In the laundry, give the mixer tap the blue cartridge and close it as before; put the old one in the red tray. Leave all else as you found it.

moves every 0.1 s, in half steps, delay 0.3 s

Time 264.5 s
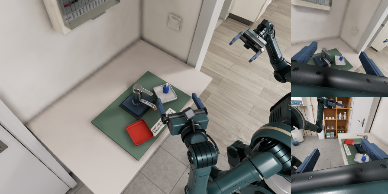C554 R620655433428511431431473568110e706703446 L534636350480519596598498521110e559697282

hold
R500494500 L500496500
R500482500e500482500 L500482500e500482500
R500466500e500466498 L500466500e500466500
R500454500e500456500 L500454500e498454500
R500452500e499454504 L500450500e497450497
R500454500e500456502 L500454500e499454498
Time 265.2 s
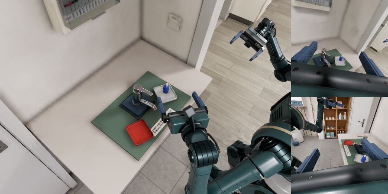C554 R620650433428511431431473568110e706699446 L534632350480519596598498521110e558693282

R500458500e500458500 L500458500e500458500
R500458500e500460500 L500460500e500460500
R500462500e500462500 L500462500e500462500
R500474500e503468495 L500472500e505472503
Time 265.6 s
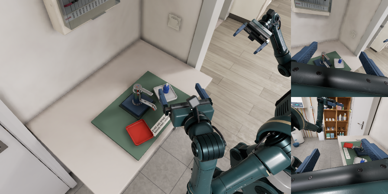C554 R620640433428511431431473568110e706689446 L534621350480519596598498521110e558682282

R500490500e505484495 L500488500e507488506
hold
R500500500
hold
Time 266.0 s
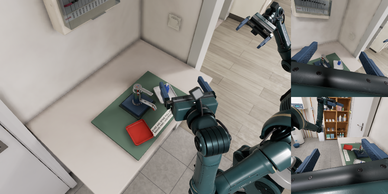C554 R620634433428511431431473568110e706682446 L534615350480519596598498521110e559676282

hold
hold
B501502501
B502505502
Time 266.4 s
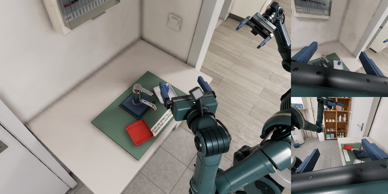C554 R620634433428511431431473568110e706682446 L534615350480519596598498521110e559677282

B503509503
B505512504
B506516505
B507519506
B508522507
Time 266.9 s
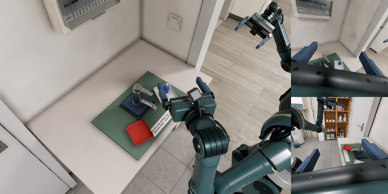C554 R617634432429511431431473567110e702682445 L532615348479519596598498521110e555677280

B510525509
B511527510
B511530510
B512532510
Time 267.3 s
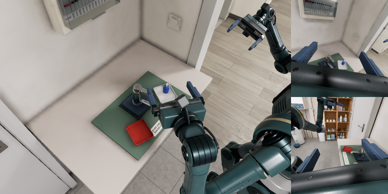C554 R606634427430511429429473566110e689682442 L522615342478519595597498523110e547677274

B513534511
B513535512
B513536513
B514537513
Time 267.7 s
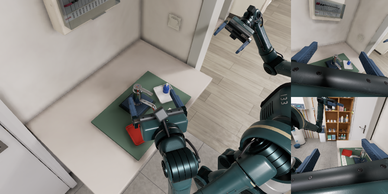C554 R589634421432511427427473563110e671682438 L508615333474519595596498526110e534677266

B514538513
B514538512
B514537512
B514537513
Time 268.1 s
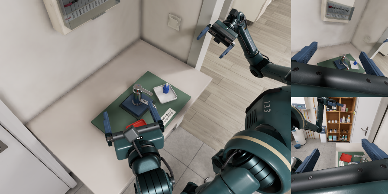C554 R569634412435511425425473560110e651682433 L492615321471519594595498530110e521677254

B514536513
B513535512
B512534511
B512532510
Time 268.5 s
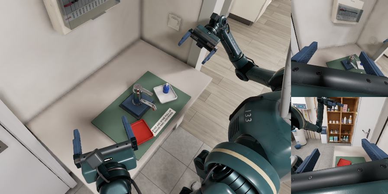C554 R549634402438511422423473557110e630682426 L476615308467519592594498534110e507677243

B511529510
B510527509
B509524508
B509522508
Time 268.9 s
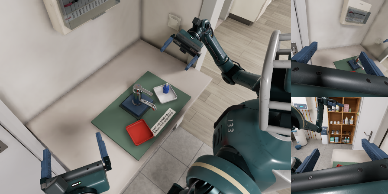C554 R532634393441511420421473555110e612682420 L462615296464519591593498537110e496677233

B508519507
B506515505
B504512504
B503509503
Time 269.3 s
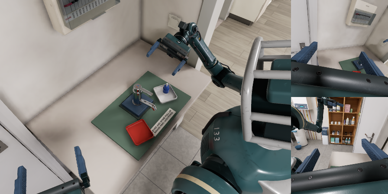C554 R520634386443511418419473553110e600682415 L452615288462519590592498540110e488677225

B502505502
hold
hold
hold
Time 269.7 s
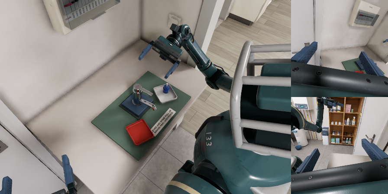C554 R514634382444511418419473552110e595682413 L447615283461519590591498541110e485677222

hold
hold
hold
R496494507500510494500 L509506513498504500460
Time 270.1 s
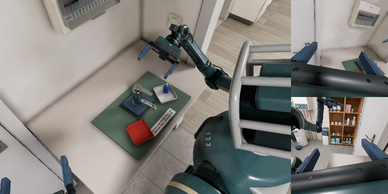C554 R514634383444511418419473552110e595682413 L448615284461519590591498541110e485677222

R491486512500520485500 L517516529494508500460
R487482517501524480500 L530528553487512501460
R486484521502526478500 L541540574484518500460
R485488525501528480500 L547548584482522499460
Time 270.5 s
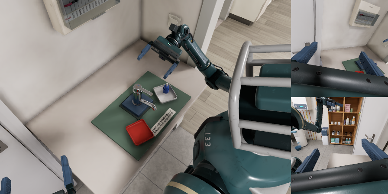C554 R513633384440513421421476556110e597680415 L449616286462521590592498539101e485677222

R483494527499530479500 L550550589482524499460
R483500527500530477500 L548552588482524499460
R484510529502528478500 L543554589481522501460
R485518527501528480500 L540556588481522501462e474458504
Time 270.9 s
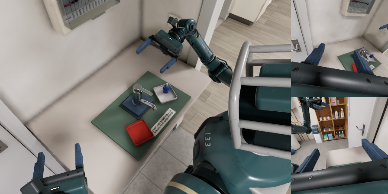C554 R510630388429524434431488571110e599672420 L458626302475532591597502525065e484674222

R487522526501528480500 L538558588480524499500e464460520
R490524522502528478500 L532560586480524499500e458476543
R491528520500528477500 L526564585482522499500e460500570
R491530518500528477500 L522566586482522499500
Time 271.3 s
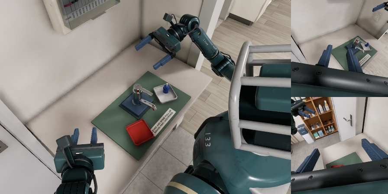C554 R507633394421537451447499585110e602667423 L468638322492546589600505507029e478666223

R494530517502528478500 L518570585481524501500
R496528517502528478500 L510572583481524501500
R498530516502528478500 L503574579481522501500
R496530516501528480500 L494576573482522499500
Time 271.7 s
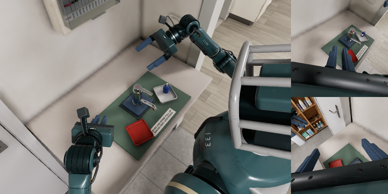C554 R504639399420551468467506594110e602662425 L474652341507558581599504488014e471668241

R497530514501528480500 L486572563482520499500
R499530514502528478500 L484554546487516501500
R499530514502528478500 L489534528494510500500
R499530512500528477500 L493516511496504501500
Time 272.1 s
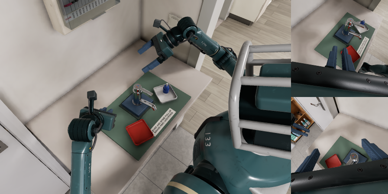C554 R503646403426566488492509599110e600659425 L474671359522571567595501469014e469672259

R501530511500528477500
R501530511502528478500
R501530511502528478500
R501530511501528480500
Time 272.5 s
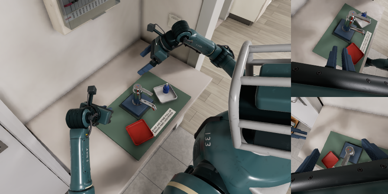C554 R503652405436577501513509599110e594656425 L472676363525573563593500464014e469672263

R501530511501528480500e472486495
R502526509501524480500e478474498
R502522507500520484500e484470500
R503512505501512490500e492482500
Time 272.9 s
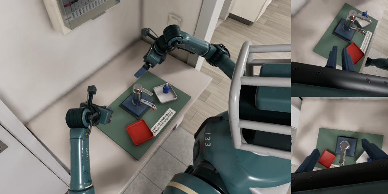C554 R503659407451586514535504594110e588653424 L472676363524573563593500464014e469672263

R502504500e500490502
Re498500500
hold
hold
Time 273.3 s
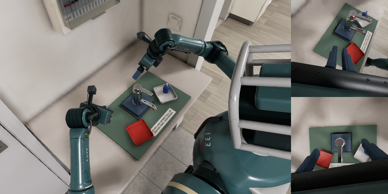C554 R504663409463591520547499588110e586649424 L472676363524573563593500464014e469672263

R494512500498500500460 L501512513
R487530501498500500460 L504526526498502500500
R482556499500500500460 L507546547496504501500
R480578499501498502460 L510562565495504503500
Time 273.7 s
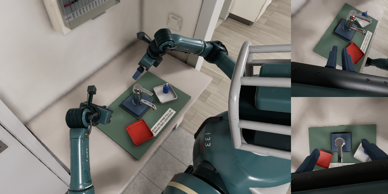C554 R504663409463591520547500588110e585650424 L472676363524573564593500464014e469672264

R484592500500498502465 L515572572495504503500
R492594500 L518576575495506503500
R496582499 L522578576495506503500
R498564500502498500500 L526576575495504503500
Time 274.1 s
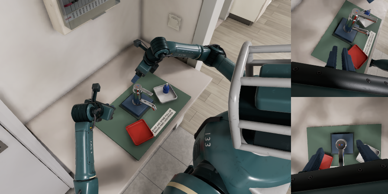C554 R499680409462591519546500589071e586657423 L475689377526576560592500461014e471675275

R500544500 L529576571493504502500
R500526500500500500460 L530578569493506504500
R500512500500500500460 L529576565495506503500
R500504500500500500460 L527570556497504503500
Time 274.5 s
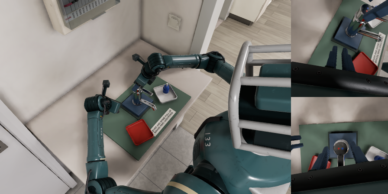C554 R499694408462590519545500589054e589664421 L480704391527578556590500457014e477678290

R499500498498498500490 L519554538497502503500
R499500498498498500490 L510536519498502501500
R499500498500500500490 L502526507
L500518502
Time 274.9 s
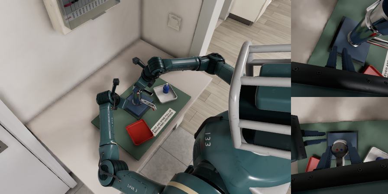C554 R499696409462590520546500589039e589664421 L486720405527581552588500453014e485678303

L500510500
hold
hold
L500508500
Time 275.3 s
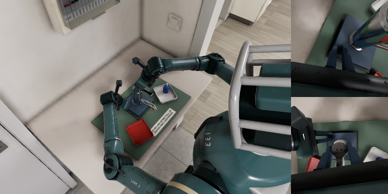C554 R499696409462590520546500589038e589664421 L487725406527582551588500453014e487679305

L500514500
R499494498 L500520498
R499488498 L500524498
R499478498
R499468498 L500526498
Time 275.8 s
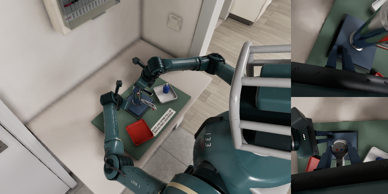C554 R499696409462591520546500589038e589664421 L487725406527581552588500453014e487679305

R499460498
R499452498
R499464498499498504500
hold
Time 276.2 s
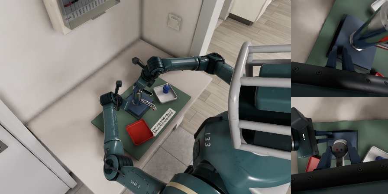C554 R499695409463591520546499589038e588664421 L487725406528581552588500452014e487679304

hold
hold
hold
hold
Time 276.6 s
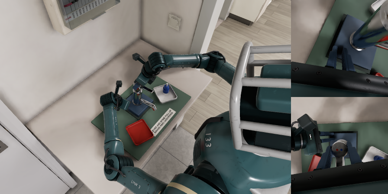C554 R499690408462590519545500589038e588662422 L487725406528581552588501453014e487679305

R497502503
R497502505
hold
R497502503
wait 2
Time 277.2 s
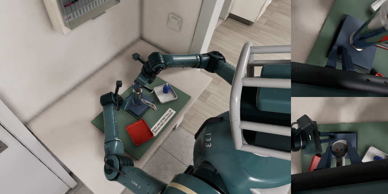C554 R499690409462590519545500589038e588662422 L487725406528581552588500453014e487679305

R500494506500502500500 L500514498
R502488515500504500500 L499502498
R511498540500508500500 L496488491e497502489
R519514563500510500500 L490472481502498500500e489506477
R525530579500512500500 L481454460507496498500
R528542585500514500500 L474446440507496496500
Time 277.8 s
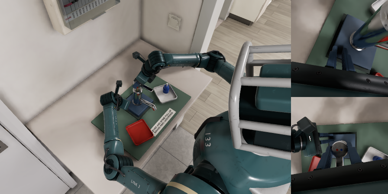C554 R499689411462590520547500588038e590661423 L487725406527582551588500453014e486679304

R527550587500516500500 L470450422507496496500
R525552587500516500500 L469458412509496496500
R526554585500516500500 L471470404510496494500
R526556583502516500500 L474478400510496494500
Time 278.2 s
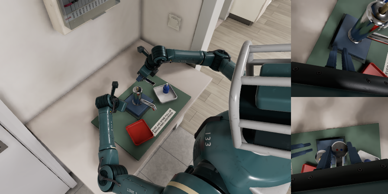C554 R504696429464590523556501583038e599663424 L482715396527579556590501455014e479681289

R525562579502516500500 L474488399509496496500
R525566574500516500500 L476494399509496496500
R521570563500514500500 L478502398510494494500e514506388
R517568548502514500500 L480506398512494495500
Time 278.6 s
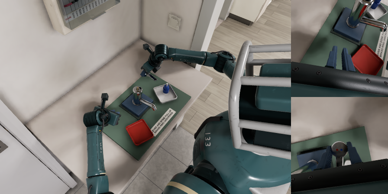C554 R510709448467590528566501576038e603665424 L476708374527573562591501459014e476683265

R510558527502510499500 L481510396511496497500
R503542511500506500500 L480512398509496496500
R501526504500504500500 L482518399510496494500
R500516500 L484520401509496496500
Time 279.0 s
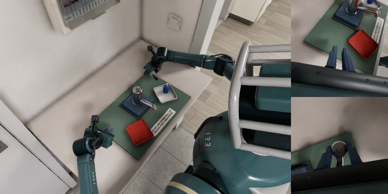C554 R514724461471590531573500568038e602670422 L471709351527567569593501463014e480682239

R500508498500502500500 L485522403509496496500
L487522412509496496500
L490518435507496498500
L496512460
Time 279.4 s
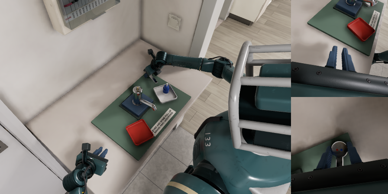C554 R514729462472590532575500566038e601671421 L467713328526561575594501466014e487674218

L499506481500500498500
hold
hold
hold
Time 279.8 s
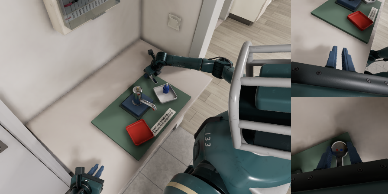C554 R514729462472590532575500566038e601671421 L465716316525557578595500469014e491669211

hold
hold
R500500498
hold
R502500499
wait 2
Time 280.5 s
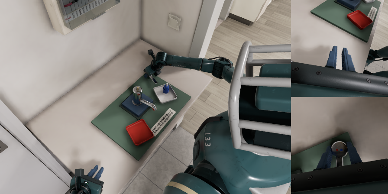C554 R514729462472590532575500566038e602671421 L465716315526557578595500469014e491670211

hold
R498500500500500500516
hold
hold
hold
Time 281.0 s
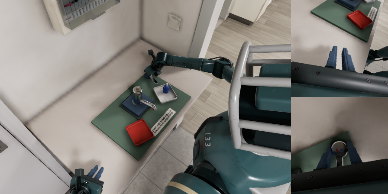C554 R515729462472590532575500566038e602671421 L465716315526557578595500469014e491670211

hold
hold
R500492500500498500509
R500476498500496500500
R497452487500494500500
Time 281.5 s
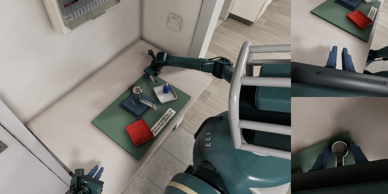C554 R515729462472590532575500566054e602671421 L465716315526557578595500469014e491670211

R489430468500488500500
R484420450500486500500
R478422433500484500500
R474428423500484500500
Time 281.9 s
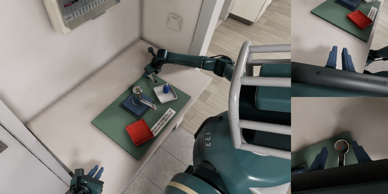C554 R514720458470590531572500570063e604668423 L465716315526557578595500469014e491670211

R474434417498484500500
R473438413498484500500
R471442412500484500500
R472448408500484500500
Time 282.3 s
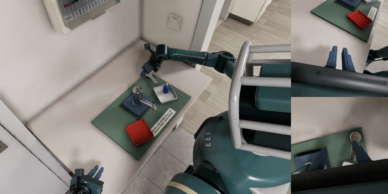C554 R508701439466590526561500579063e602664424 L465716315526557578595500469014e491670211

R470452406500484500500
R473464413498486500500e458484496
R475482426498488500500e463492493
R484502449500490500500
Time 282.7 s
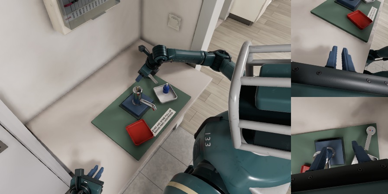C554 R502690418463590522551500586063e594662424 L465716315526557578595500469014e491670211

R492522473500492500500
R498524491
R499512498
hold
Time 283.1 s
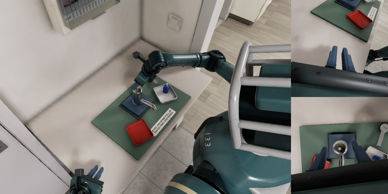C554 R499690409462590520546500589063e589662422 L465716315526557578595500469014e491670211

hold
hold
R501510502
R501522502
R502534500
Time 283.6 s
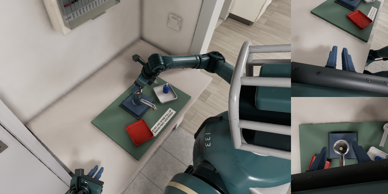C554 R499692408462590519545500589063e589662422 L465716315526557578595500469014e491670211

R500540500
R500532500
R500522500
hold
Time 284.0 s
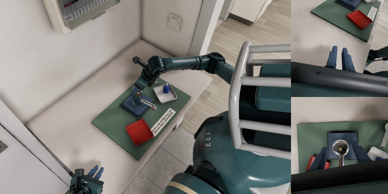C554 R499698409462590519545500589063e590665421 L465716315526557578595500469014e491670211

hold
R500500500500500500460
R500500500500500500460
R500500500500500500460
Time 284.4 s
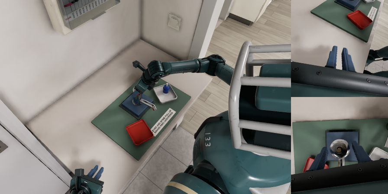C554 R499702409462590519545500589063e591666421 L465716315526557578595500469014e491670211

R500500500500500500460
R500500500500500500490
R500500500500500500490
R500500500500500500490
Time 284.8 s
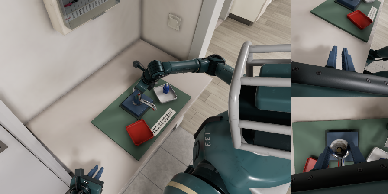C554 R499702409462590519545500589048e591666421 L465716315526557578595500469014e491670211

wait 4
R500494500
R500486500
R500476500
R500472498
R500472500
R500474500
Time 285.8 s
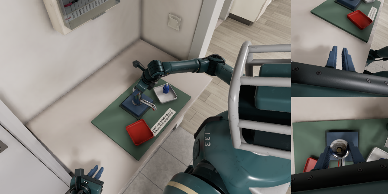C554 R499700409462590519545500589047e590665421 L465716315526557578595500469014e491670211

R500476500
R500480500
R500488500
hold
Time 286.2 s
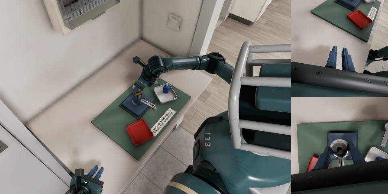C554 R499694409462590519545500589047e589663422 L465716315526557578595500469014e491670211

hold
hold
R498488500500498500500
R495478497
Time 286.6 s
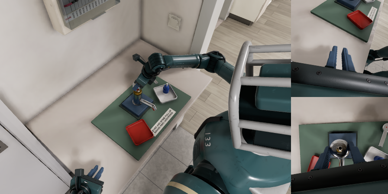C554 R499691409462590519545500589047e589662422 L465716315526557578595500469014e491670211

R485480484500496500500
R474492471500494500500
R459514457500492500500
R450536444500490500500
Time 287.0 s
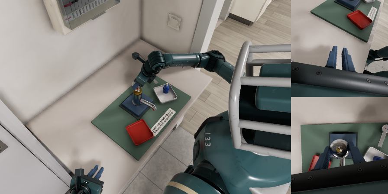C554 R497688407461590518544500590047e587661422 L465716315526557578595500469014e491670211

R447552441500488500500
R447560441500488500500
R450564444500488502500
R455568449500488502500
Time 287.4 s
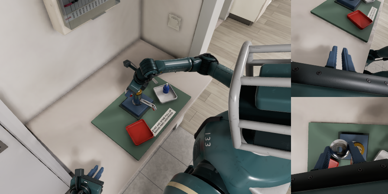C554 R487695396461591516537500593047e576664416 L465716315526557578595500469014e491670211

R460574455500488500500
R465580460500488500500
R473578468500490502500
R484572482500490502500
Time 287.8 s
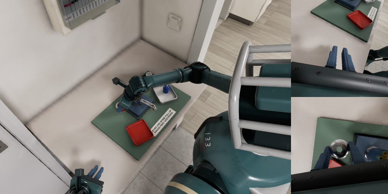C554 R477710384460591512528500596047e568670408 L465716315526557578595500469014e491670211

R494556490500492500500
R499538498500496500500
R500524498
R500514500500498500500
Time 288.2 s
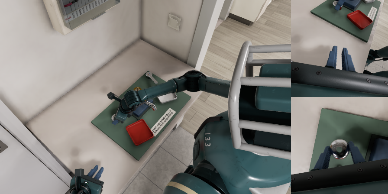C554 R472726380458591509521500598047e566676402 L465716315526557578595500469014e491670211

hold
hold
hold
R500500500500500500516
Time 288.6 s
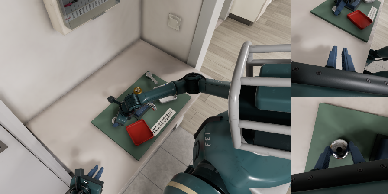C554 R472729379458590508520500598047e566677401 L465716315526557578595500469014e491670211

hold
hold
hold
R500492500498504500500
R502480500497512497500
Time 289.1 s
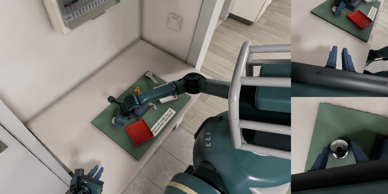C554 R472729379458590508520500598063e566677401 L465716315526557578595500469014e491670211

R502464500495520495500
R501452502493528494500
R505444505491532494500
R508444508490534491500
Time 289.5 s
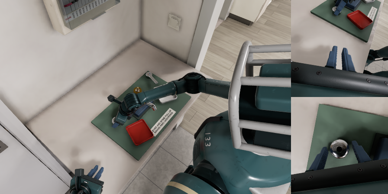C554 R473727380460591509526501597063e565675401 L465716315526557578595500469014e491670211

R512444511492534492493
R516446517492534492500
R520450519490534491500
R522454526492534492500
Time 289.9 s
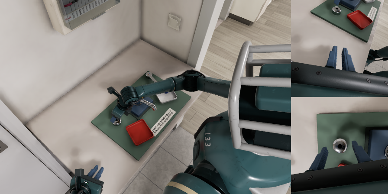C554 R474714381468594512549506587063e562671402 L465716315526557578595500469014e491670211

R526456529492532492500
R529460532490532491500
R530464535492534492500
R532468535492534492500
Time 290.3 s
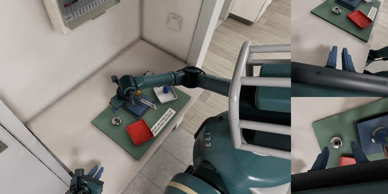C554 R479703386477597512570508571056e561667404 L465716315526557578595500469014e491670211

R534470536492532492500e514476524
R536474538490532491500e518460534
R535476540490534491500e522456535
R537480540492534492500e525458533
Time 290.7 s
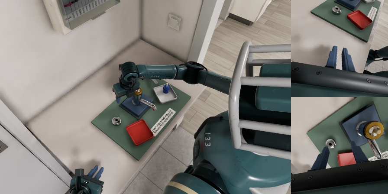C554 R486695393486599510586508550056e564663408 L465716315526557578595500469014e491670211

R539486541492534492500e528466530
R537494540490532491500e530472526
R531504533492528492500e524482519
R518516519495522495500e514494510
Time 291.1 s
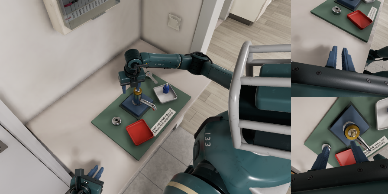C554 R494690402494600505597504526056e570654416 L465716315526557578595500469014e491670211

R507518506497512497500e505500503
Re501496502
hold
R500500500500500500500
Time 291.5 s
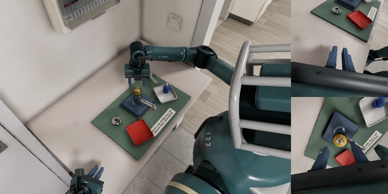C554 R500692408499600500600501506056e574652418 L465716315526557578595500469014e491670211

hold
R500506500500506500500
R500516500500514500500
R500528500500522500500
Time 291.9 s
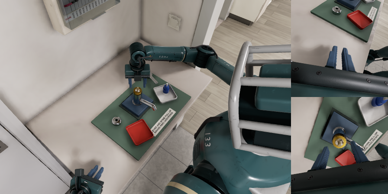C554 R500693408500600500600500505056e574651419 L465716315526557578595500469014e491670211

R500536500500528500500
R500534500500528500500
R500528500500524500500
R500516498500514500500
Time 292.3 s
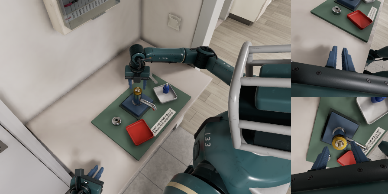C554 R500697408500600500600500492056e574654418 L465716315526557578595500469014e491670211

R500508498
hold
hold
R500498502500500500460
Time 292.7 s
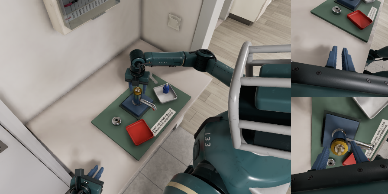C554 R500702408500600499598500478056e575657418 L465716315526557578595500469014e491670211

R500498502500502500460
R500500500500500500460
R500500498500500500460
R500500498500500500490
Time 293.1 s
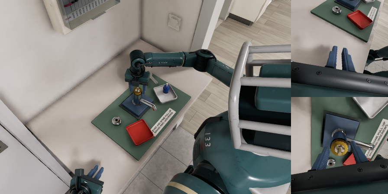C554 R500702408500600499597500477046e575657418 L465716315526557578595500469014e491670211

R500500498500500500490
R500500500500500500490
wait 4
R499500498500456500500
R498500500500412500500
R498500500500398500500
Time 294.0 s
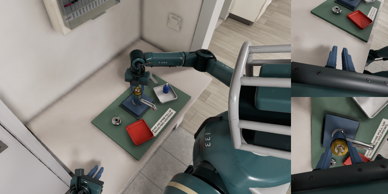C554 R500702408500600500598500482041e574657418 L465716315526557578595500469014e491670211

R498500500498398500500
R498500500498398500500
R499500498498398501500
R499500498498398501500
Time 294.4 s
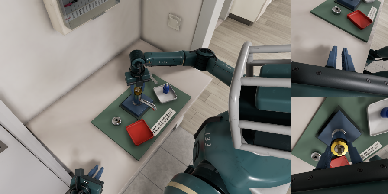C554 R500702408500600500588500547041e574654418 L465716315526557578595500469014e491670211

R499500498498398501500
R499500498498398501500
R499500498496398499500
R499500498496398499500
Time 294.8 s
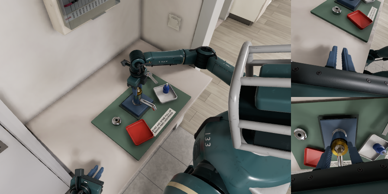C554 R500702408500600501529499596041e574652419 L465716315526557578595500469014e491670211

R499500498496398501500
R499500498496398499500
R499500496496398499500
R499500496494398499500
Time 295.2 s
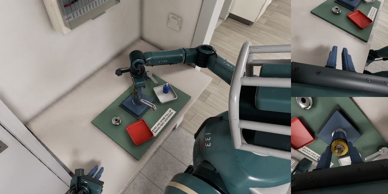C554 R500702408500600502453498588041e575650419 L465716315526557578595500469014e491670211

R499500496494398499500
R499500496497396497500
R501500496497396497500
R501500496497398497500
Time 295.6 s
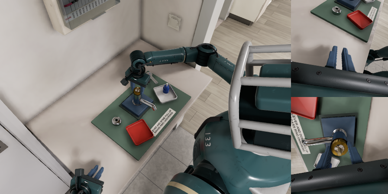C554 R500702408499600501405498530041e575649420 L465716315526557578595500469014e491670211

R501500496497398497500
R500500498499398498500
R500500498499398498500
R500500498499398498500
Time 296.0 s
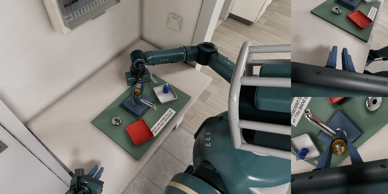C554 R500702408499600500412499453041e575648420 L465716315526557578595500469014e491670211

R500500498500406498500
R500500498500442498500
R500500498500480498500
hold
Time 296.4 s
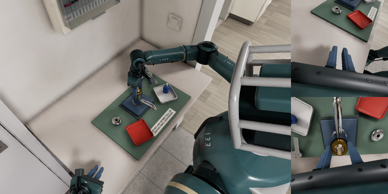C554 R500702408499600500473499404041e575647420 L465716315526557578595500469014e491670211

R500500498500500498500
R500500498500500498510
R500500498500500498509
hold
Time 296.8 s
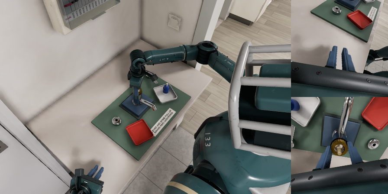C554 R500702408499600500477500403041e575647420 L465716315526557578595500469014e491670211

hold
R500500502500510500500
R500500500500548500500
R500500500500588500500
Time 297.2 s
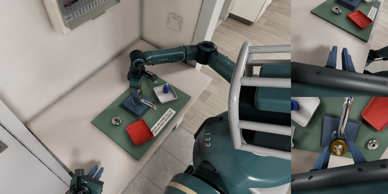C554 R500702408500600500478500403050e575647420 L465716315526557578595500469014e491670211

R500500500502604499500
R502500500502606499500
R500500500500608500500
R500500500500608500500
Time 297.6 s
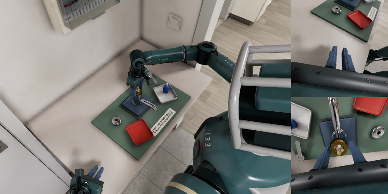C554 R500702408500600500429500429050e574647420 L465716315526557578595500469014e491670211

R500502500502610500500
R500502500502608499500
R500500500500608498500
R500498500502608500500
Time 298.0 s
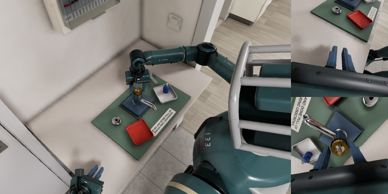C554 R500702408500600500400500505050e575649420 L465716315526557578595500469014e491670211

R500500500502610500500
R500500500502608500500
R500500500502608500500
R500500500500608500500
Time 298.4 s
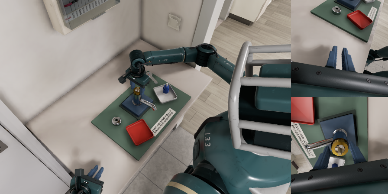C554 R500702408500600500436500577050e575650419 L465716315526557578595500469014e491670211

R500500502500610500500
R500500502502608499500
R500500500502608499500
R500500498500608500500
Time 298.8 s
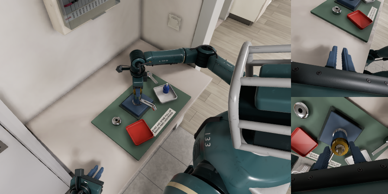C554 R500702408500600500514500599050e575652419 L465716315526557578595500469014e491670211

R500500498500608500500
R500500500502608500500
R498500500502608499500e498516493
R500500500500608498500
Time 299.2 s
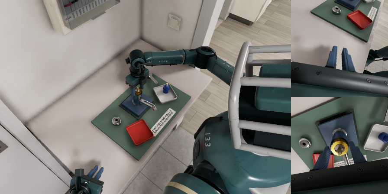C554 R500702408500600499583500556050e575653419 L465716315526557578595500469014e491670211

R500502502502608500500
R500502502502608500500
R500500500500608500500
R500500500500602498500
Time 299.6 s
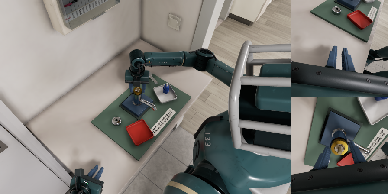C554 R500702408500600500597500477050e574657418 L465716315526557578595500469014e491670211

R500500500500562498500
R500500500500520500500
hold
hold
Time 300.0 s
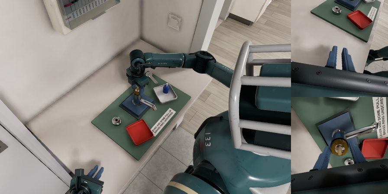C554 R500702408500600500561499421050e574659417 L465716315526557578595500469014e491670211

R500500500500500500460
R500500500500500500460
R500498500500500500460
R500498500500500500490
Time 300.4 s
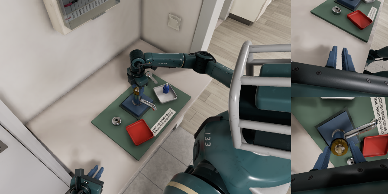C554 R500702408500600499559500420044e574659417 L465716315526557578595500469014e491670211

R500498500500474500490
R500498500500430500490
R500498500500402500500
R500498500500394502500
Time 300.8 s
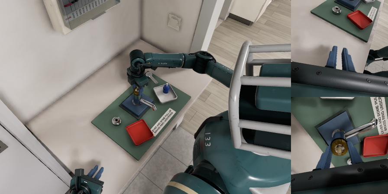C554 R500702408500600500566500425041e574658417 L465716315526557578595500469014e491670211

R500498500498392501500
R500498500498392500500
R500498500498392500500
R500498500498392500500
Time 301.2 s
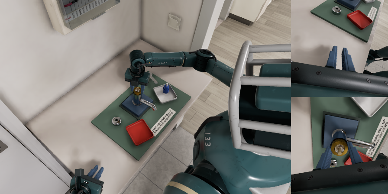C554 R500702408500600500600500493041e574656418 L465716315526557578595500469014e491670211

R500498500498392500500
R500498500498392500500
R500498500498392500500
R500498500498392501500
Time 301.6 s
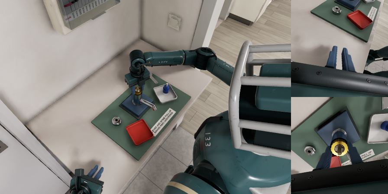C554 R500702408500600500572500569041e574653418 L465716315526557578595500469014e491670211

R500498500498392501500
R500498500496392501500
R500498500496392499500
R500498500496392499500
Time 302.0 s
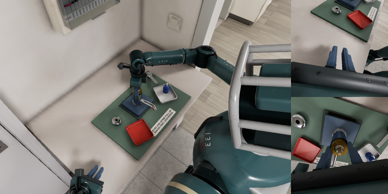C554 R500702408500600501498499600041e575651419 L465716315526557578595500469014e491670211

R500498500496392499500
R500498500496392499500
R500498500496392499500
R500498500497392497500
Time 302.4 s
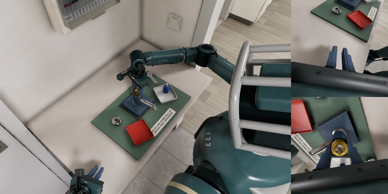C554 R500702408499600501418499557041e575650419 L465716315526557578595500469014e491670211

R500498500497392497500
R500498500497392497500
R500498500499392498500
R500498500500392498500
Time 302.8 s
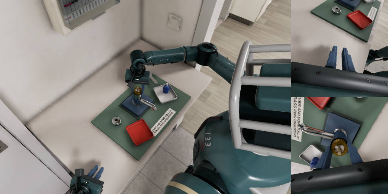C554 R500702408499600500401499489041e575648420 L465716315526557578595500469014e491670211

R500498500500392498500
R500498500500390498500
R500500500500416500500
R500500500500462500500
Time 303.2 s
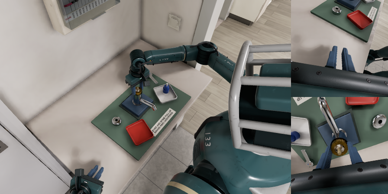C554 R500702408499600500441499419041e575647420 L465716315526557578595500469014e491670211

R500500500500490498500
hold
hold
R500500500500502500510
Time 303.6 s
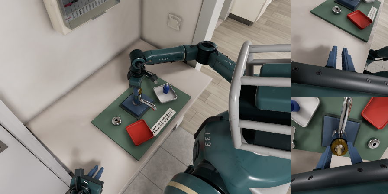C554 R500702408500600500476500403041e575646420 L465716315526557578595500469014e491670211

hold
hold
hold
R500500500500524498500
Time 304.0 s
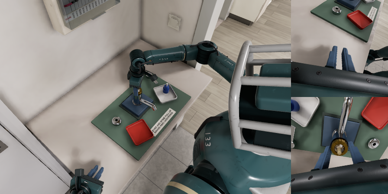C554 R500702408499600500475499403051e575646420 L465716315526557578595500469014e491670211

R500500500500568498500
R500500500502598500500
R500500500502606500500
R500500500500608500500
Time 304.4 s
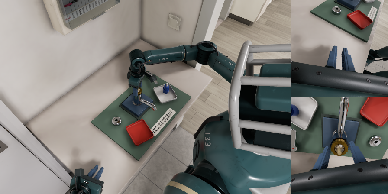C554 R500702408500600500453500412051e574647420 L465716315526557578595500469014e491670211

R500500500500610500500
R500500500502608500500
R500500500502608499500
R500500500500608498500
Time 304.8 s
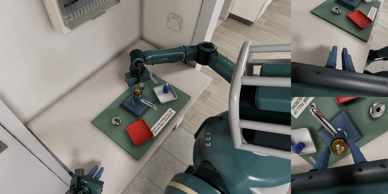C554 R500702408500600500403500475051e575648420 L465716315526557578595500469014e491670211

R500500500500608500500
R500500500502608500500
R500500500502608500500
R500500498502608500500
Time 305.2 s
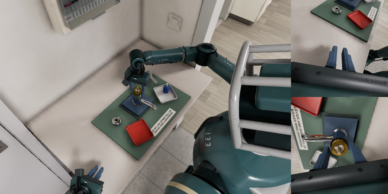C554 R500702408500600500416500555051e574649419 L465716315526557578595500469014e491670211

R500500500500608500500
R500500500500608500500
R500500500502610499500
R500500500502608499500
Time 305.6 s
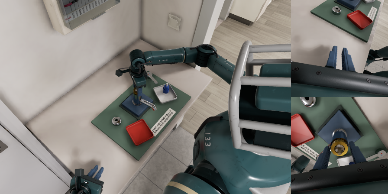C554 R500702408500600500484500599051e575651419 L465716315526557578595500469014e491670211

R500500500500608500500
R500500500500608500500
R500500500502608499500
R500500500502608499500
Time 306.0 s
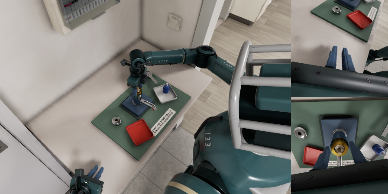C554 R500702408500600500562500578051e575652419 L465716315526557578595500469014e491670211

R500500500502608500500
R500500500500608500500e501518496
R500500500500608500500
R500500500502608499500
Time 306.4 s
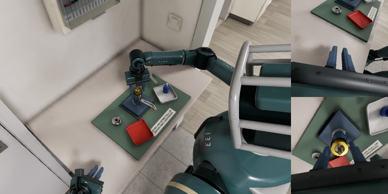C554 R500702408500600500600500507051e574654418 L465716315526557578595500469014e491670211

R500500500502608499500
R500500500500584500500
R500500500500540500500
hold
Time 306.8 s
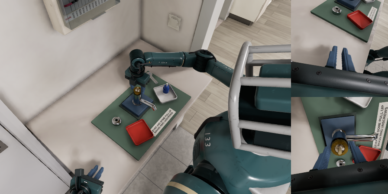C554 R500702408500600500567500425051e574658417 L465716315526557578595500469014e491670211

hold
R500500500500500500460
R500500500500500500460
R500500500500498500460
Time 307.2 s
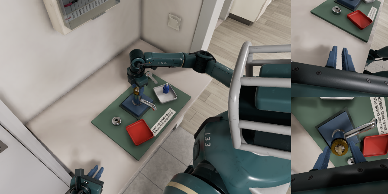C554 R500702408500600500559500419051e574658417 L465716315526557578595500469014e491670211

R500500500500498500490
R500500500500492500490
R500500500500454500490
R500500500500414502500
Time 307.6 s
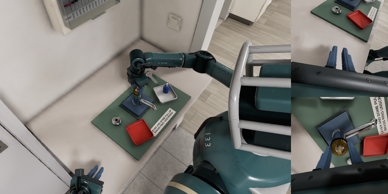C554 R500702408500600500559500419041e574658417 L465716315526557578595500469014e491670211

R500500500498396501500
R500500500498392500500
R500500500498392500500
R500500500498392500500
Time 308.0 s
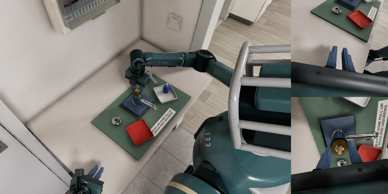C554 R500702408500600500593500463041e574656418 L465716315526557578595500469014e491670211

R500500500498392500500
R500500500498392500500
R500500500498392500500
R500500500496392499500
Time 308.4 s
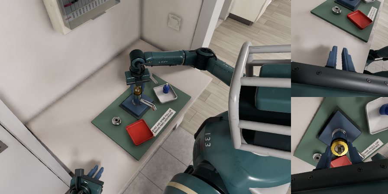C554 R500702408500600501590500543041e574654418 L465716315526557578595500469014e491670211

R500500500496390499500
R500500500498390501500
R500500500496392501500
R500500500496392499500
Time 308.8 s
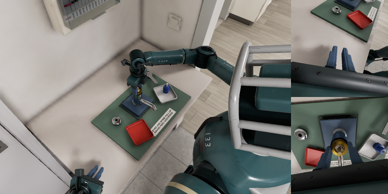C554 R500702408500600501528499596041e574652419 L465716315526557578595500469014e491670211

R500500500496392499500
R500500500496392499500
R500500500496392499500
R500500500497392497500
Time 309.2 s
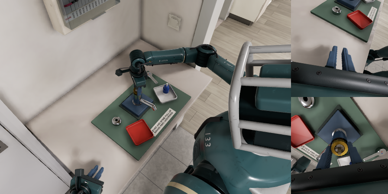C554 R500702408499600501448499586041e575650419 L465716315526557578595500469014e491670211

R500500500497392497500
R500500500497392497500
R500500500497390497500
R500500500499390498500
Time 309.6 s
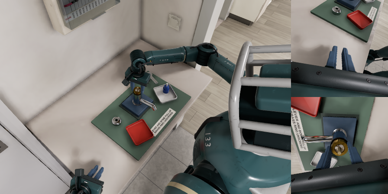C554 R500702408499600501402498520041e575649420 L465716315526557578595500469014e491670211

R500500500500392498500
R500500500500392498500
R500500500500392498500
R500500500500398498500
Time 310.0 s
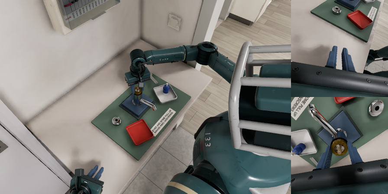C554 R500702408499600500419499441040e575647420 L465716315526557578595500469014e491670211

R500500500500436498500
hold
hold
hold
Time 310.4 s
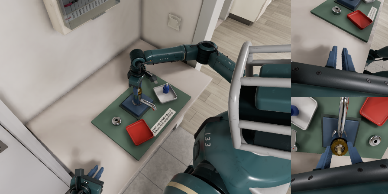C554 R500701408500600500475500403040e575646420 L465716315526557578595500469014e491670211

R500500500500500500510
hold
hold
hold
R500500500500526498500
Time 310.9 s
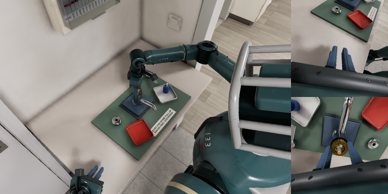C554 R500701408499600500477500403046e575646420 L465716315526557578595500469014e491670211

R500500500500570498500
R500500500502598500500
R500500500502606500500
R500500500500608500500
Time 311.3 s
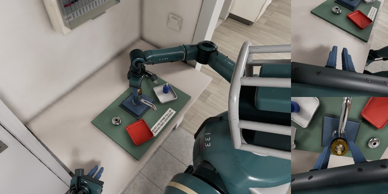C554 R500701408500600500462500408050e574647420 L465716315526557578595500469014e491670211

R500500500500608500500
R500502500500608500500
R500502500502608499500
R502500500502608499500
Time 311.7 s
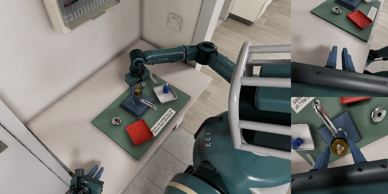C554 R500701408500600500403500474050e575648420 L465716315526557578595500469014e491670211

R500498498502608500500
R500500500500608500500
R500500500500608500500
R500500500502608500500
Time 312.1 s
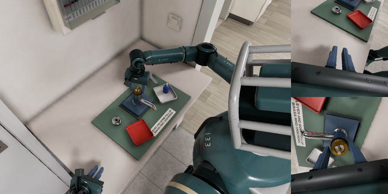C554 R500702408500600500411500545050e575649420 L465716315526557578595500469014e491670211

R500500500502608500500
R500500500500608498500
R500500500500608498500
R498500500502608500500
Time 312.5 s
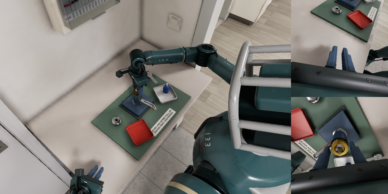C554 R500701408500600500473500596050e575650419 L465716315526557578595500469014e491670211

R498500500502610500500
R500500500502608500500
R500502500500608498500
R500500500500608498500
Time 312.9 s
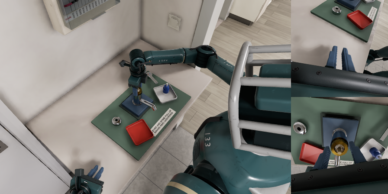C554 R500701408500600500553500585050e575652419 L465716315526557578595500469014e491670211

R500500500502608500500
R500500498502608500500
R500500500500608500500
R500500500500608498500e498518493
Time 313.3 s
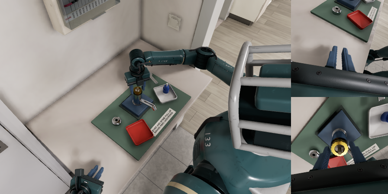C554 R500702408500600500598500518050e574654418 L465716315526557578595500469014e491670211

R500500500502610499500
R500500500502584500500
R500500500500538500500
hold
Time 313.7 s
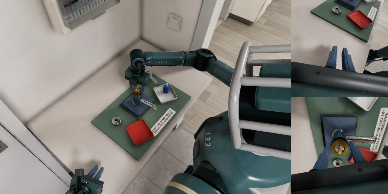C554 R500702408500600499579500439050e574657417 L465716315526557578595500469014e491670211

R500500500500500500500
hold
R500500500
R500500500500500500460
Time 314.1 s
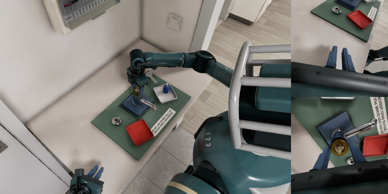C554 R500702408500600500560500420050e574658417 L465716315526557578595500469014e491670211

R500500500500500500460
R500500500500500500460
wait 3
R500500500500500500460
R500500500500500500490
R500500500500500500490
R500500500500500500490
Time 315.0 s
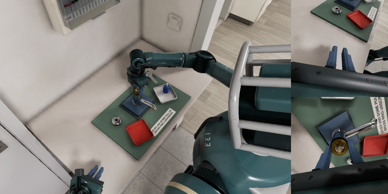C554 R500701408500600500560500420041e574658417 L465716315526557578595500469014e491670211

R500500500500478500500
R500500500500436500500
R500500500498410500500
R500500500498402500500
R500500500498400500500
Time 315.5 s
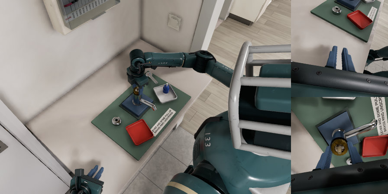C554 R500701408500600500570500429041e574657417 L465716315526557578595500469014e491670211

R500500500498400500500
R500500500498400500500
R500500500498402500500
R500500500498402500500
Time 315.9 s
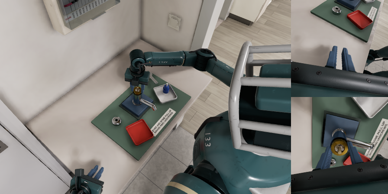C554 R500701408500600500600500496041e574655418 L465716315526557578595500469014e491670211

R500500500498400500500
R500500500498400500500
R500500500498400500500
R500500500498400500500
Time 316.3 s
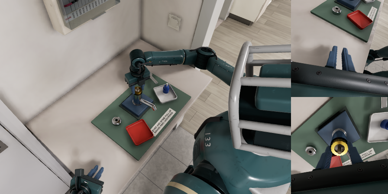C554 R500701408500600500575500566041e575653419 L465716315526557578595500469014e491670211

R500500500498400500500
R500500500496402499500
R500500500496402499500
R500500500496400499500
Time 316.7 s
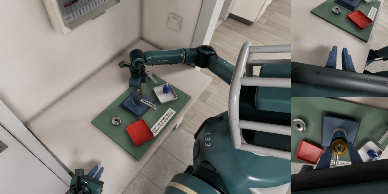C554 R500701408500600501508499600041e575651419 L465716315526557578595500469014e491670211

R500498500496400499500
R500498498496400499500
R500496498497402497500
R500496500499402498500
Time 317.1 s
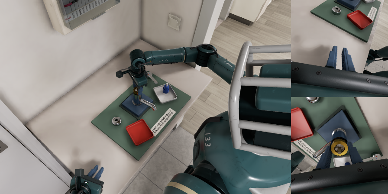C554 R500701408499600501437499577041e575649420 L465716315526557578595500469014e491670211

R500494500498400500500
R500496500498422500500
R500498500500464500500
hold
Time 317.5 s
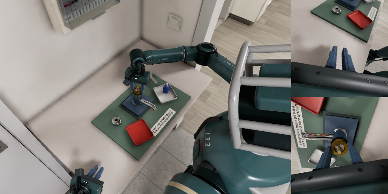C554 R500701408500600500400500503041e575648420 L465716315526557578595500469014e491670211

hold
R500484500500510500500
R500468502500520500500
R502454509500528500500
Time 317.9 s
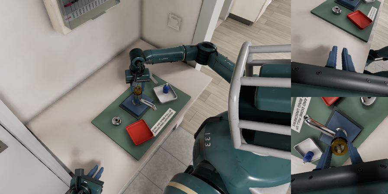C554 R500700408500600500401500487041e574647420 L465716315526557578595500469014e491670211

R508448518500534500500
R514466534500536500500
R519490548500536500500
R520512552500538500500
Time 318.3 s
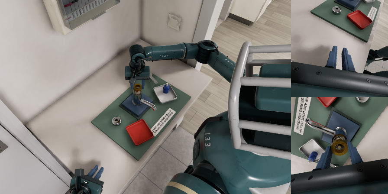C554 R500693410500600500400500504041e575643421 L465716315526557578595500469014e491670211

R520528552500538500500
R519536548500538500500
R517538546502538500500
R516544541502536500500
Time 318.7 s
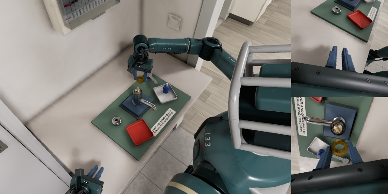C554 R504692420500600499405500532041e580644423 L465716315526557578595500469014e491670211

R515546539500536500500
R514550534500536500500
R513552532502538499500
R512554526502538499500
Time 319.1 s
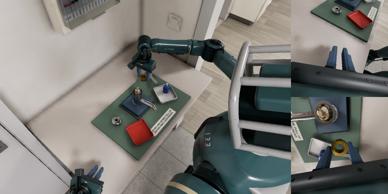C554 R508701430500600500419500558041e584648424 L465716315526557578595500469014e491670211

R509556521500536500500
R506560516500538500500
R504560509500536500500
R501552504502532500500
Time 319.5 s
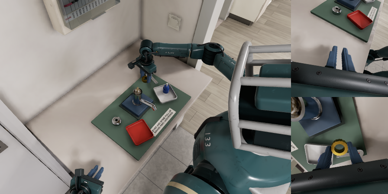C554 R511713437500600500439500579041e585653423 L465716315526557578595500469014e491670211

R500540502502526500500
R500526500500516500500
R500516500500508500500
R500506500500504500500
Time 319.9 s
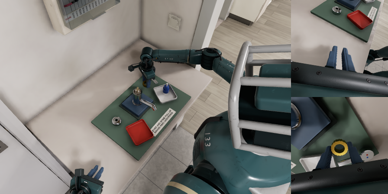C554 R511726439500600500462500592041e583659421 L465716315526557578595500469014e491670211

hold
hold
R500500500500500500515
hold
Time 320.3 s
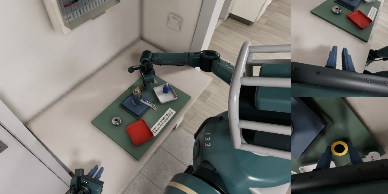C554 R511729439500600500468500595041e583660421 L465716315526557578595500469014e491670211

hold
hold
R500492500500502502500 L500498506
R498478500501508504500 L503494521498500501500
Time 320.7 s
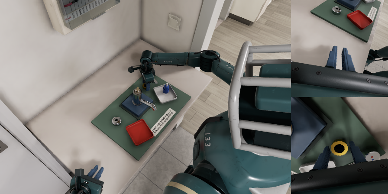C554 R511729439500600500468500595056e583660421 L465716315526557578595500469014e491670211

R497458497502516509500 L507488545495502503500
R495434495500524515500 L510480573493504502500
R491420487500530516483 L514476592491504502500
R487420476502532517500 L516476599491504504500
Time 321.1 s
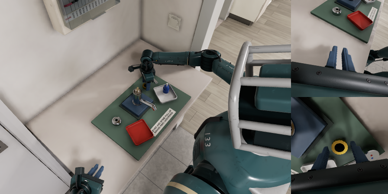C554 R511725439498600500472499596056e586658422 L466715319526558577595500468014e489672214

R484424465501532519500 L516478601491506504500
R482428456501532519500 L518480601491506504500
R480434449502532517500 L519484604491504504500
R477440445502532517500 L520488602490504506500
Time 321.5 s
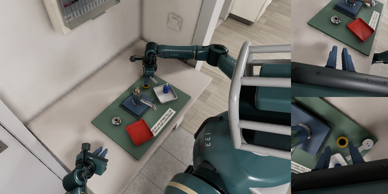C554 R509708434485599503495496600039e593653426 L469710339527564572594500465014e481680233

R476446440499532518500 L522492602490504506500
R475452436499532518500 L523498605491504504500
R476468438500530516500 L525506603491506504500
R479490445500524515500 L526512601491506504500e512496615
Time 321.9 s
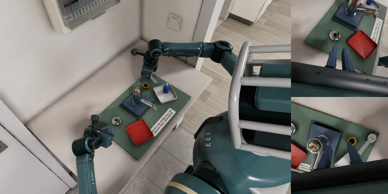C554 R504694423472596510520496598039e594650427 L473707363527570566592501461014e475683258

R485512461501520511500 L529522598491504504500
R492526482500516506500 L531534597491504504500
R497524495501510504500 L529544588491504504500
L529554573493504504500
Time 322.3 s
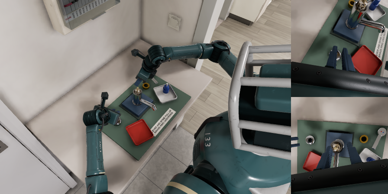C554 R499688410464592517540499592039e590651425 L479709386528576559590500457014e477681283

R500502500500500502500 L524554553495502505500
L513544530495502503500
L505530512
L501522502
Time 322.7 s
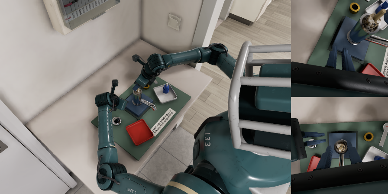C554 R499692409462590520546500589039e590653425 L486719404528581552589500453014e485679302

L500516498500500500500
hold
L500504500
hold
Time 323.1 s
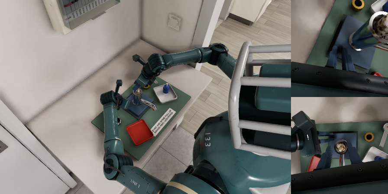C554 R499692409462590519545500589039e590653425 L487725406527582551588500453014e487679305

hold
R500512502
R500522502
R502532500
R500540500
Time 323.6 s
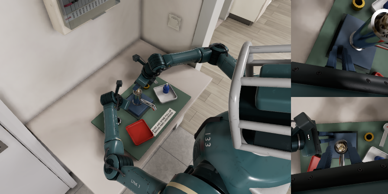C554 R499693409462590519545500589039e590653425 L487725406527582551588500453014e487679305

R500534500
R500522500
R500510500
hold
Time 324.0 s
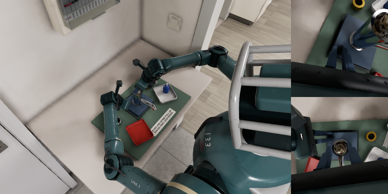C554 R499701409462590519545500589039e591656424 L487725406527582551588500453014e487679305

hold
R500500500500500500461
hold
hold
hold
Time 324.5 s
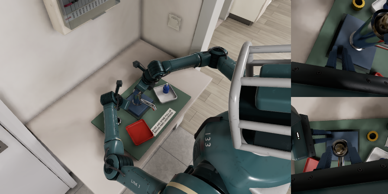C554 R499702409462590519545500589038e591657424 L487725406527582551588500453014e487679305

hold
hold
hold
hold
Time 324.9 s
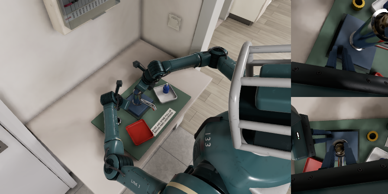C554 R499702409462590519545500589023e591657424 L487725406527582551588500453014e487679305

R500494500 L500506500
R500486500 L500510500
R500476500 L500512500
R498464500 L499514498
R498452500
R498440500
R500434502
R500432502 L494524490
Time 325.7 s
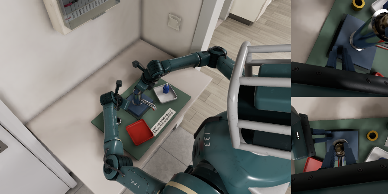C554 R499701408463591518545500589023e590656424 L487725407528581551588500452014e487679304

R496430501
R495430503 L487534486
R497434503
hold
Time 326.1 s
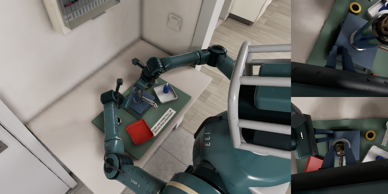C554 R499697409465592519545499589023e589654424 L489722408530579553588499452015e487679305

R502416499
hold
hold
R495514503500500500500 L501498504500500498500
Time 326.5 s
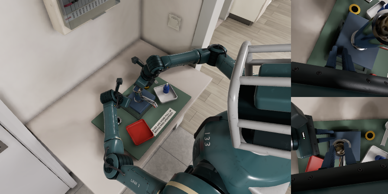C554 R499691409463591519545500589013e589652425 L488724407529580552588499452014e487679305

R493516504
hold
hold
hold
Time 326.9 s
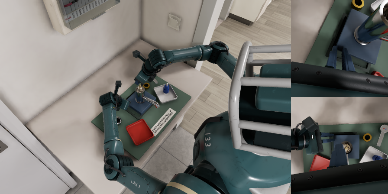C554 R499687408462590520545500589000e589651425 L487725407530580551588498452014e487679305

R500500502500500500539 L504488501509500496540
L506474500518500492540
R500500500 L509466496526498488540
L516464494531500485540
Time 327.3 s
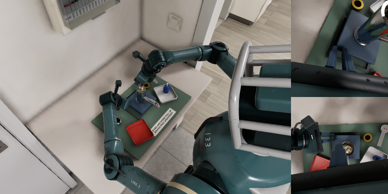C554 R499687409461590520545500589007e589651425 L488723407531577555588498452021e487680304

L522464495533500484534
L526464494533500484500
L531468493531500483500
L532470496531500485500
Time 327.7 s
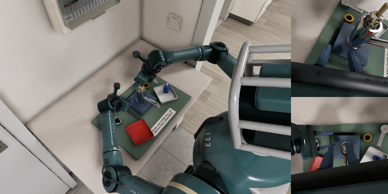C554 R499687409461590520545500589038e589651425 L491716406538562569588499453052e486687294

L534472496531500485500
L534476496531500485500
L529482501528500487500
L523488506521500489500
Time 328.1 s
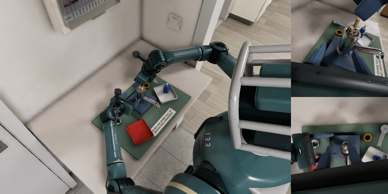C554 R499687409461590520545500589039e589651425 L498709404544539581588500453068e491695287

L513494505512500493500
hold
hold
hold
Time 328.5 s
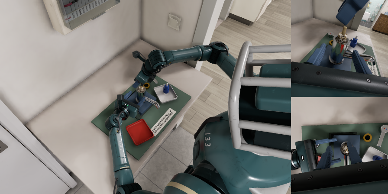C554 R499687409461590520545500589039e589651425 L503706405546521586588501453068e498700285

L510504511500500500494
L515506522
L520508534
L523510541
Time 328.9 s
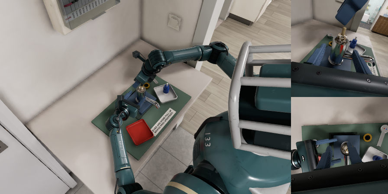C554 R499687408461590520545500589039e589651425 L504706406546521586588500453067e498700286

L518508535
L511506523
L506504510
hold
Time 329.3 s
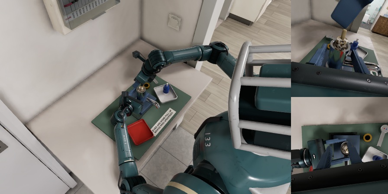C554 R499687409461590520545500589039e589651425 L508708414546521586588500453062e501699293

hold
L500500500500500500460
L500500500500500500460
L500500500500500500460
L500500500500500500460
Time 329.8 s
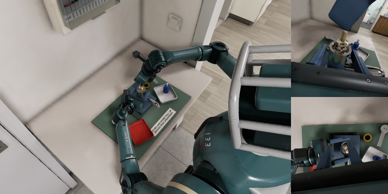C554 R499687409461590520545500589039e589651425 L509708415546521586588501453062e502698294

L502500500500500500490
L502500500500500500490
L500500500500500500490
hold
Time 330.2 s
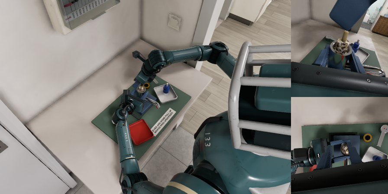C554 R499687409461590520545500589039e589651425 L509708415546521586588500453047e501698295

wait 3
L502492500
L500484500
L500478500
L500470500
hold
L500482500
L500486498
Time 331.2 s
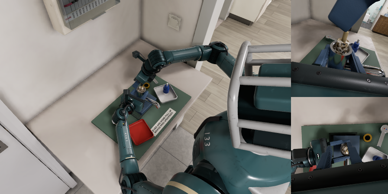C554 R499687409462590520545500589039e589651425 L509708415546522586588500453047e500698294

L500484498
hold
hold
hold
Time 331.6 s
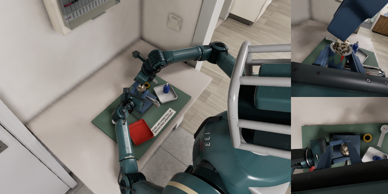C554 R498687409461590520545500589039e589651425 L509705415546522586588500453047e500698294

hold
L500490498
hold
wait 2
L493494494
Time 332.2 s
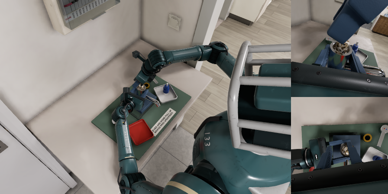C554 R498687409461590520545500589039e589651425 L509705415546521586588500453047e500697294

L486496488502500499500
L483500487502498499500
L485504488
L490504491
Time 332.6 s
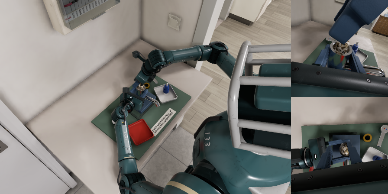C554 R499687409461590520545500589039e589651425 L507705414546521586588501453047e499698293

L495504495
hold
hold
hold
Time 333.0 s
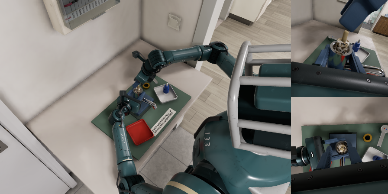C554 R498687409461590520545500589039e589651425 L505707412545521587589501454047e499698292

hold
L500496498
L500500498
L500504498
L500502498502498499500
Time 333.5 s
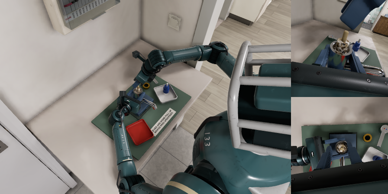C554 R498687409461590520545500589039e589651425 L505708413545521587589501454047e499698292

L500504498
L500500498500500498500
L500500498
hold
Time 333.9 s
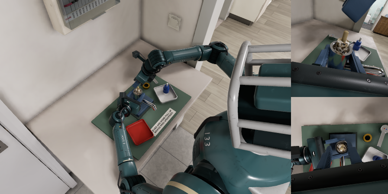C554 R499687409461590520545500589039e589651425 L504710413545520587589500454047e500699292

hold
R500508500 L501502496
R502520500 L501504496
R502536500 L501506496
R502550500 L501510496500500500500
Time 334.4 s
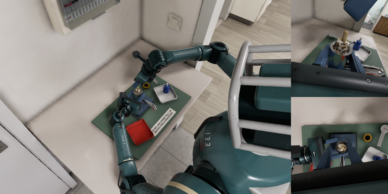C554 R499688409461590520545500589039e589651425 L504710413545521587589500454047e500699292

R501548502 L500512498
R502540500498500500500 L500514498
R500530500 L501518496
R500520500
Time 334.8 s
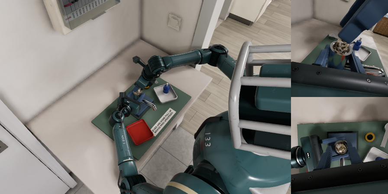C554 R499698409461590520546500589039e591656425 L504710413545521587589500454047e500699293

R498508500 L501520496
hold
hold
R500500502500500498461
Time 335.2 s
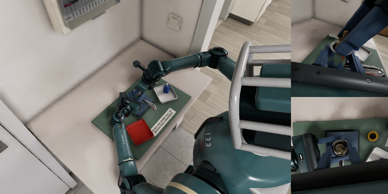C554 R499702409462590519545500589039e591658424 L504710413545520587589500454047e500699293

hold
R500500502500500500500
hold
hold
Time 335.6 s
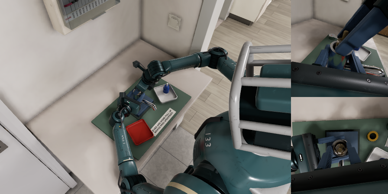C554 R499702409462591520545500589028e591658424 L504710413545520587589500454047e500699293

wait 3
R498494500 L500524498498500501500
R498488500 L500526498
R498482500 L501530496
R498474500 L501532496
R498468500 L501532496495500503500
R498460500
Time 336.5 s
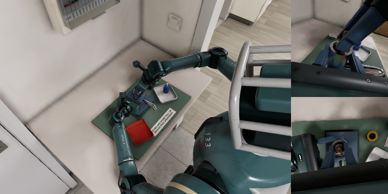C554 R499702409462591519546500589023e591657424 L504710413545520587589500454047e500699293

R498454500
R498450500 L499532496495498503500
hold
R496454501
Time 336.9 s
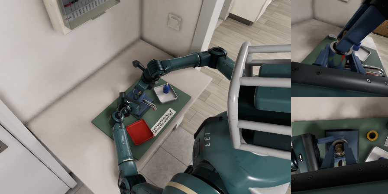C554 R499701409464591519546500589023e590657424 L505710413545520587589500454047e500699293

hold
hold
R496452501 L499538496
R496450501 L499540496
R495448503 L499542496493498502500
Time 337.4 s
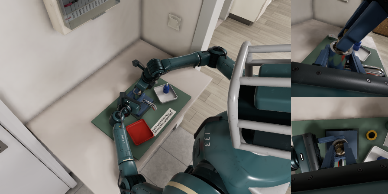C554 R499701409465592518546500589023e590657424 L505710413545520587589501454047e500699293

R495448503 L500544494
R495450503
R500432500
hold
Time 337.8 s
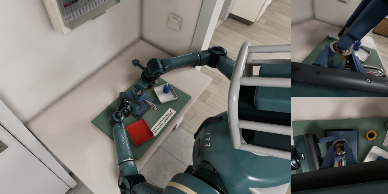C554 R499699409465592518545500589023e590656424 L505710413545520587589500454047e500699293

hold
R498448501
R498440501
R496436501
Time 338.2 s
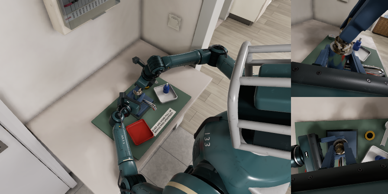C554 R500696409464592518545500589023e590655425 L505710413545519587589501454047e501699293

R498446501
R500502502
R494524507
hold
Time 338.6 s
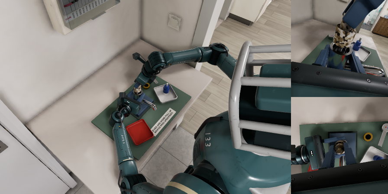C554 R499686409461590520545500589023e590651425 L505710413546519587589500454047e501698294

hold
R500502502
hold
R499504504
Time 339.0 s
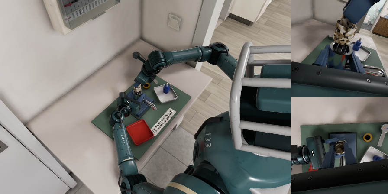C554 R499689409462590520545500589023e589652425 L505710413546519587589500454047e501698293

R499504506
hold
hold
hold
R498500501 L501532496495498503500
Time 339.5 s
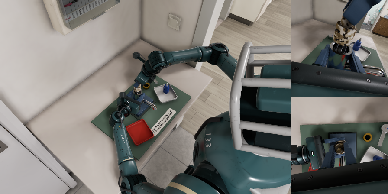C554 R499689409462590520545500589023e590652425 L505710413546519587589500454047e501698293

L501520496498498501500
L502510499
L502506500500500500515e510504501
L504504501
L502504500
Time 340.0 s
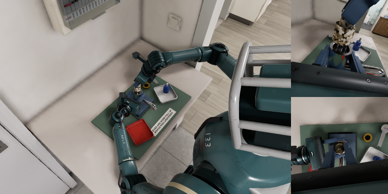C554 R499689410462591519545500589023e589652425 L505710413546520587589500454047e500699293

hold
L499504498
L493498488498498501500
L486492474
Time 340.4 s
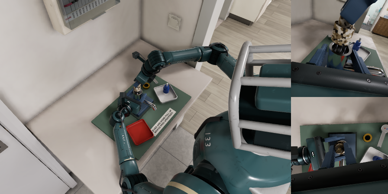C554 R499689410462590519545500589023e589652425 L505710413546519587589500453062e502699293

R501492496500498500500 L475490450495498503500
R501484488500496500500 L464490429491496504500
R501492463500492498500 L459492417491496504500
R503510439499490496500 L459494411491496504500
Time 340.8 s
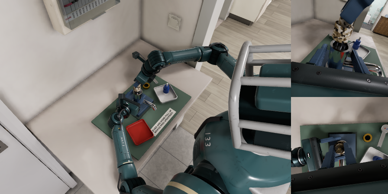C554 R499688409462590519545500589023e589652425 L502709407544522587589500455062e499700287

R506528421499486496500 L459496409489496503500
R506540411499484496500 L461500408488498505500e481492419
R507548409499484496500 L463504408490498506500
R506552411497484497500 L461506408491496504500
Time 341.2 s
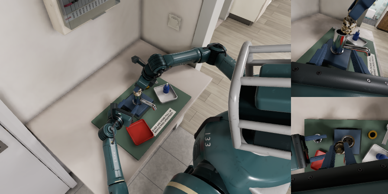C554 R500691395463592515536499593023e586653424 L491707385539532586591499459062e491699268

R505558415497482497500 L464508406489496503500
R506564421499482496500e472526479 L466508407489496503500
R506568436499484496500e479530478 L464510406491496504500
R504568452499486498500e488534481 L466512407491496504500
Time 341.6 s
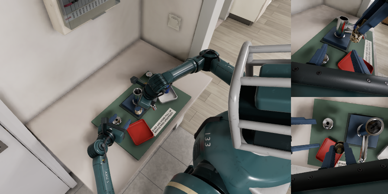C554 R501703375464593509524500597023e579660419 L483709364536540584592499462062e489696249

R503558472499490498500 L468512407490496506500
R502542490499494498500 L468514407488496505500
R500526498498496500500 L466516407489496503500
R500516500500496500500 L468514407491496504500
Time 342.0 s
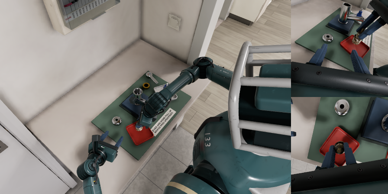C554 R502716366465594506515500599023e576666415 L476711345531547583594500465062e489688231

L469514412491496504500
L471514420491498504500
L480512441493498502500
L488506464496498501500
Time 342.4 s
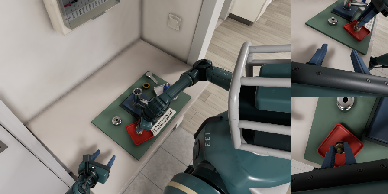C554 R502720366465594504512500599023e577668414 L469714325527554580595500468062e492678216

L494502484
hold
hold
hold
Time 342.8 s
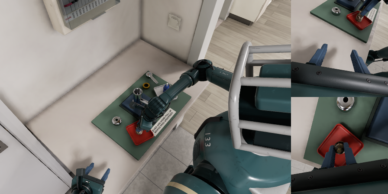C554 R502720366465594504512500599023e577668414 L466716315526557578595500469062e493673211

hold
L500502500
R500500498
L500502502
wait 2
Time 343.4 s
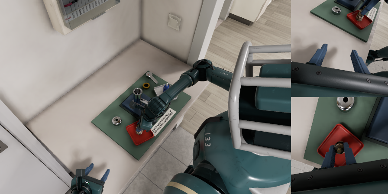C554 R502720366465594504512500599023e577668414 L466716315526557578595500469062e493673211

hold
R500500500500500500516
hold
hold
hold
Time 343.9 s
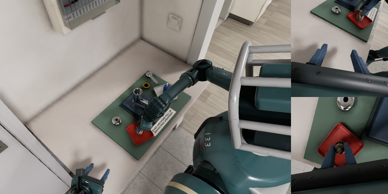C554 R502720366465594505512500599024e576668414 L466716316526557578595500469062e493673211

R500492500500502500500
R502480500500506500500
R507464512500510500500
R518452534500516500500
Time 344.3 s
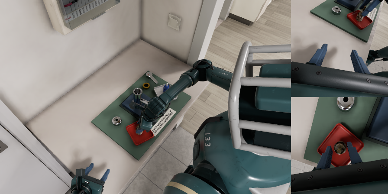C554 R502720366466594505513500599039e576668414 L466716316526557578595500469062e493673211

R529454557501522502500
R541466574501524502500
R547476584500524500500
R550484589500524500500
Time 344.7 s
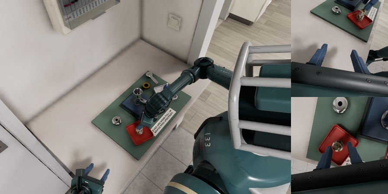C554 R505711371466594508522500597039e581664418 L466716316526557578595500469062e493673211

R549490591502526500500
R549494591502526500500
R550498589502526500500e579478516
R552500589501526502500
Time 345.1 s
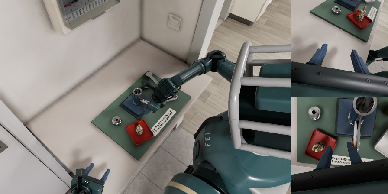C554 R515706390467593515540500591039e598660425 L466716316526557578595500469062e493673211

R552502589501524502500
R552504589500524500500
R548504586500524500500
R546508580502524500500
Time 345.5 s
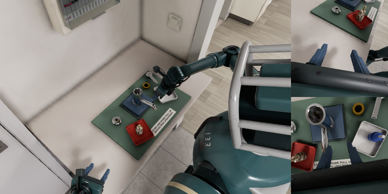C554 R526706410469592522558500582039e615656427 L466716316526557578595500469062e493673211

R536510563502520500500
R521512538502512500500
R512512517500506500500
R505506505500502500500
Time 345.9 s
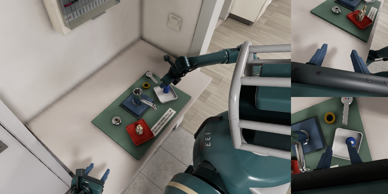C554 R537707428473592528572500570039e627653426 L466716316526557578595500469062e493673211

hold
hold
hold
hold
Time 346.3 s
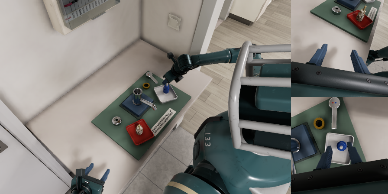C554 R539709432474592529574500567039e628653426 L466716316526557578595500469062e493673211

R498500500
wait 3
R502510500
R504524501
R503538503500502500500
R501544502
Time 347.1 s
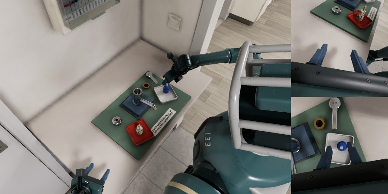C554 R539709432474592529574500567039e628653426 L466716316526557578595500469062e493673211

R500536500
R502524500
R502512500
hold
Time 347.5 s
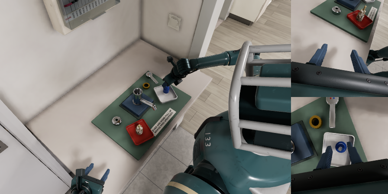C554 R539717432474592529575500566039e628656425 L466716316526557578595500469062e493673211

hold
R498500500500500500478
hold
hold
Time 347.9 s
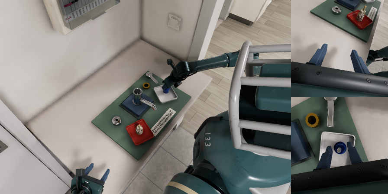C554 R539720433474592529575500566039e628657425 L466716316526557578595500469062e493673211

hold
hold
hold
R500486498500498500493e503488503
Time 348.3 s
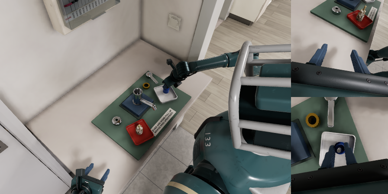C554 R539720433474592529575500566023e628657425 L466716316526557578595500469062e493673211

R497472497500496500504e501484504
R480452491500490500500e488488505
R464438480500486500500e473488508
R448434470500486500500
R437436463500484500500
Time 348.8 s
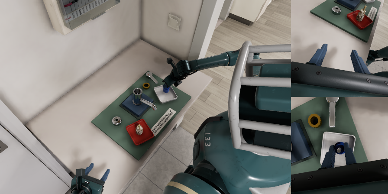C554 R538716432474592529573500568023e627654426 L466716316526557578595500469062e493673211

R431442462500482500500
R427446461500484500500
R426450459500484500500
R426454459500484500500
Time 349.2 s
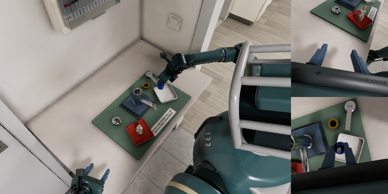C554 R526701425470592525564500577023e615653428 L466716316526557578595500469062e493673211

R424460458500484500500
R428468459500484502500e428482490
R444490467500488502500e445492488
R462510478500492500500e466506489
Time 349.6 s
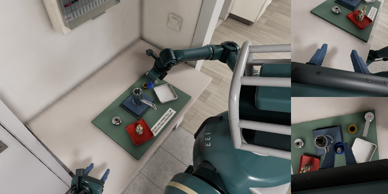C554 R510690416468592521554500584023e596651427 L466716316526557578595500469062e493673211

R482522489500494500500
R494522499500496502500
R498512500
R500504500500498500500
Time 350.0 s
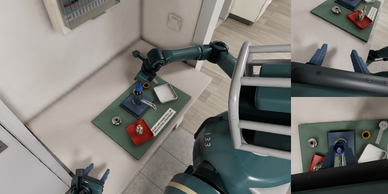C554 R499689409466592518547500588023e588651425 L466716316526557578595500469062e493673211

hold
hold
hold
R502504500
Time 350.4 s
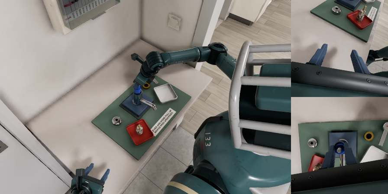C554 R498692409465592518545500589023e588652425 L466716316526557578595500469062e493673211

R502508500
R502510500
R502510500
R500512500
R500514500
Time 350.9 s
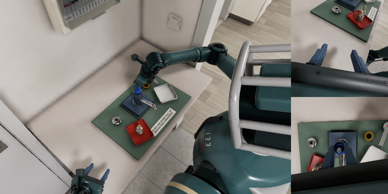C554 R499693409465592517545500589023e589652425 L466716316526557578595500469062e493673211

R500512500
R500510500
R500510500
R500512500
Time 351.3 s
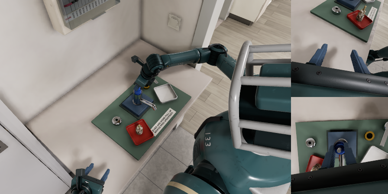C554 R499695409465592518545500589023e589654425 L466716316526557578595500469062e493673211

R500512500
R500510500
R500510500
R500510500
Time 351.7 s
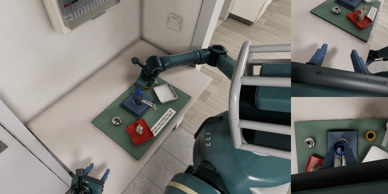C554 R499698409465592518545500589023e589655424 L466716316526557578595500469062e493673211

R500512500
R500512500
R500510500
hold
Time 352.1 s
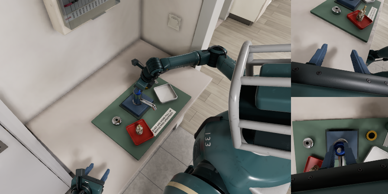C554 R499700409465592518545500589023e589656424 L466716316526557578595500469062e493673211

hold
R500502500500500500516
hold
hold
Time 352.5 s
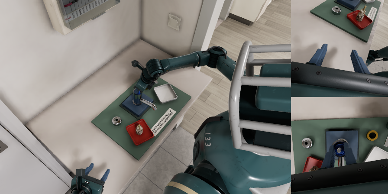C554 R499702409465592518545500589023e590656424 L466716316526557578595500469062e493673211

R500500500
R500496500500500498517
R500484500499494496500
R500466500500486494500
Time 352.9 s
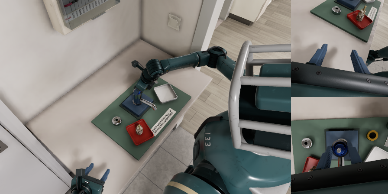C554 R499702409465592518545500589039e590657424 L466716316526557578595500469062e493673211

R505446505499480489500
R508440517497474487500
R512462534498472485500
R518490550500474485500
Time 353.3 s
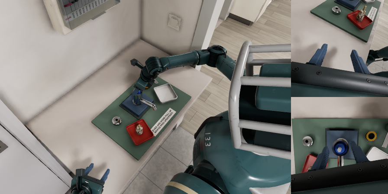C554 R499695410469594514537498593056e588652425 L466716316526557578595500469062e493673211

R524520560500472485500
R526540562498470485500
R524552560498468483500
R521558555498468483500
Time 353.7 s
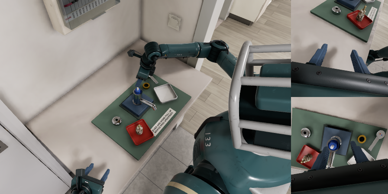C554 R502690418476597508518496598056e590649426 L466716316526557578595500469062e493673211

R520562551498468483500
R519564546500468485500
R517566537500468485500
R513564528500472485500
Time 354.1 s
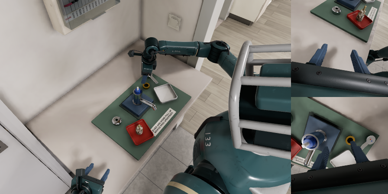C554 R508703431487599502494497600056e590651425 L466716316526557578595500469062e493673211

R506548516501480490500
R503532505500486494500
R502514500
hold
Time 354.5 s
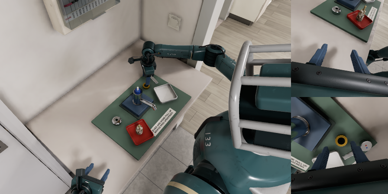C554 R511717439498600500472500596056e585655423 L466716316526557578595500469062e493673211

R500500500
hold
R500502500
R502512500
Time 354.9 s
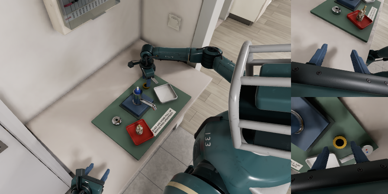C554 R511720439500600500468500595056e584656422 L466716316526557578595500469062e493673211

R502524500
R502536500
R502538500
R500530500
R500520502502502500500
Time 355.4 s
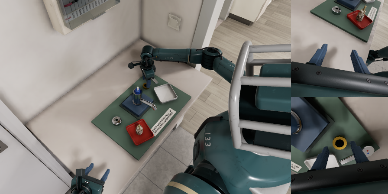C554 R511723439500600500468500595056e584658422 L466716316526557578595500469062e493673211

hold
R500502500500500500500
R500498500500500500460
R500498500500500500460
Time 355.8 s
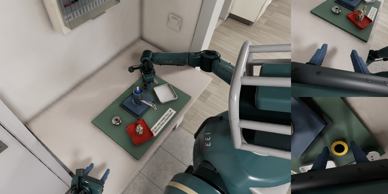C554 R512729439500600500468500595056e583660421 L466716316526557578595500469062e493673211

R500500500500500500460
R500500500500500500460
R500500500500500500490
R500500500500500500490
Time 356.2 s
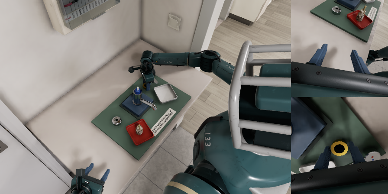C554 R512729439500600500468500595042e583660421 L466716316526557578595500469062e493673211

R500500500500500500490
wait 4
R500486500500490500500
R500470500500482500500
R498456500500474500500
R499446498500466500500
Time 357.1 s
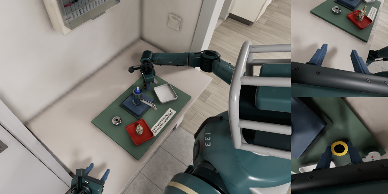C554 R512728439500600500465500594041e584660421 L466716316526557578595500469062e493673211

R498442493500464500500
R496444491498464500500
R495444488498464500500
R492444483500464500500
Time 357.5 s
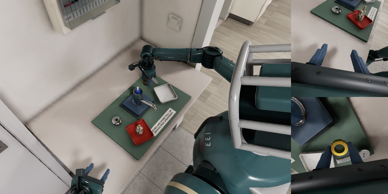C554 R511717438500600501444499583041e585654423 L466716316526557578595500469062e493673211

R491448477500464500500
R490452473500466500500
R487454468498466500500
R485458463498464500500
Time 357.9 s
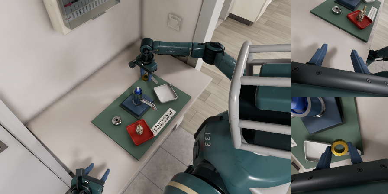C554 R510705435500600500423500564041e585649424 L466716316526557578595500469062e493673211

R483462461500464500500
R484464459500464500500
R482466456500464500500
R483472454498464500500
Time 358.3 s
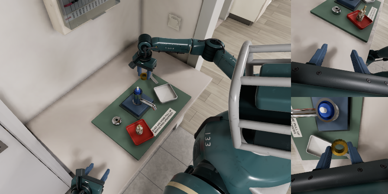C554 R507696427500600500409500541041e582645424 L466716316526557578595500469062e493673211

R481480452498466500500
R480488449500466500500
R483506454500466500500
R488520466500468500500
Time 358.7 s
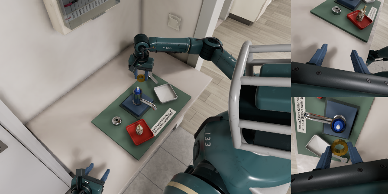C554 R503689416500600500401500514041e578643422 L466716316526557578595500469062e493673211

R493526480500474500500
R498524493500482502500
R500514500
hold
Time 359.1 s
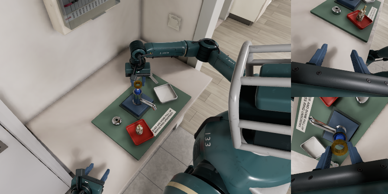C554 R500693409500600501400500490041e574644420 L466716316526557578595500469062e493673211

hold
R500506500
R500512500
R500516500
R500518500
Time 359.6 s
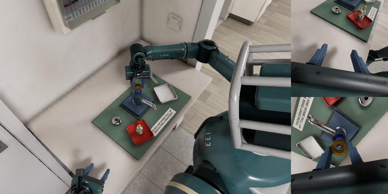C554 R500695409499600500401500487041e575645420 L466716316526557578595500469062e493673211

R500518500
R500516502
R500514500
R500512500
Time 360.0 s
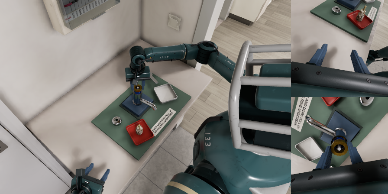C554 R500698409500600500401500487041e575647420 L466716316526557578595500469062e493673211

R500508500
hold
hold
R498502500500542500500
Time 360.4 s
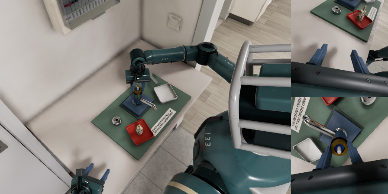C554 R500702409500600500401500487041e575648420 L466716316526557578595500469062e493673211

R498502500500584500500
R498502500500598500500
R498502500500600500500
R498502500500600500500
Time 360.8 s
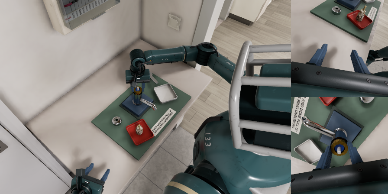C554 R500702409500600500402500518041e575649420 L466716316526557578595500469062e493673211

R498502500502600499500
R498502500502600499500
R498502500500600500500
R498502500502600500500
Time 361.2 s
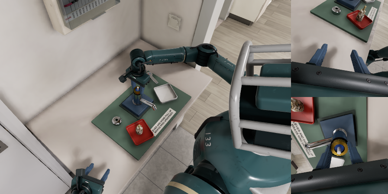C554 R500702409500600500434500575041e575650419 L466716316526557578595500469062e493673211

R498502500502600500500
R498502501502600500500
R498502501502600499500
R498502501502600499500
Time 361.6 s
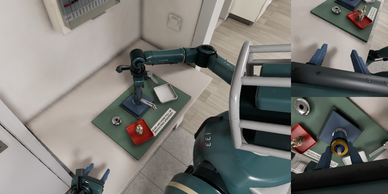C554 R500702409500600499505501600041e575652419 L466716316526557578595500469062e493673211

R498502501502600499500 L500502500
R498502501504600499500
R498502501505600497500
R498502501503600497500
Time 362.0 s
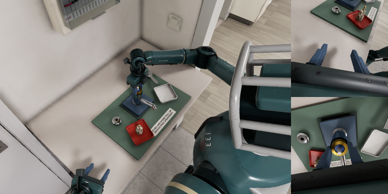C554 R500702409500600499573501569041e575654419 L466716316526557578595500469062e493673211

R498502501503600497500
R500502502503600497500
R500502502503600497500
R500502502501600496500
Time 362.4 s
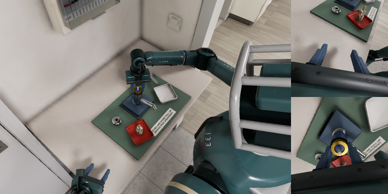C554 R500702409499600499600501499041e575656418 L466716316526557578595500469062e493673211

R500502502500594498500
R500500502500558498500
hold
hold
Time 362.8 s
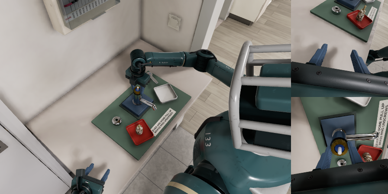C554 R500702409499600500572501431041e575658417 L466716316526557578595500469062e493673211

R500500500499500498500
hold
R500502500499500498510
hold
hold
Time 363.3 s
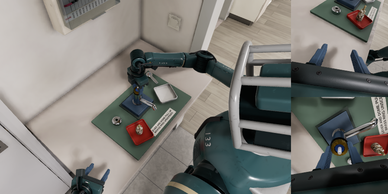C554 R500702409499600500559501419041e575658417 L466716316526557578595500469062e493673211

hold
R500498500500492500500
R500500500500452500500
R500500500500412500500
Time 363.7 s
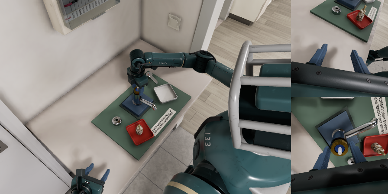C554 R500702409500600500559500419051e574658417 L466716316526557578595500469062e493673211

R500500500498396500500
R500500500498392500500
R500498502500392500500
R500500500500392500500
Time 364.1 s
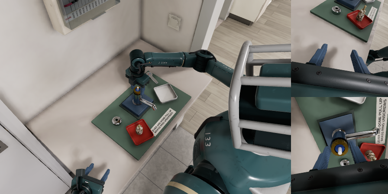C554 R500702409500600500588500453051e574656418 L466716316526557578595500469062e493673211

R500500500498392500500
R500500500498390500500
R500498500498390501500
R500500500498392501500
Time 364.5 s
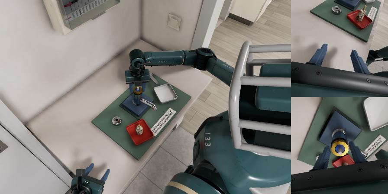C554 R500702409501600500590499543051e574654418 L466716316526557578595500469062e493673211

R500500500498392500500
R500500500498392500500
R500500500498392500500
R500498500500392502500
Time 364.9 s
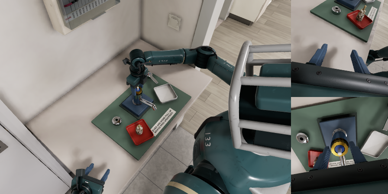C554 R500702409500600500538500592051e574651419 L466716316526557578595500469062e493673211

R500498500500390502500
R500500500498392500500
R500500500498392500500
R500500500498392500500
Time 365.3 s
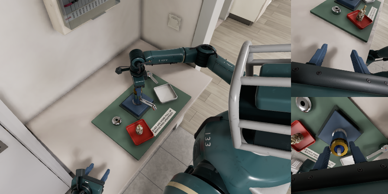C554 R500702409500600500448500585051e575650419 L466716316526557578595500469062e493673211

R500500500498392500500
R500500500498392500500
R500500500500390500500
R500500500500390502500
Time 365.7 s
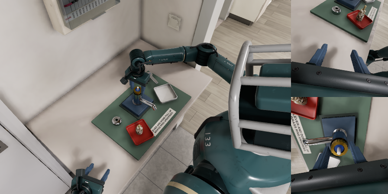C554 R500702409500600500402500520051e574648420 L466716316526557578595500469062e493673211

R500500500498392500500
R500498500498392500500
R500498500498392500500
R500500500498400500500
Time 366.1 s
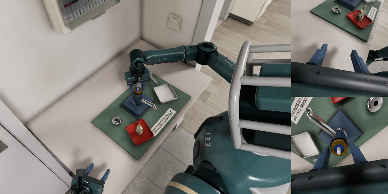C554 R500702409500600500414500449051e575647420 L466716316526557578595500469062e493673211

R500500500500438500500
R500500500500478500500
hold
hold
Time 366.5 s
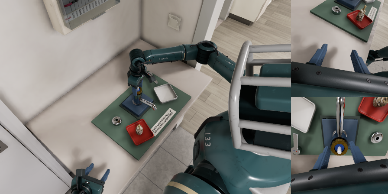C554 R500702409500600500472500404051e574646420 L466716316526557578595500469062e493673211

R500500500500502500460
R500500500500500500460
R500500500500500500460
R500500500500500500490
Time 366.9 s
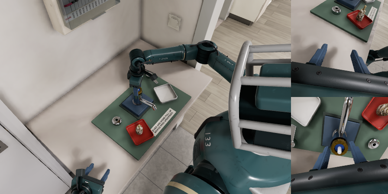C554 R500701409500600500476500403050e574646420 L466716316526557578595500469062e493673211

R500500500500508500490
R500500500500546500490
R500500500502588500500
R500500500502606500500
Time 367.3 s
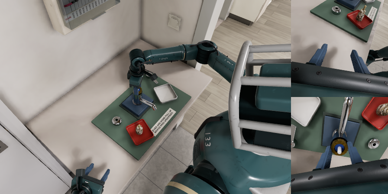C554 R500701409500600500476500403041e574646420 L466716316526557578595500469062e493673211

R500500500502608500500
R500500500502608499500
R500500500502608499500
R500500500504608499500
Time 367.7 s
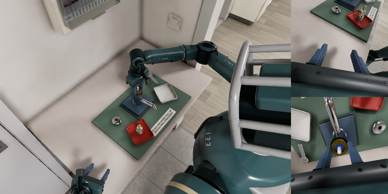C554 R500702409500600499422500438040e575647420 L466716316526557578595500469062e493673211

R500500500503608497500
R500500500503608497500
R500500500503610497500
R500500500500608498500
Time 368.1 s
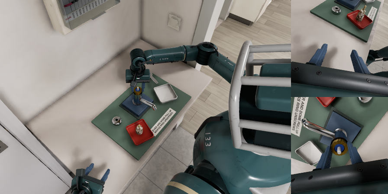C554 R500702409499600500403499526040e575648420 L466716316526557578595500469062e493673211

R500500500500608498500
R500500500500610498500
R498500500500610498500
R498500500502608499500
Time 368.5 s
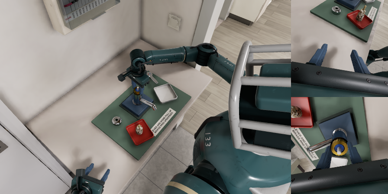C554 R500702409500600500445500584040e575650420 L466716316526557578595500469062e493673211

R498500500502608499500
R498500500502608499500
R498500500502608499500
R498500500504608499500
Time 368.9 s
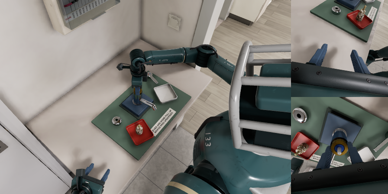C554 R500702409500600500525500597040e575651419 L466716316526557578595500469062e493673211

R498500500504610499500
R500500500502610499500
R500500500503608497500
R500500500503608497500
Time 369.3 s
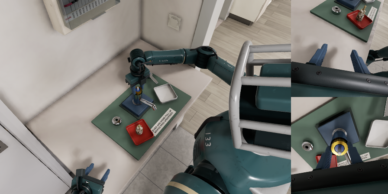C554 R500702409499600499589501546040e575653419 L466716316526557578595500469062e493673211

R500500500503608497500
R500500500501608496500
R500500500501602496500
R500500500500562498500
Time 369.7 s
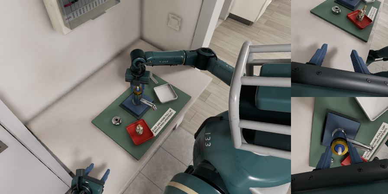C554 R500702409499600500594501466040e575655418 L466716316526557578595500469062e493673211

R500500500500522498500
hold
hold
R500500500499498498510
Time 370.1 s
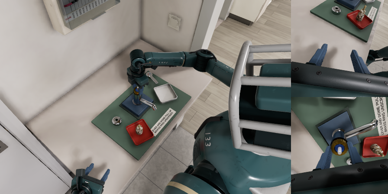C554 R500702409499600500559501419040e575657418 L466716316526557578595500469062e493673211

hold
R500500500500500500500
hold
R500500500500492500500
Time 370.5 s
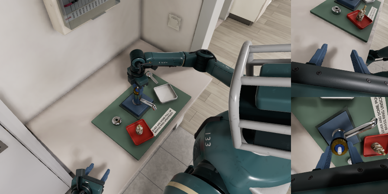C554 R500702409500600500559500419050e574657417 L466716316526557578595500469062e493673211

R500500500500454500500
R500500500498414500500
R500500500498396500500
R500500500500392500500
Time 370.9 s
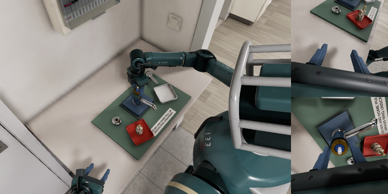C554 R500702409500600500565500424050e574656418 L466716316526557578595500469062e493673211

R500500500500390500500
R500500500498392500500
R500500500498392500500
R500500500498390500500
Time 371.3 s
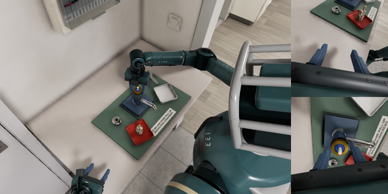C554 R500702409500600500600500492050e574654418 L466716316526557578595500469062e493673211

R500500500498392501500
R500500500498392501500
R500500500500392500500
R500500500500392500500
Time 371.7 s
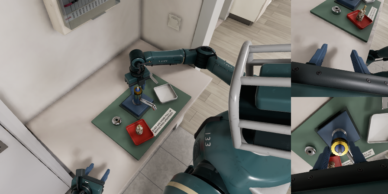C554 R500702409500600500573500568050e575652419 L466716316526557578595500469062e493673211

R500500500498390500500
R500500500498392500500
R500500500498392500500
R500500500498392500500
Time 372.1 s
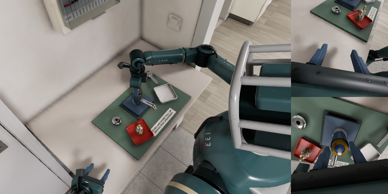C554 R500702409500600500498500600050e574650419 L466716316526557578595500469062e493673211

R500500502498392501500
R500500500498392501500
R500500500498392500500
R500500500500392500500
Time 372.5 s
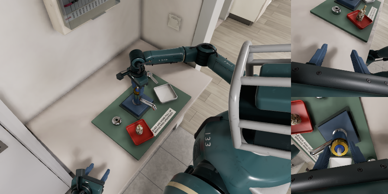C554 R500702409500600500425500566050e575649420 L466716316526557578595500469062e493673211

R500500500500392500500
R500500500498392500500
R500500500498392500500
R500500500498392500500
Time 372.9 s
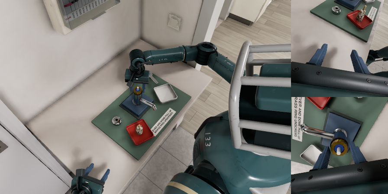C554 R500702409500600500401500489050e575647420 L466716316526557578595500469062e493673211

R500498500498392500500
R500498500498398500500
R500500500500438500500
R500502500500480500500
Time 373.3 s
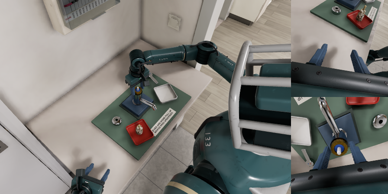C554 R500702409500600500441500419050e574646420 L466716316526557578595500469062e493673211

hold
R500500500500500500500
R500500500500500500460
R500500500500500500460
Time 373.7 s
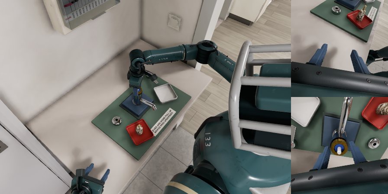C554 R500702409500600500476500403050e574646420 L466716316526557578595500469062e493673211

R500500500500500500460
R500500500500500500460
R500500500500508500500
R500500500500546500500
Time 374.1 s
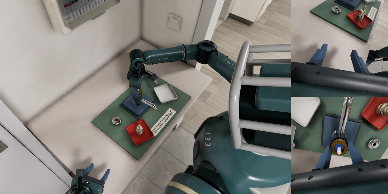C554 R500702409500600500476500403041e574646420 L466716316526557578595500469062e493673211

R500500500502588500500
R500500500502604500500
R500500500502608500500
R500500500502608499500
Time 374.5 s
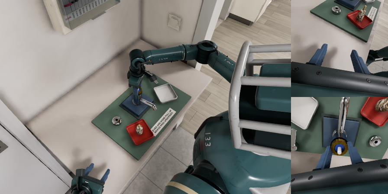C554 R500702409500600500453500412041e574646420 L466716316526557578595500469062e493673211

R500500500502608499500
R500500500502608499500
R500500500502608499500
R500500500502608499500
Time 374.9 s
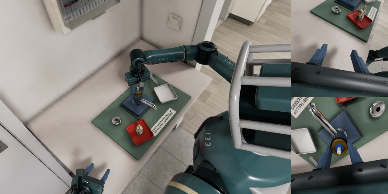C554 R500702409500600500403499475041e575647420 L466716316526557578595500469062e493673211

R500500500500608498500
R500500500500610498500
R500500500500610498500
R500500500502608499500
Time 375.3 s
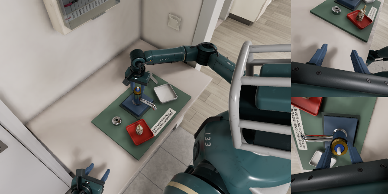C554 R500702409500600500416500554041e575649420 L466716316526557578595500469062e493673211

R498500500502608500500
R498500500502608500500
R498500500502608499500
R498500500502608499500
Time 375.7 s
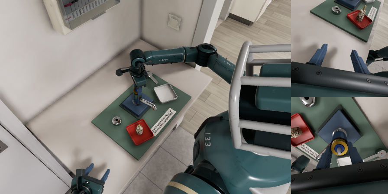C554 R500702409500600500484500599041e575650419 L466716316526557578595500469062e493673211

R498500500504608499500
R498500500504608499500
R500500500504608499500
R500500500503608497500
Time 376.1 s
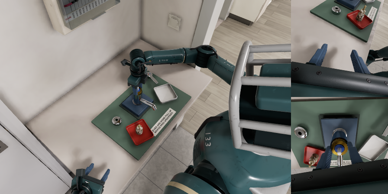C554 R500702409500600499563501578041e575652419 L466716316526557578595500469062e493673211

R498500500503608497500
R498500500503608497500
R500500500501608496500
R500500500500608498500
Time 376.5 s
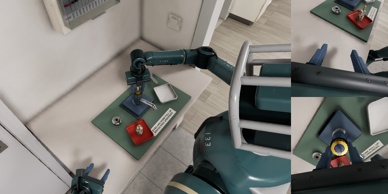C554 R500702409499600500600501507041e575654419 L466716316526557578595500469062e493673211

R500500500500600498500
R500500500500562498500
R500500500500522498500
hold
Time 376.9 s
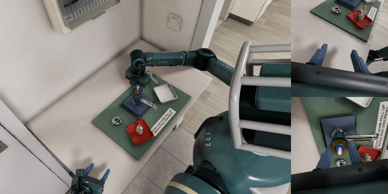C554 R500702409499600500573501431041e575656418 L466716316526557578595500469062e493673211

hold
R500500500498498500510
hold
hold
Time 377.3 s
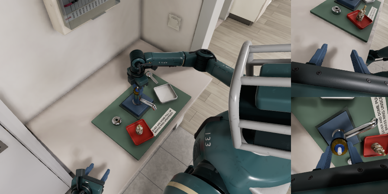C554 R500702409500600501559501419041e574656418 L466716316526557578595500469062e493673211

hold
R500500500500494500500
R500500500500454500500
R500500500500412500500
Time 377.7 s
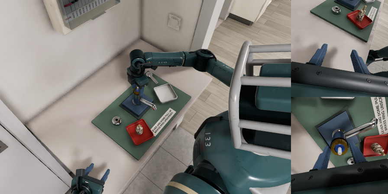C554 R500702409500600500559500419051e574656418 L466716316526557578595500469062e493673211

R500500500500396500500
R500500500498394500500
R500500500498392500500
R500500500498390500500
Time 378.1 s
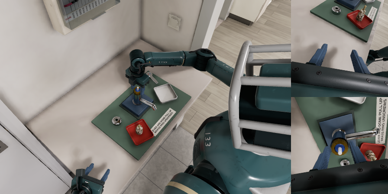C554 R500702409500600500588500453051e574655418 L466716316526557578595500469062e493673211

R500500500498392500500
R500500500500394502500
R500500500498392501500
R500500500498392500500
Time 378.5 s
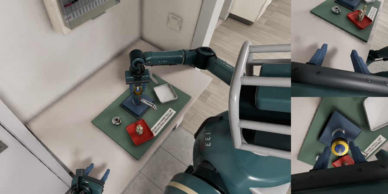C554 R500702409501600500594499534051e574652419 L466716316526557578595500469062e493673211

R500500500500392500500
R500500500500392500500
R500500500498390500500
R500498500498392500500
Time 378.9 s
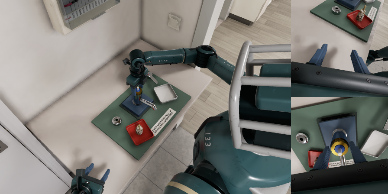C554 R500702409500600500539500592051e575651419 L466716316526557578595500469062e493673211

R500500500498392500500
R500500500498392500500
R500500500498392501500
R500500500498392501500
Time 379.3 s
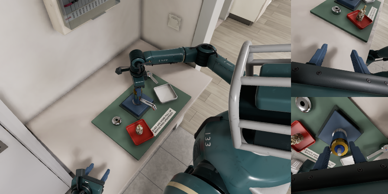C554 R500702409500600500458500591051e574649419 L466716316526557578595500469062e493673211

R500500500498392500500
R500500500498392500500
R500500500498392500500
R500500500500392500500
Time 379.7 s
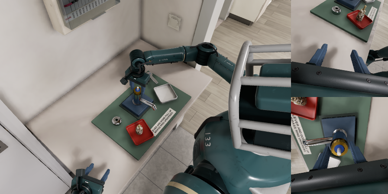C554 R500702409500600500405500531051e575648420 L466716316526557578595500469062e493673211

R500500500500392500500
R500500500498400500500
R500500500498438500500
R500500500500478500500
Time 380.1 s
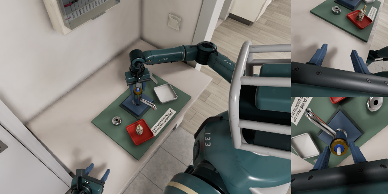C554 R500702409500600501413500450051e574647420 L466716316526557578595500469062e493673211

hold
hold
hold
hold
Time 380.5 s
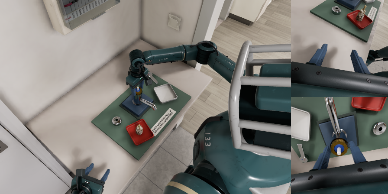C554 R500702409500600500438501422051e574646420 L466716316526557578595500469062e493673211

hold
R502500500
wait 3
R500500500500500500460
R500500500500500500460
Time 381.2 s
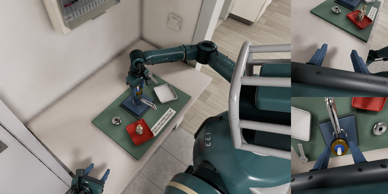C554 R500702409500600500438501422051e575646420 L466716316526557578595500469062e493673211

R500500500500500500460
R500500500500500500460
R500500500500500500490
R500500500500500500490
R500500500500524500490
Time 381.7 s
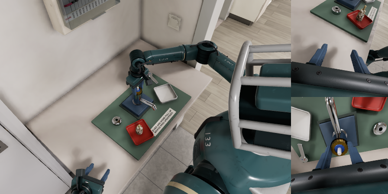C554 R500702409500600500438501422041e575646420 L466716316526557578595500469062e493673211

R500500500500566500500
R500500500500594500500
R500500500502602500500
R500500500502604500500
R500500502502604500500
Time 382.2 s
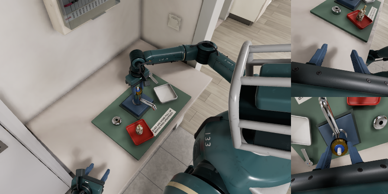C554 R500702409500600500411500455041e575647420 L466716316526557578595500469062e493673211

R500500502502604499500
R500500502502604499500
R500500502502604499500
R500500502502604499500
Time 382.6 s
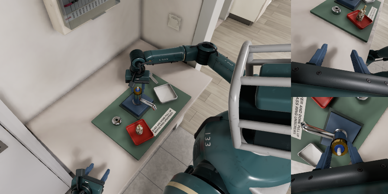C554 R500702409500600499403500523041e575648420 L466716316526557578595500469062e493673211

R500500502502606499500
R500500502502604499500
R500500502502604499500
R500500502502604499500
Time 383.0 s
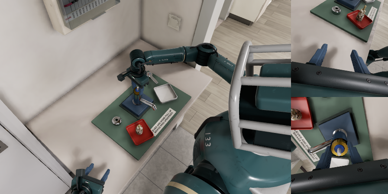C554 R500702409500600499449500586041e575649420 L466716316526557578595500469062e493673211

R500500500502604499500
R500500500504604499500
R500500500504598499500
R500500500505588497500
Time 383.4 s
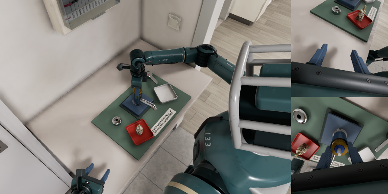C554 R500702409500600499526501597041e575651419 L466716316526557578595500469062e493673211

R500500500503574497500
R500500500503562497500
R500500500503552497500
R500500500503542497500
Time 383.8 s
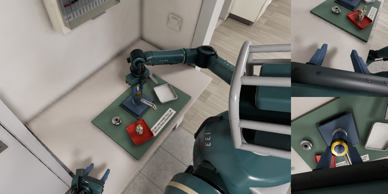C554 R500702409499600499583502556041e575653419 L466716316526557578595500469062e493673211

R500500500503536497500
R500500500501530496500
R500500500501526496500
R500500500501524496500
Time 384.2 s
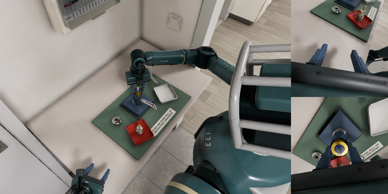C554 R500702409499600500598502522041e575653419 L466716316526557578595500469062e493673211

R500500500501518496500
hold
hold
R500500502500504498515
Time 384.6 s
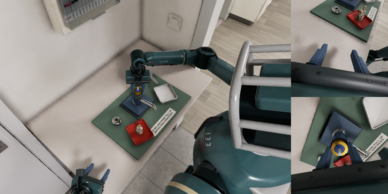C554 R500702409499600500600501505041e575654419 L466716316526557578595500469062e493673211

hold
R500500500
hold
R500498498500500500507
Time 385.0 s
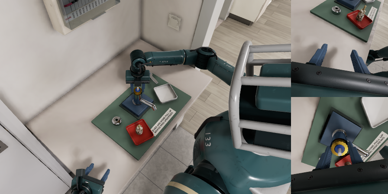C554 R500702409499600500600501503050e575653419 L466716316526557578595500469062e493673211

R500486500502492500500
R498472501503484503500
R496458499507476506500
R493450496508470508500
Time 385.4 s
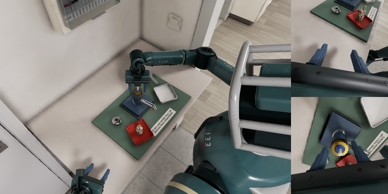C554 R500702409500600501600500503063e575653419 L466716316526557578595500469062e493673211

R483456485510466509500
R474468473510466509500
R466488464510466509500
R462506462510466509500
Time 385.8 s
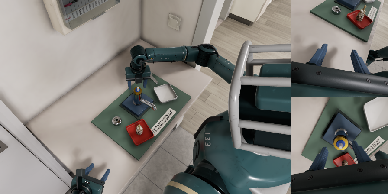C554 R498692408494600506597505523063e575648420 L466716316526557578595500469062e493673211

R464520462509466506500
R466528463508466508500
R468532463510466509500
R468532465510466509500
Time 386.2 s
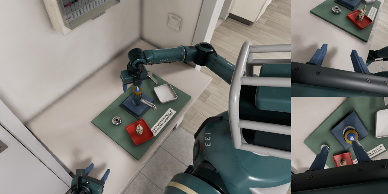C554 R491691400485598511587507549063e570648417 L466716316526557578595500469062e493673211

R470534465510468509500
R471538468510468509500
R471538468508466508500
R471538470508466508500
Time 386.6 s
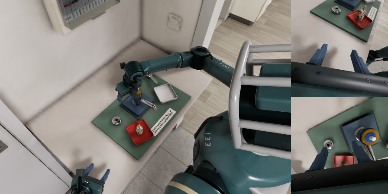C554 R484698392476596514571508570063e566651414 L466716316526557578595500469062e493673211

R474542471510466509500
R476544473510466511500
R479546476508466510500
R483546479508468508500
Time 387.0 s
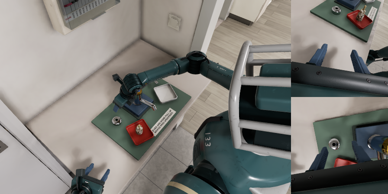C554 R477707385467593513550505587063e563655411 L466716316526557578595500469062e493673211

R489542487509474506500
R495532495507480506500
R498516500
hold
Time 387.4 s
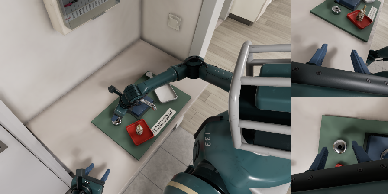C554 R473717380458590510526501596063e563660409 L466716316526557578595500469062e493673211

R500500500500500500500
hold
R500502500
R502510500
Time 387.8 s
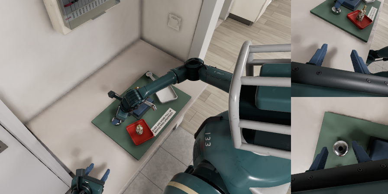C554 R472720380455589509520500598063e564661409 L466716316526557578595500469062e493673211

R502522500
R500532500
R500538500
R502532500
R500522500
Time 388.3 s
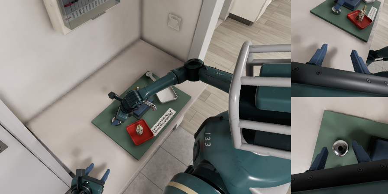C554 R473724380455589509520500598063e564663408 L466716316526557578595500469062e493673211

hold
hold
R500500500500500500460
R500500500500500500460
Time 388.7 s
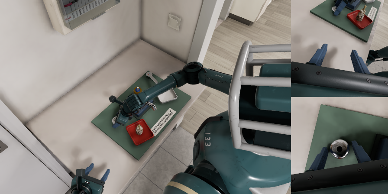C554 R473730380455589509520500598063e564666407 L466716316526557578595500469062e493673211

R500500500500500500460
R500500500500500500460
R500500500500500500490
R500500500500500500490
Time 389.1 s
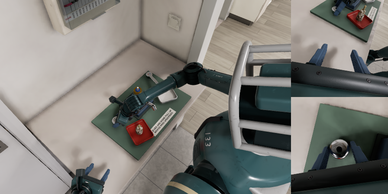C554 R473730380455589509520500598048e564666407 L466716316526557578595500469062e493673211

R500500500500500500490
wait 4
R500486500
R501466502500504500500
R506440510500508500500
R515422516500510500500
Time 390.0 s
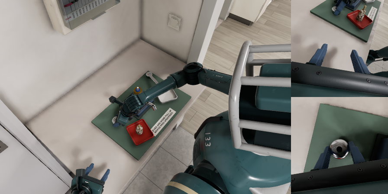C554 R473729380455589509520500598047e564665407 L466716316526557578595500469062e493673211

R526412529500510500500
R535414542500512500500
R543420550498512500500
R548426554499512498500
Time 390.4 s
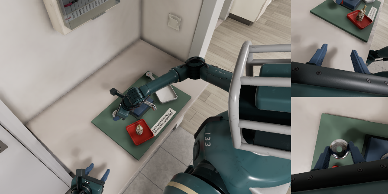C554 R476712384456589513527500596047e567658412 L466716316526557578595500469062e493673211

R553434559500512498500
R555440561500512500500
R555454561500512500500
R553474559500510500500
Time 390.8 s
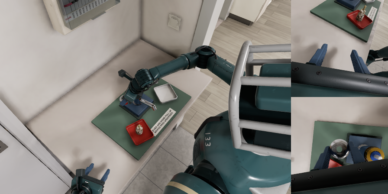C554 R487696396457589516536500593047e578650421 L466716316526557578595500469062e493673211

R539504543500508500500
R522528526500508498500
R510534511
R503528503500504500500
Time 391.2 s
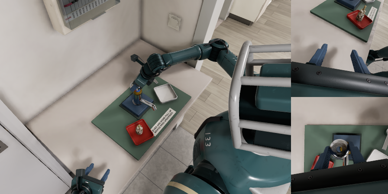C554 R498690408458589519543500590047e590648426 L466716316526557578595500469062e493673211

R502516500
hold
hold
hold
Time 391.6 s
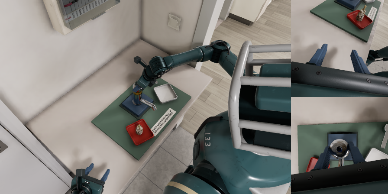C554 R499696409459589521546500589047e592650426 L466716316526557578595500469062e493673211

R498506500
R498514500
R500518500e500500500
R500518500
R500518500
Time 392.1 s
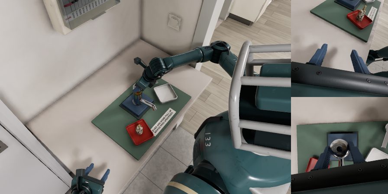C554 R499698409460589521546500589047e592651426 L466716316526557578595500469062e493673211

R500522500
R500520500
R502522500
R502530500
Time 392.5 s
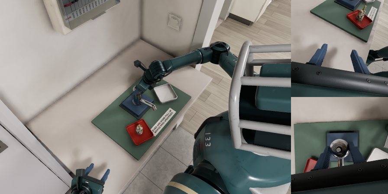C554 R499701409459589521546500589047e592652426 L466716316526557578595500469062e493673211

R502538500
R501544502
R501550502
R501552502
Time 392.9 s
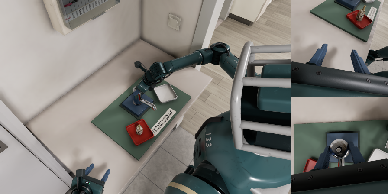C554 R499702409458588522546500589047e592652426 L466716315525557578595500469062e493673211

hold
hold
R501540502
R501526502
R501514502
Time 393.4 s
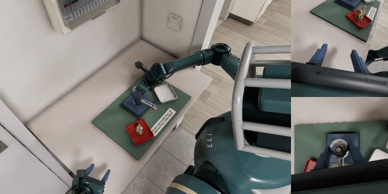C554 R499702409456587522546500589047e592653426 L466716315525557578595500469062e493673211

R501502502
R501500502
hold
hold
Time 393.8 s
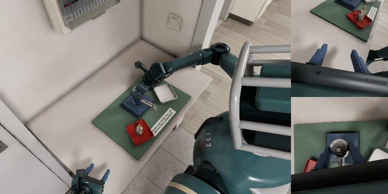C554 R499702409458588521546500589047e592653426 L466717316526557578595500469062e493673211

L500500500
R501500502500500498516
hold
hold
R500500500
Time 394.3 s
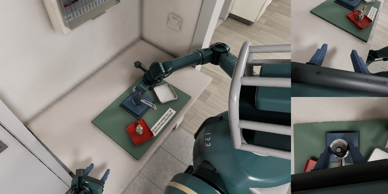C554 R499702409459588521546500589047e592652426 L466716316526557578595500469062e493673211

R499498498
R500484500500502500500
R501468504500504500500
R506454518500508500500
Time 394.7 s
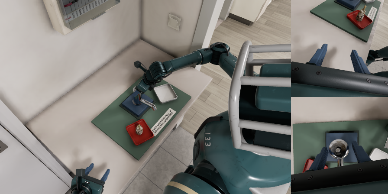C554 R499702409459589521546500589063e592652426 L466716316526557578595500469062e493673211

R512450536500510500491
R519468565500512500500
R527494589500514500500
R530516601500516500500
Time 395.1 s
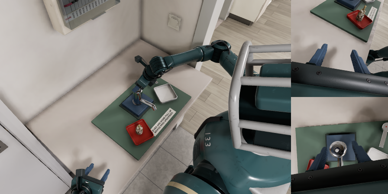C554 R500692413460589524551500586058e593648427 L466716316526557578595500469062e493673211

R531530599500516500500e538500505
R529538596500516500500
R530544594502516500500
R529556590502516500500
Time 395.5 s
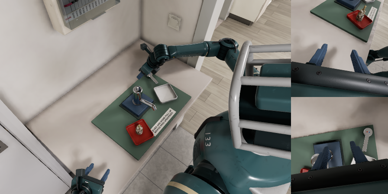C554 R507695434463589528560500580054e602648428 L466716316526557578595500469062e493673211

R526562583502516500500
R522570567502514500500
R516574550502514500500
R510560527500510500500
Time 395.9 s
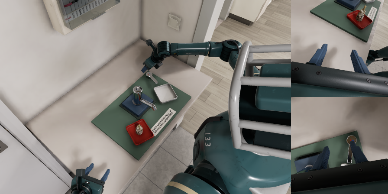C554 R513706455467589533570500572054e606651428 L466716316526557578595500469062e493673211

R502540509500506502500
R500518500
hold
hold
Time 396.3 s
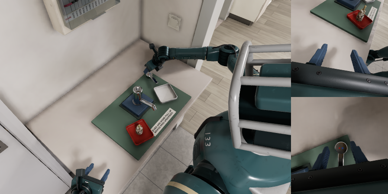C554 R515719462469588535575500566054e604657427 L466716316526557578595500469062e493673211

hold
R502510500
R502522500
R500534500
R500536502
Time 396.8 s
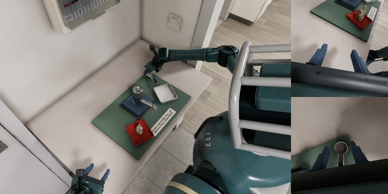C554 R515720462469588535575500566054e605657427 L466716316526557578595500469062e493673211

R500532500
R500522500
hold
R500502500
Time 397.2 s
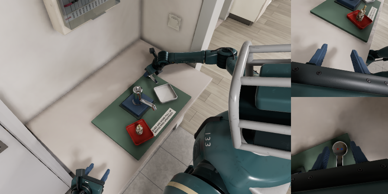C554 R515727462469588535575500566054e603660426 L466716316526557578595500469062e493673211

R500500498500500500460
R500500500500502500460
R500500500500502498460
R500500500500500500460
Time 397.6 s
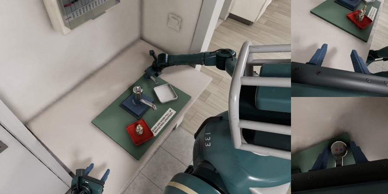C554 R515729462469588535575500566053e603661425 L466716316526557578595500469062e493673211

hold
hold
hold
hold
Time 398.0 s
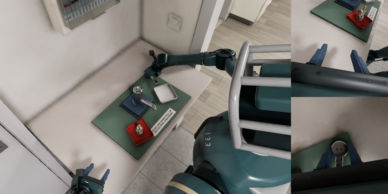C554 R515729462469588535576500566038e603661425 L466716316526557578595500469062e493673211

R497486495500498500500
R495468486500494500500
R488446466500490500500e510472509
R481432444500486500500
R477428428500484498500
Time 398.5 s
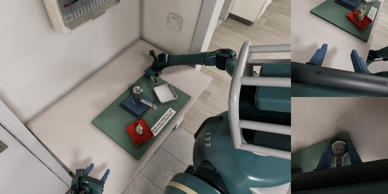C554 R515727461469588535575500567038e604660426 L466716316526557578595500469062e493673211

R475428421500484500500
R473430419498484500500
R473432419498484500500
R472432416500482500500
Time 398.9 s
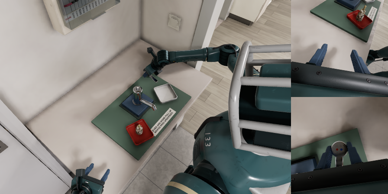C554 R511712448465588532567499574038e605653428 L466716316526557578595500469062e493673211

R472436415500482500500
R471440412498484500500
R472448415498486500500e458476496
R477468428500488500500
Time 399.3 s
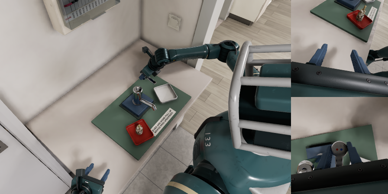C554 R505697429461588527557500582038e600649428 L466716316526557578595500469062e493673211

R483490444500490500500
R491510469500492500500
R497522489500494500500
R499516498
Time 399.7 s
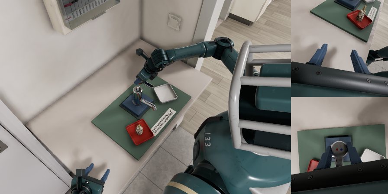C554 R500688412459588523548500588038e592646427 L466716316526557578595500469062e493673211

hold
R500500500
hold
hold
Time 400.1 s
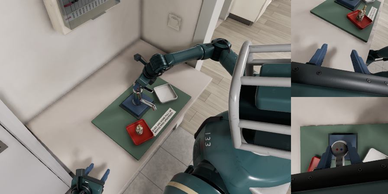C554 R499691409458588521545500589038e591647426 L466716316526557578595500469062e493673211

R500506502
R500514502
R500518500
R500518500
R500518500
R500526502
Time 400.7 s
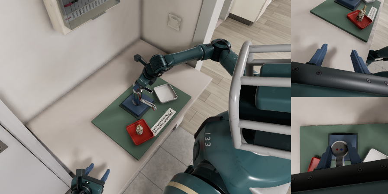C554 R499693409458588521545500589038e592649426 L466716316526557578595500469062e493673211

R500520502
R500524502
R500532502499498498500
R500540502
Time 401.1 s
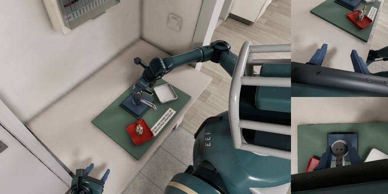C554 R499696409458588521545500589038e592650426 L466716316526557578595500469062e493673211

R500546502
R500550500
R500552500497500495500
hold
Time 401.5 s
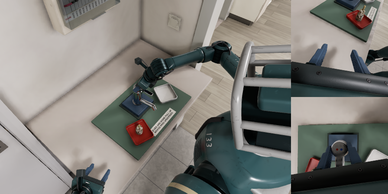C554 R499696409456587522544500590038e592651426 L466716315525557578595500469062e493673211

hold
R500538500
R500524500
R500510500
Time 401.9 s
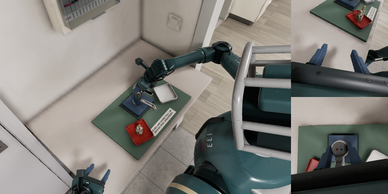C554 R499696409455586522544500590038e593651426 L466716315525557578595500469062e493673211

R500500500
R500496500
hold
hold
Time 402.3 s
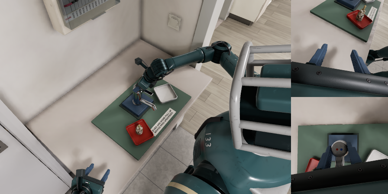C554 R499696409457588521544500590038e592651426 L466716316526557578595500469062e493673211

R500496500500500500516
hold
R500498500499500498500
hold
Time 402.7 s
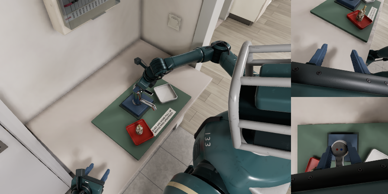C554 R499696409457588521544500590045e592650426 L466716316526557578595500469062e493673211

R500496500
R500486500
R502466499
R507442496
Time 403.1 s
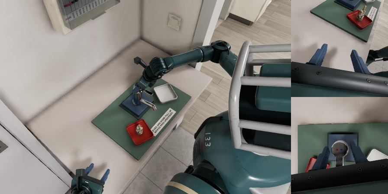C554 R499695409458588521544500590054e592650426 L466716316526557578595500469062e493673211

R512424495e501462504
R517414492e505454505 Le502506500
R521414491
R523420489
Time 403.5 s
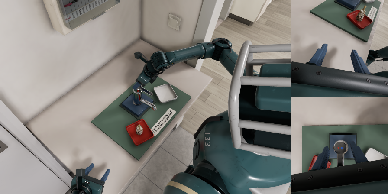C554 R500683408458588521544500590054e592644427 L466716316526557578595500469062e493673211

R521438489
R515460491
R507478496
hold
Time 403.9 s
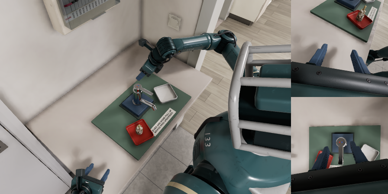C554 R505666406458588521544500590054e594636428 L466716316526557578595500469062e493673211

hold
hold
hold
hold
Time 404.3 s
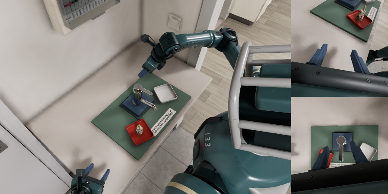C554 R506663406458588521544500590054e594635428 L466716316526557578595500469062e493673211

hold
hold
hold
hold
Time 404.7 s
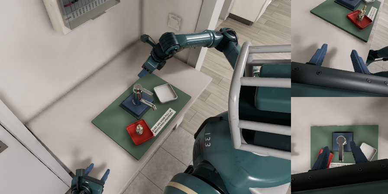C554 R506663406458589521544500590054e594635428 L466716316526557578595500469062e493673211

hold
hold
hold
hold
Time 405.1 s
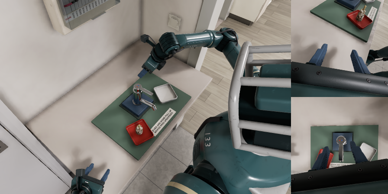C554 R506663406458589521544500590054e594635428 L466716316526557578595500469062e493673211

done
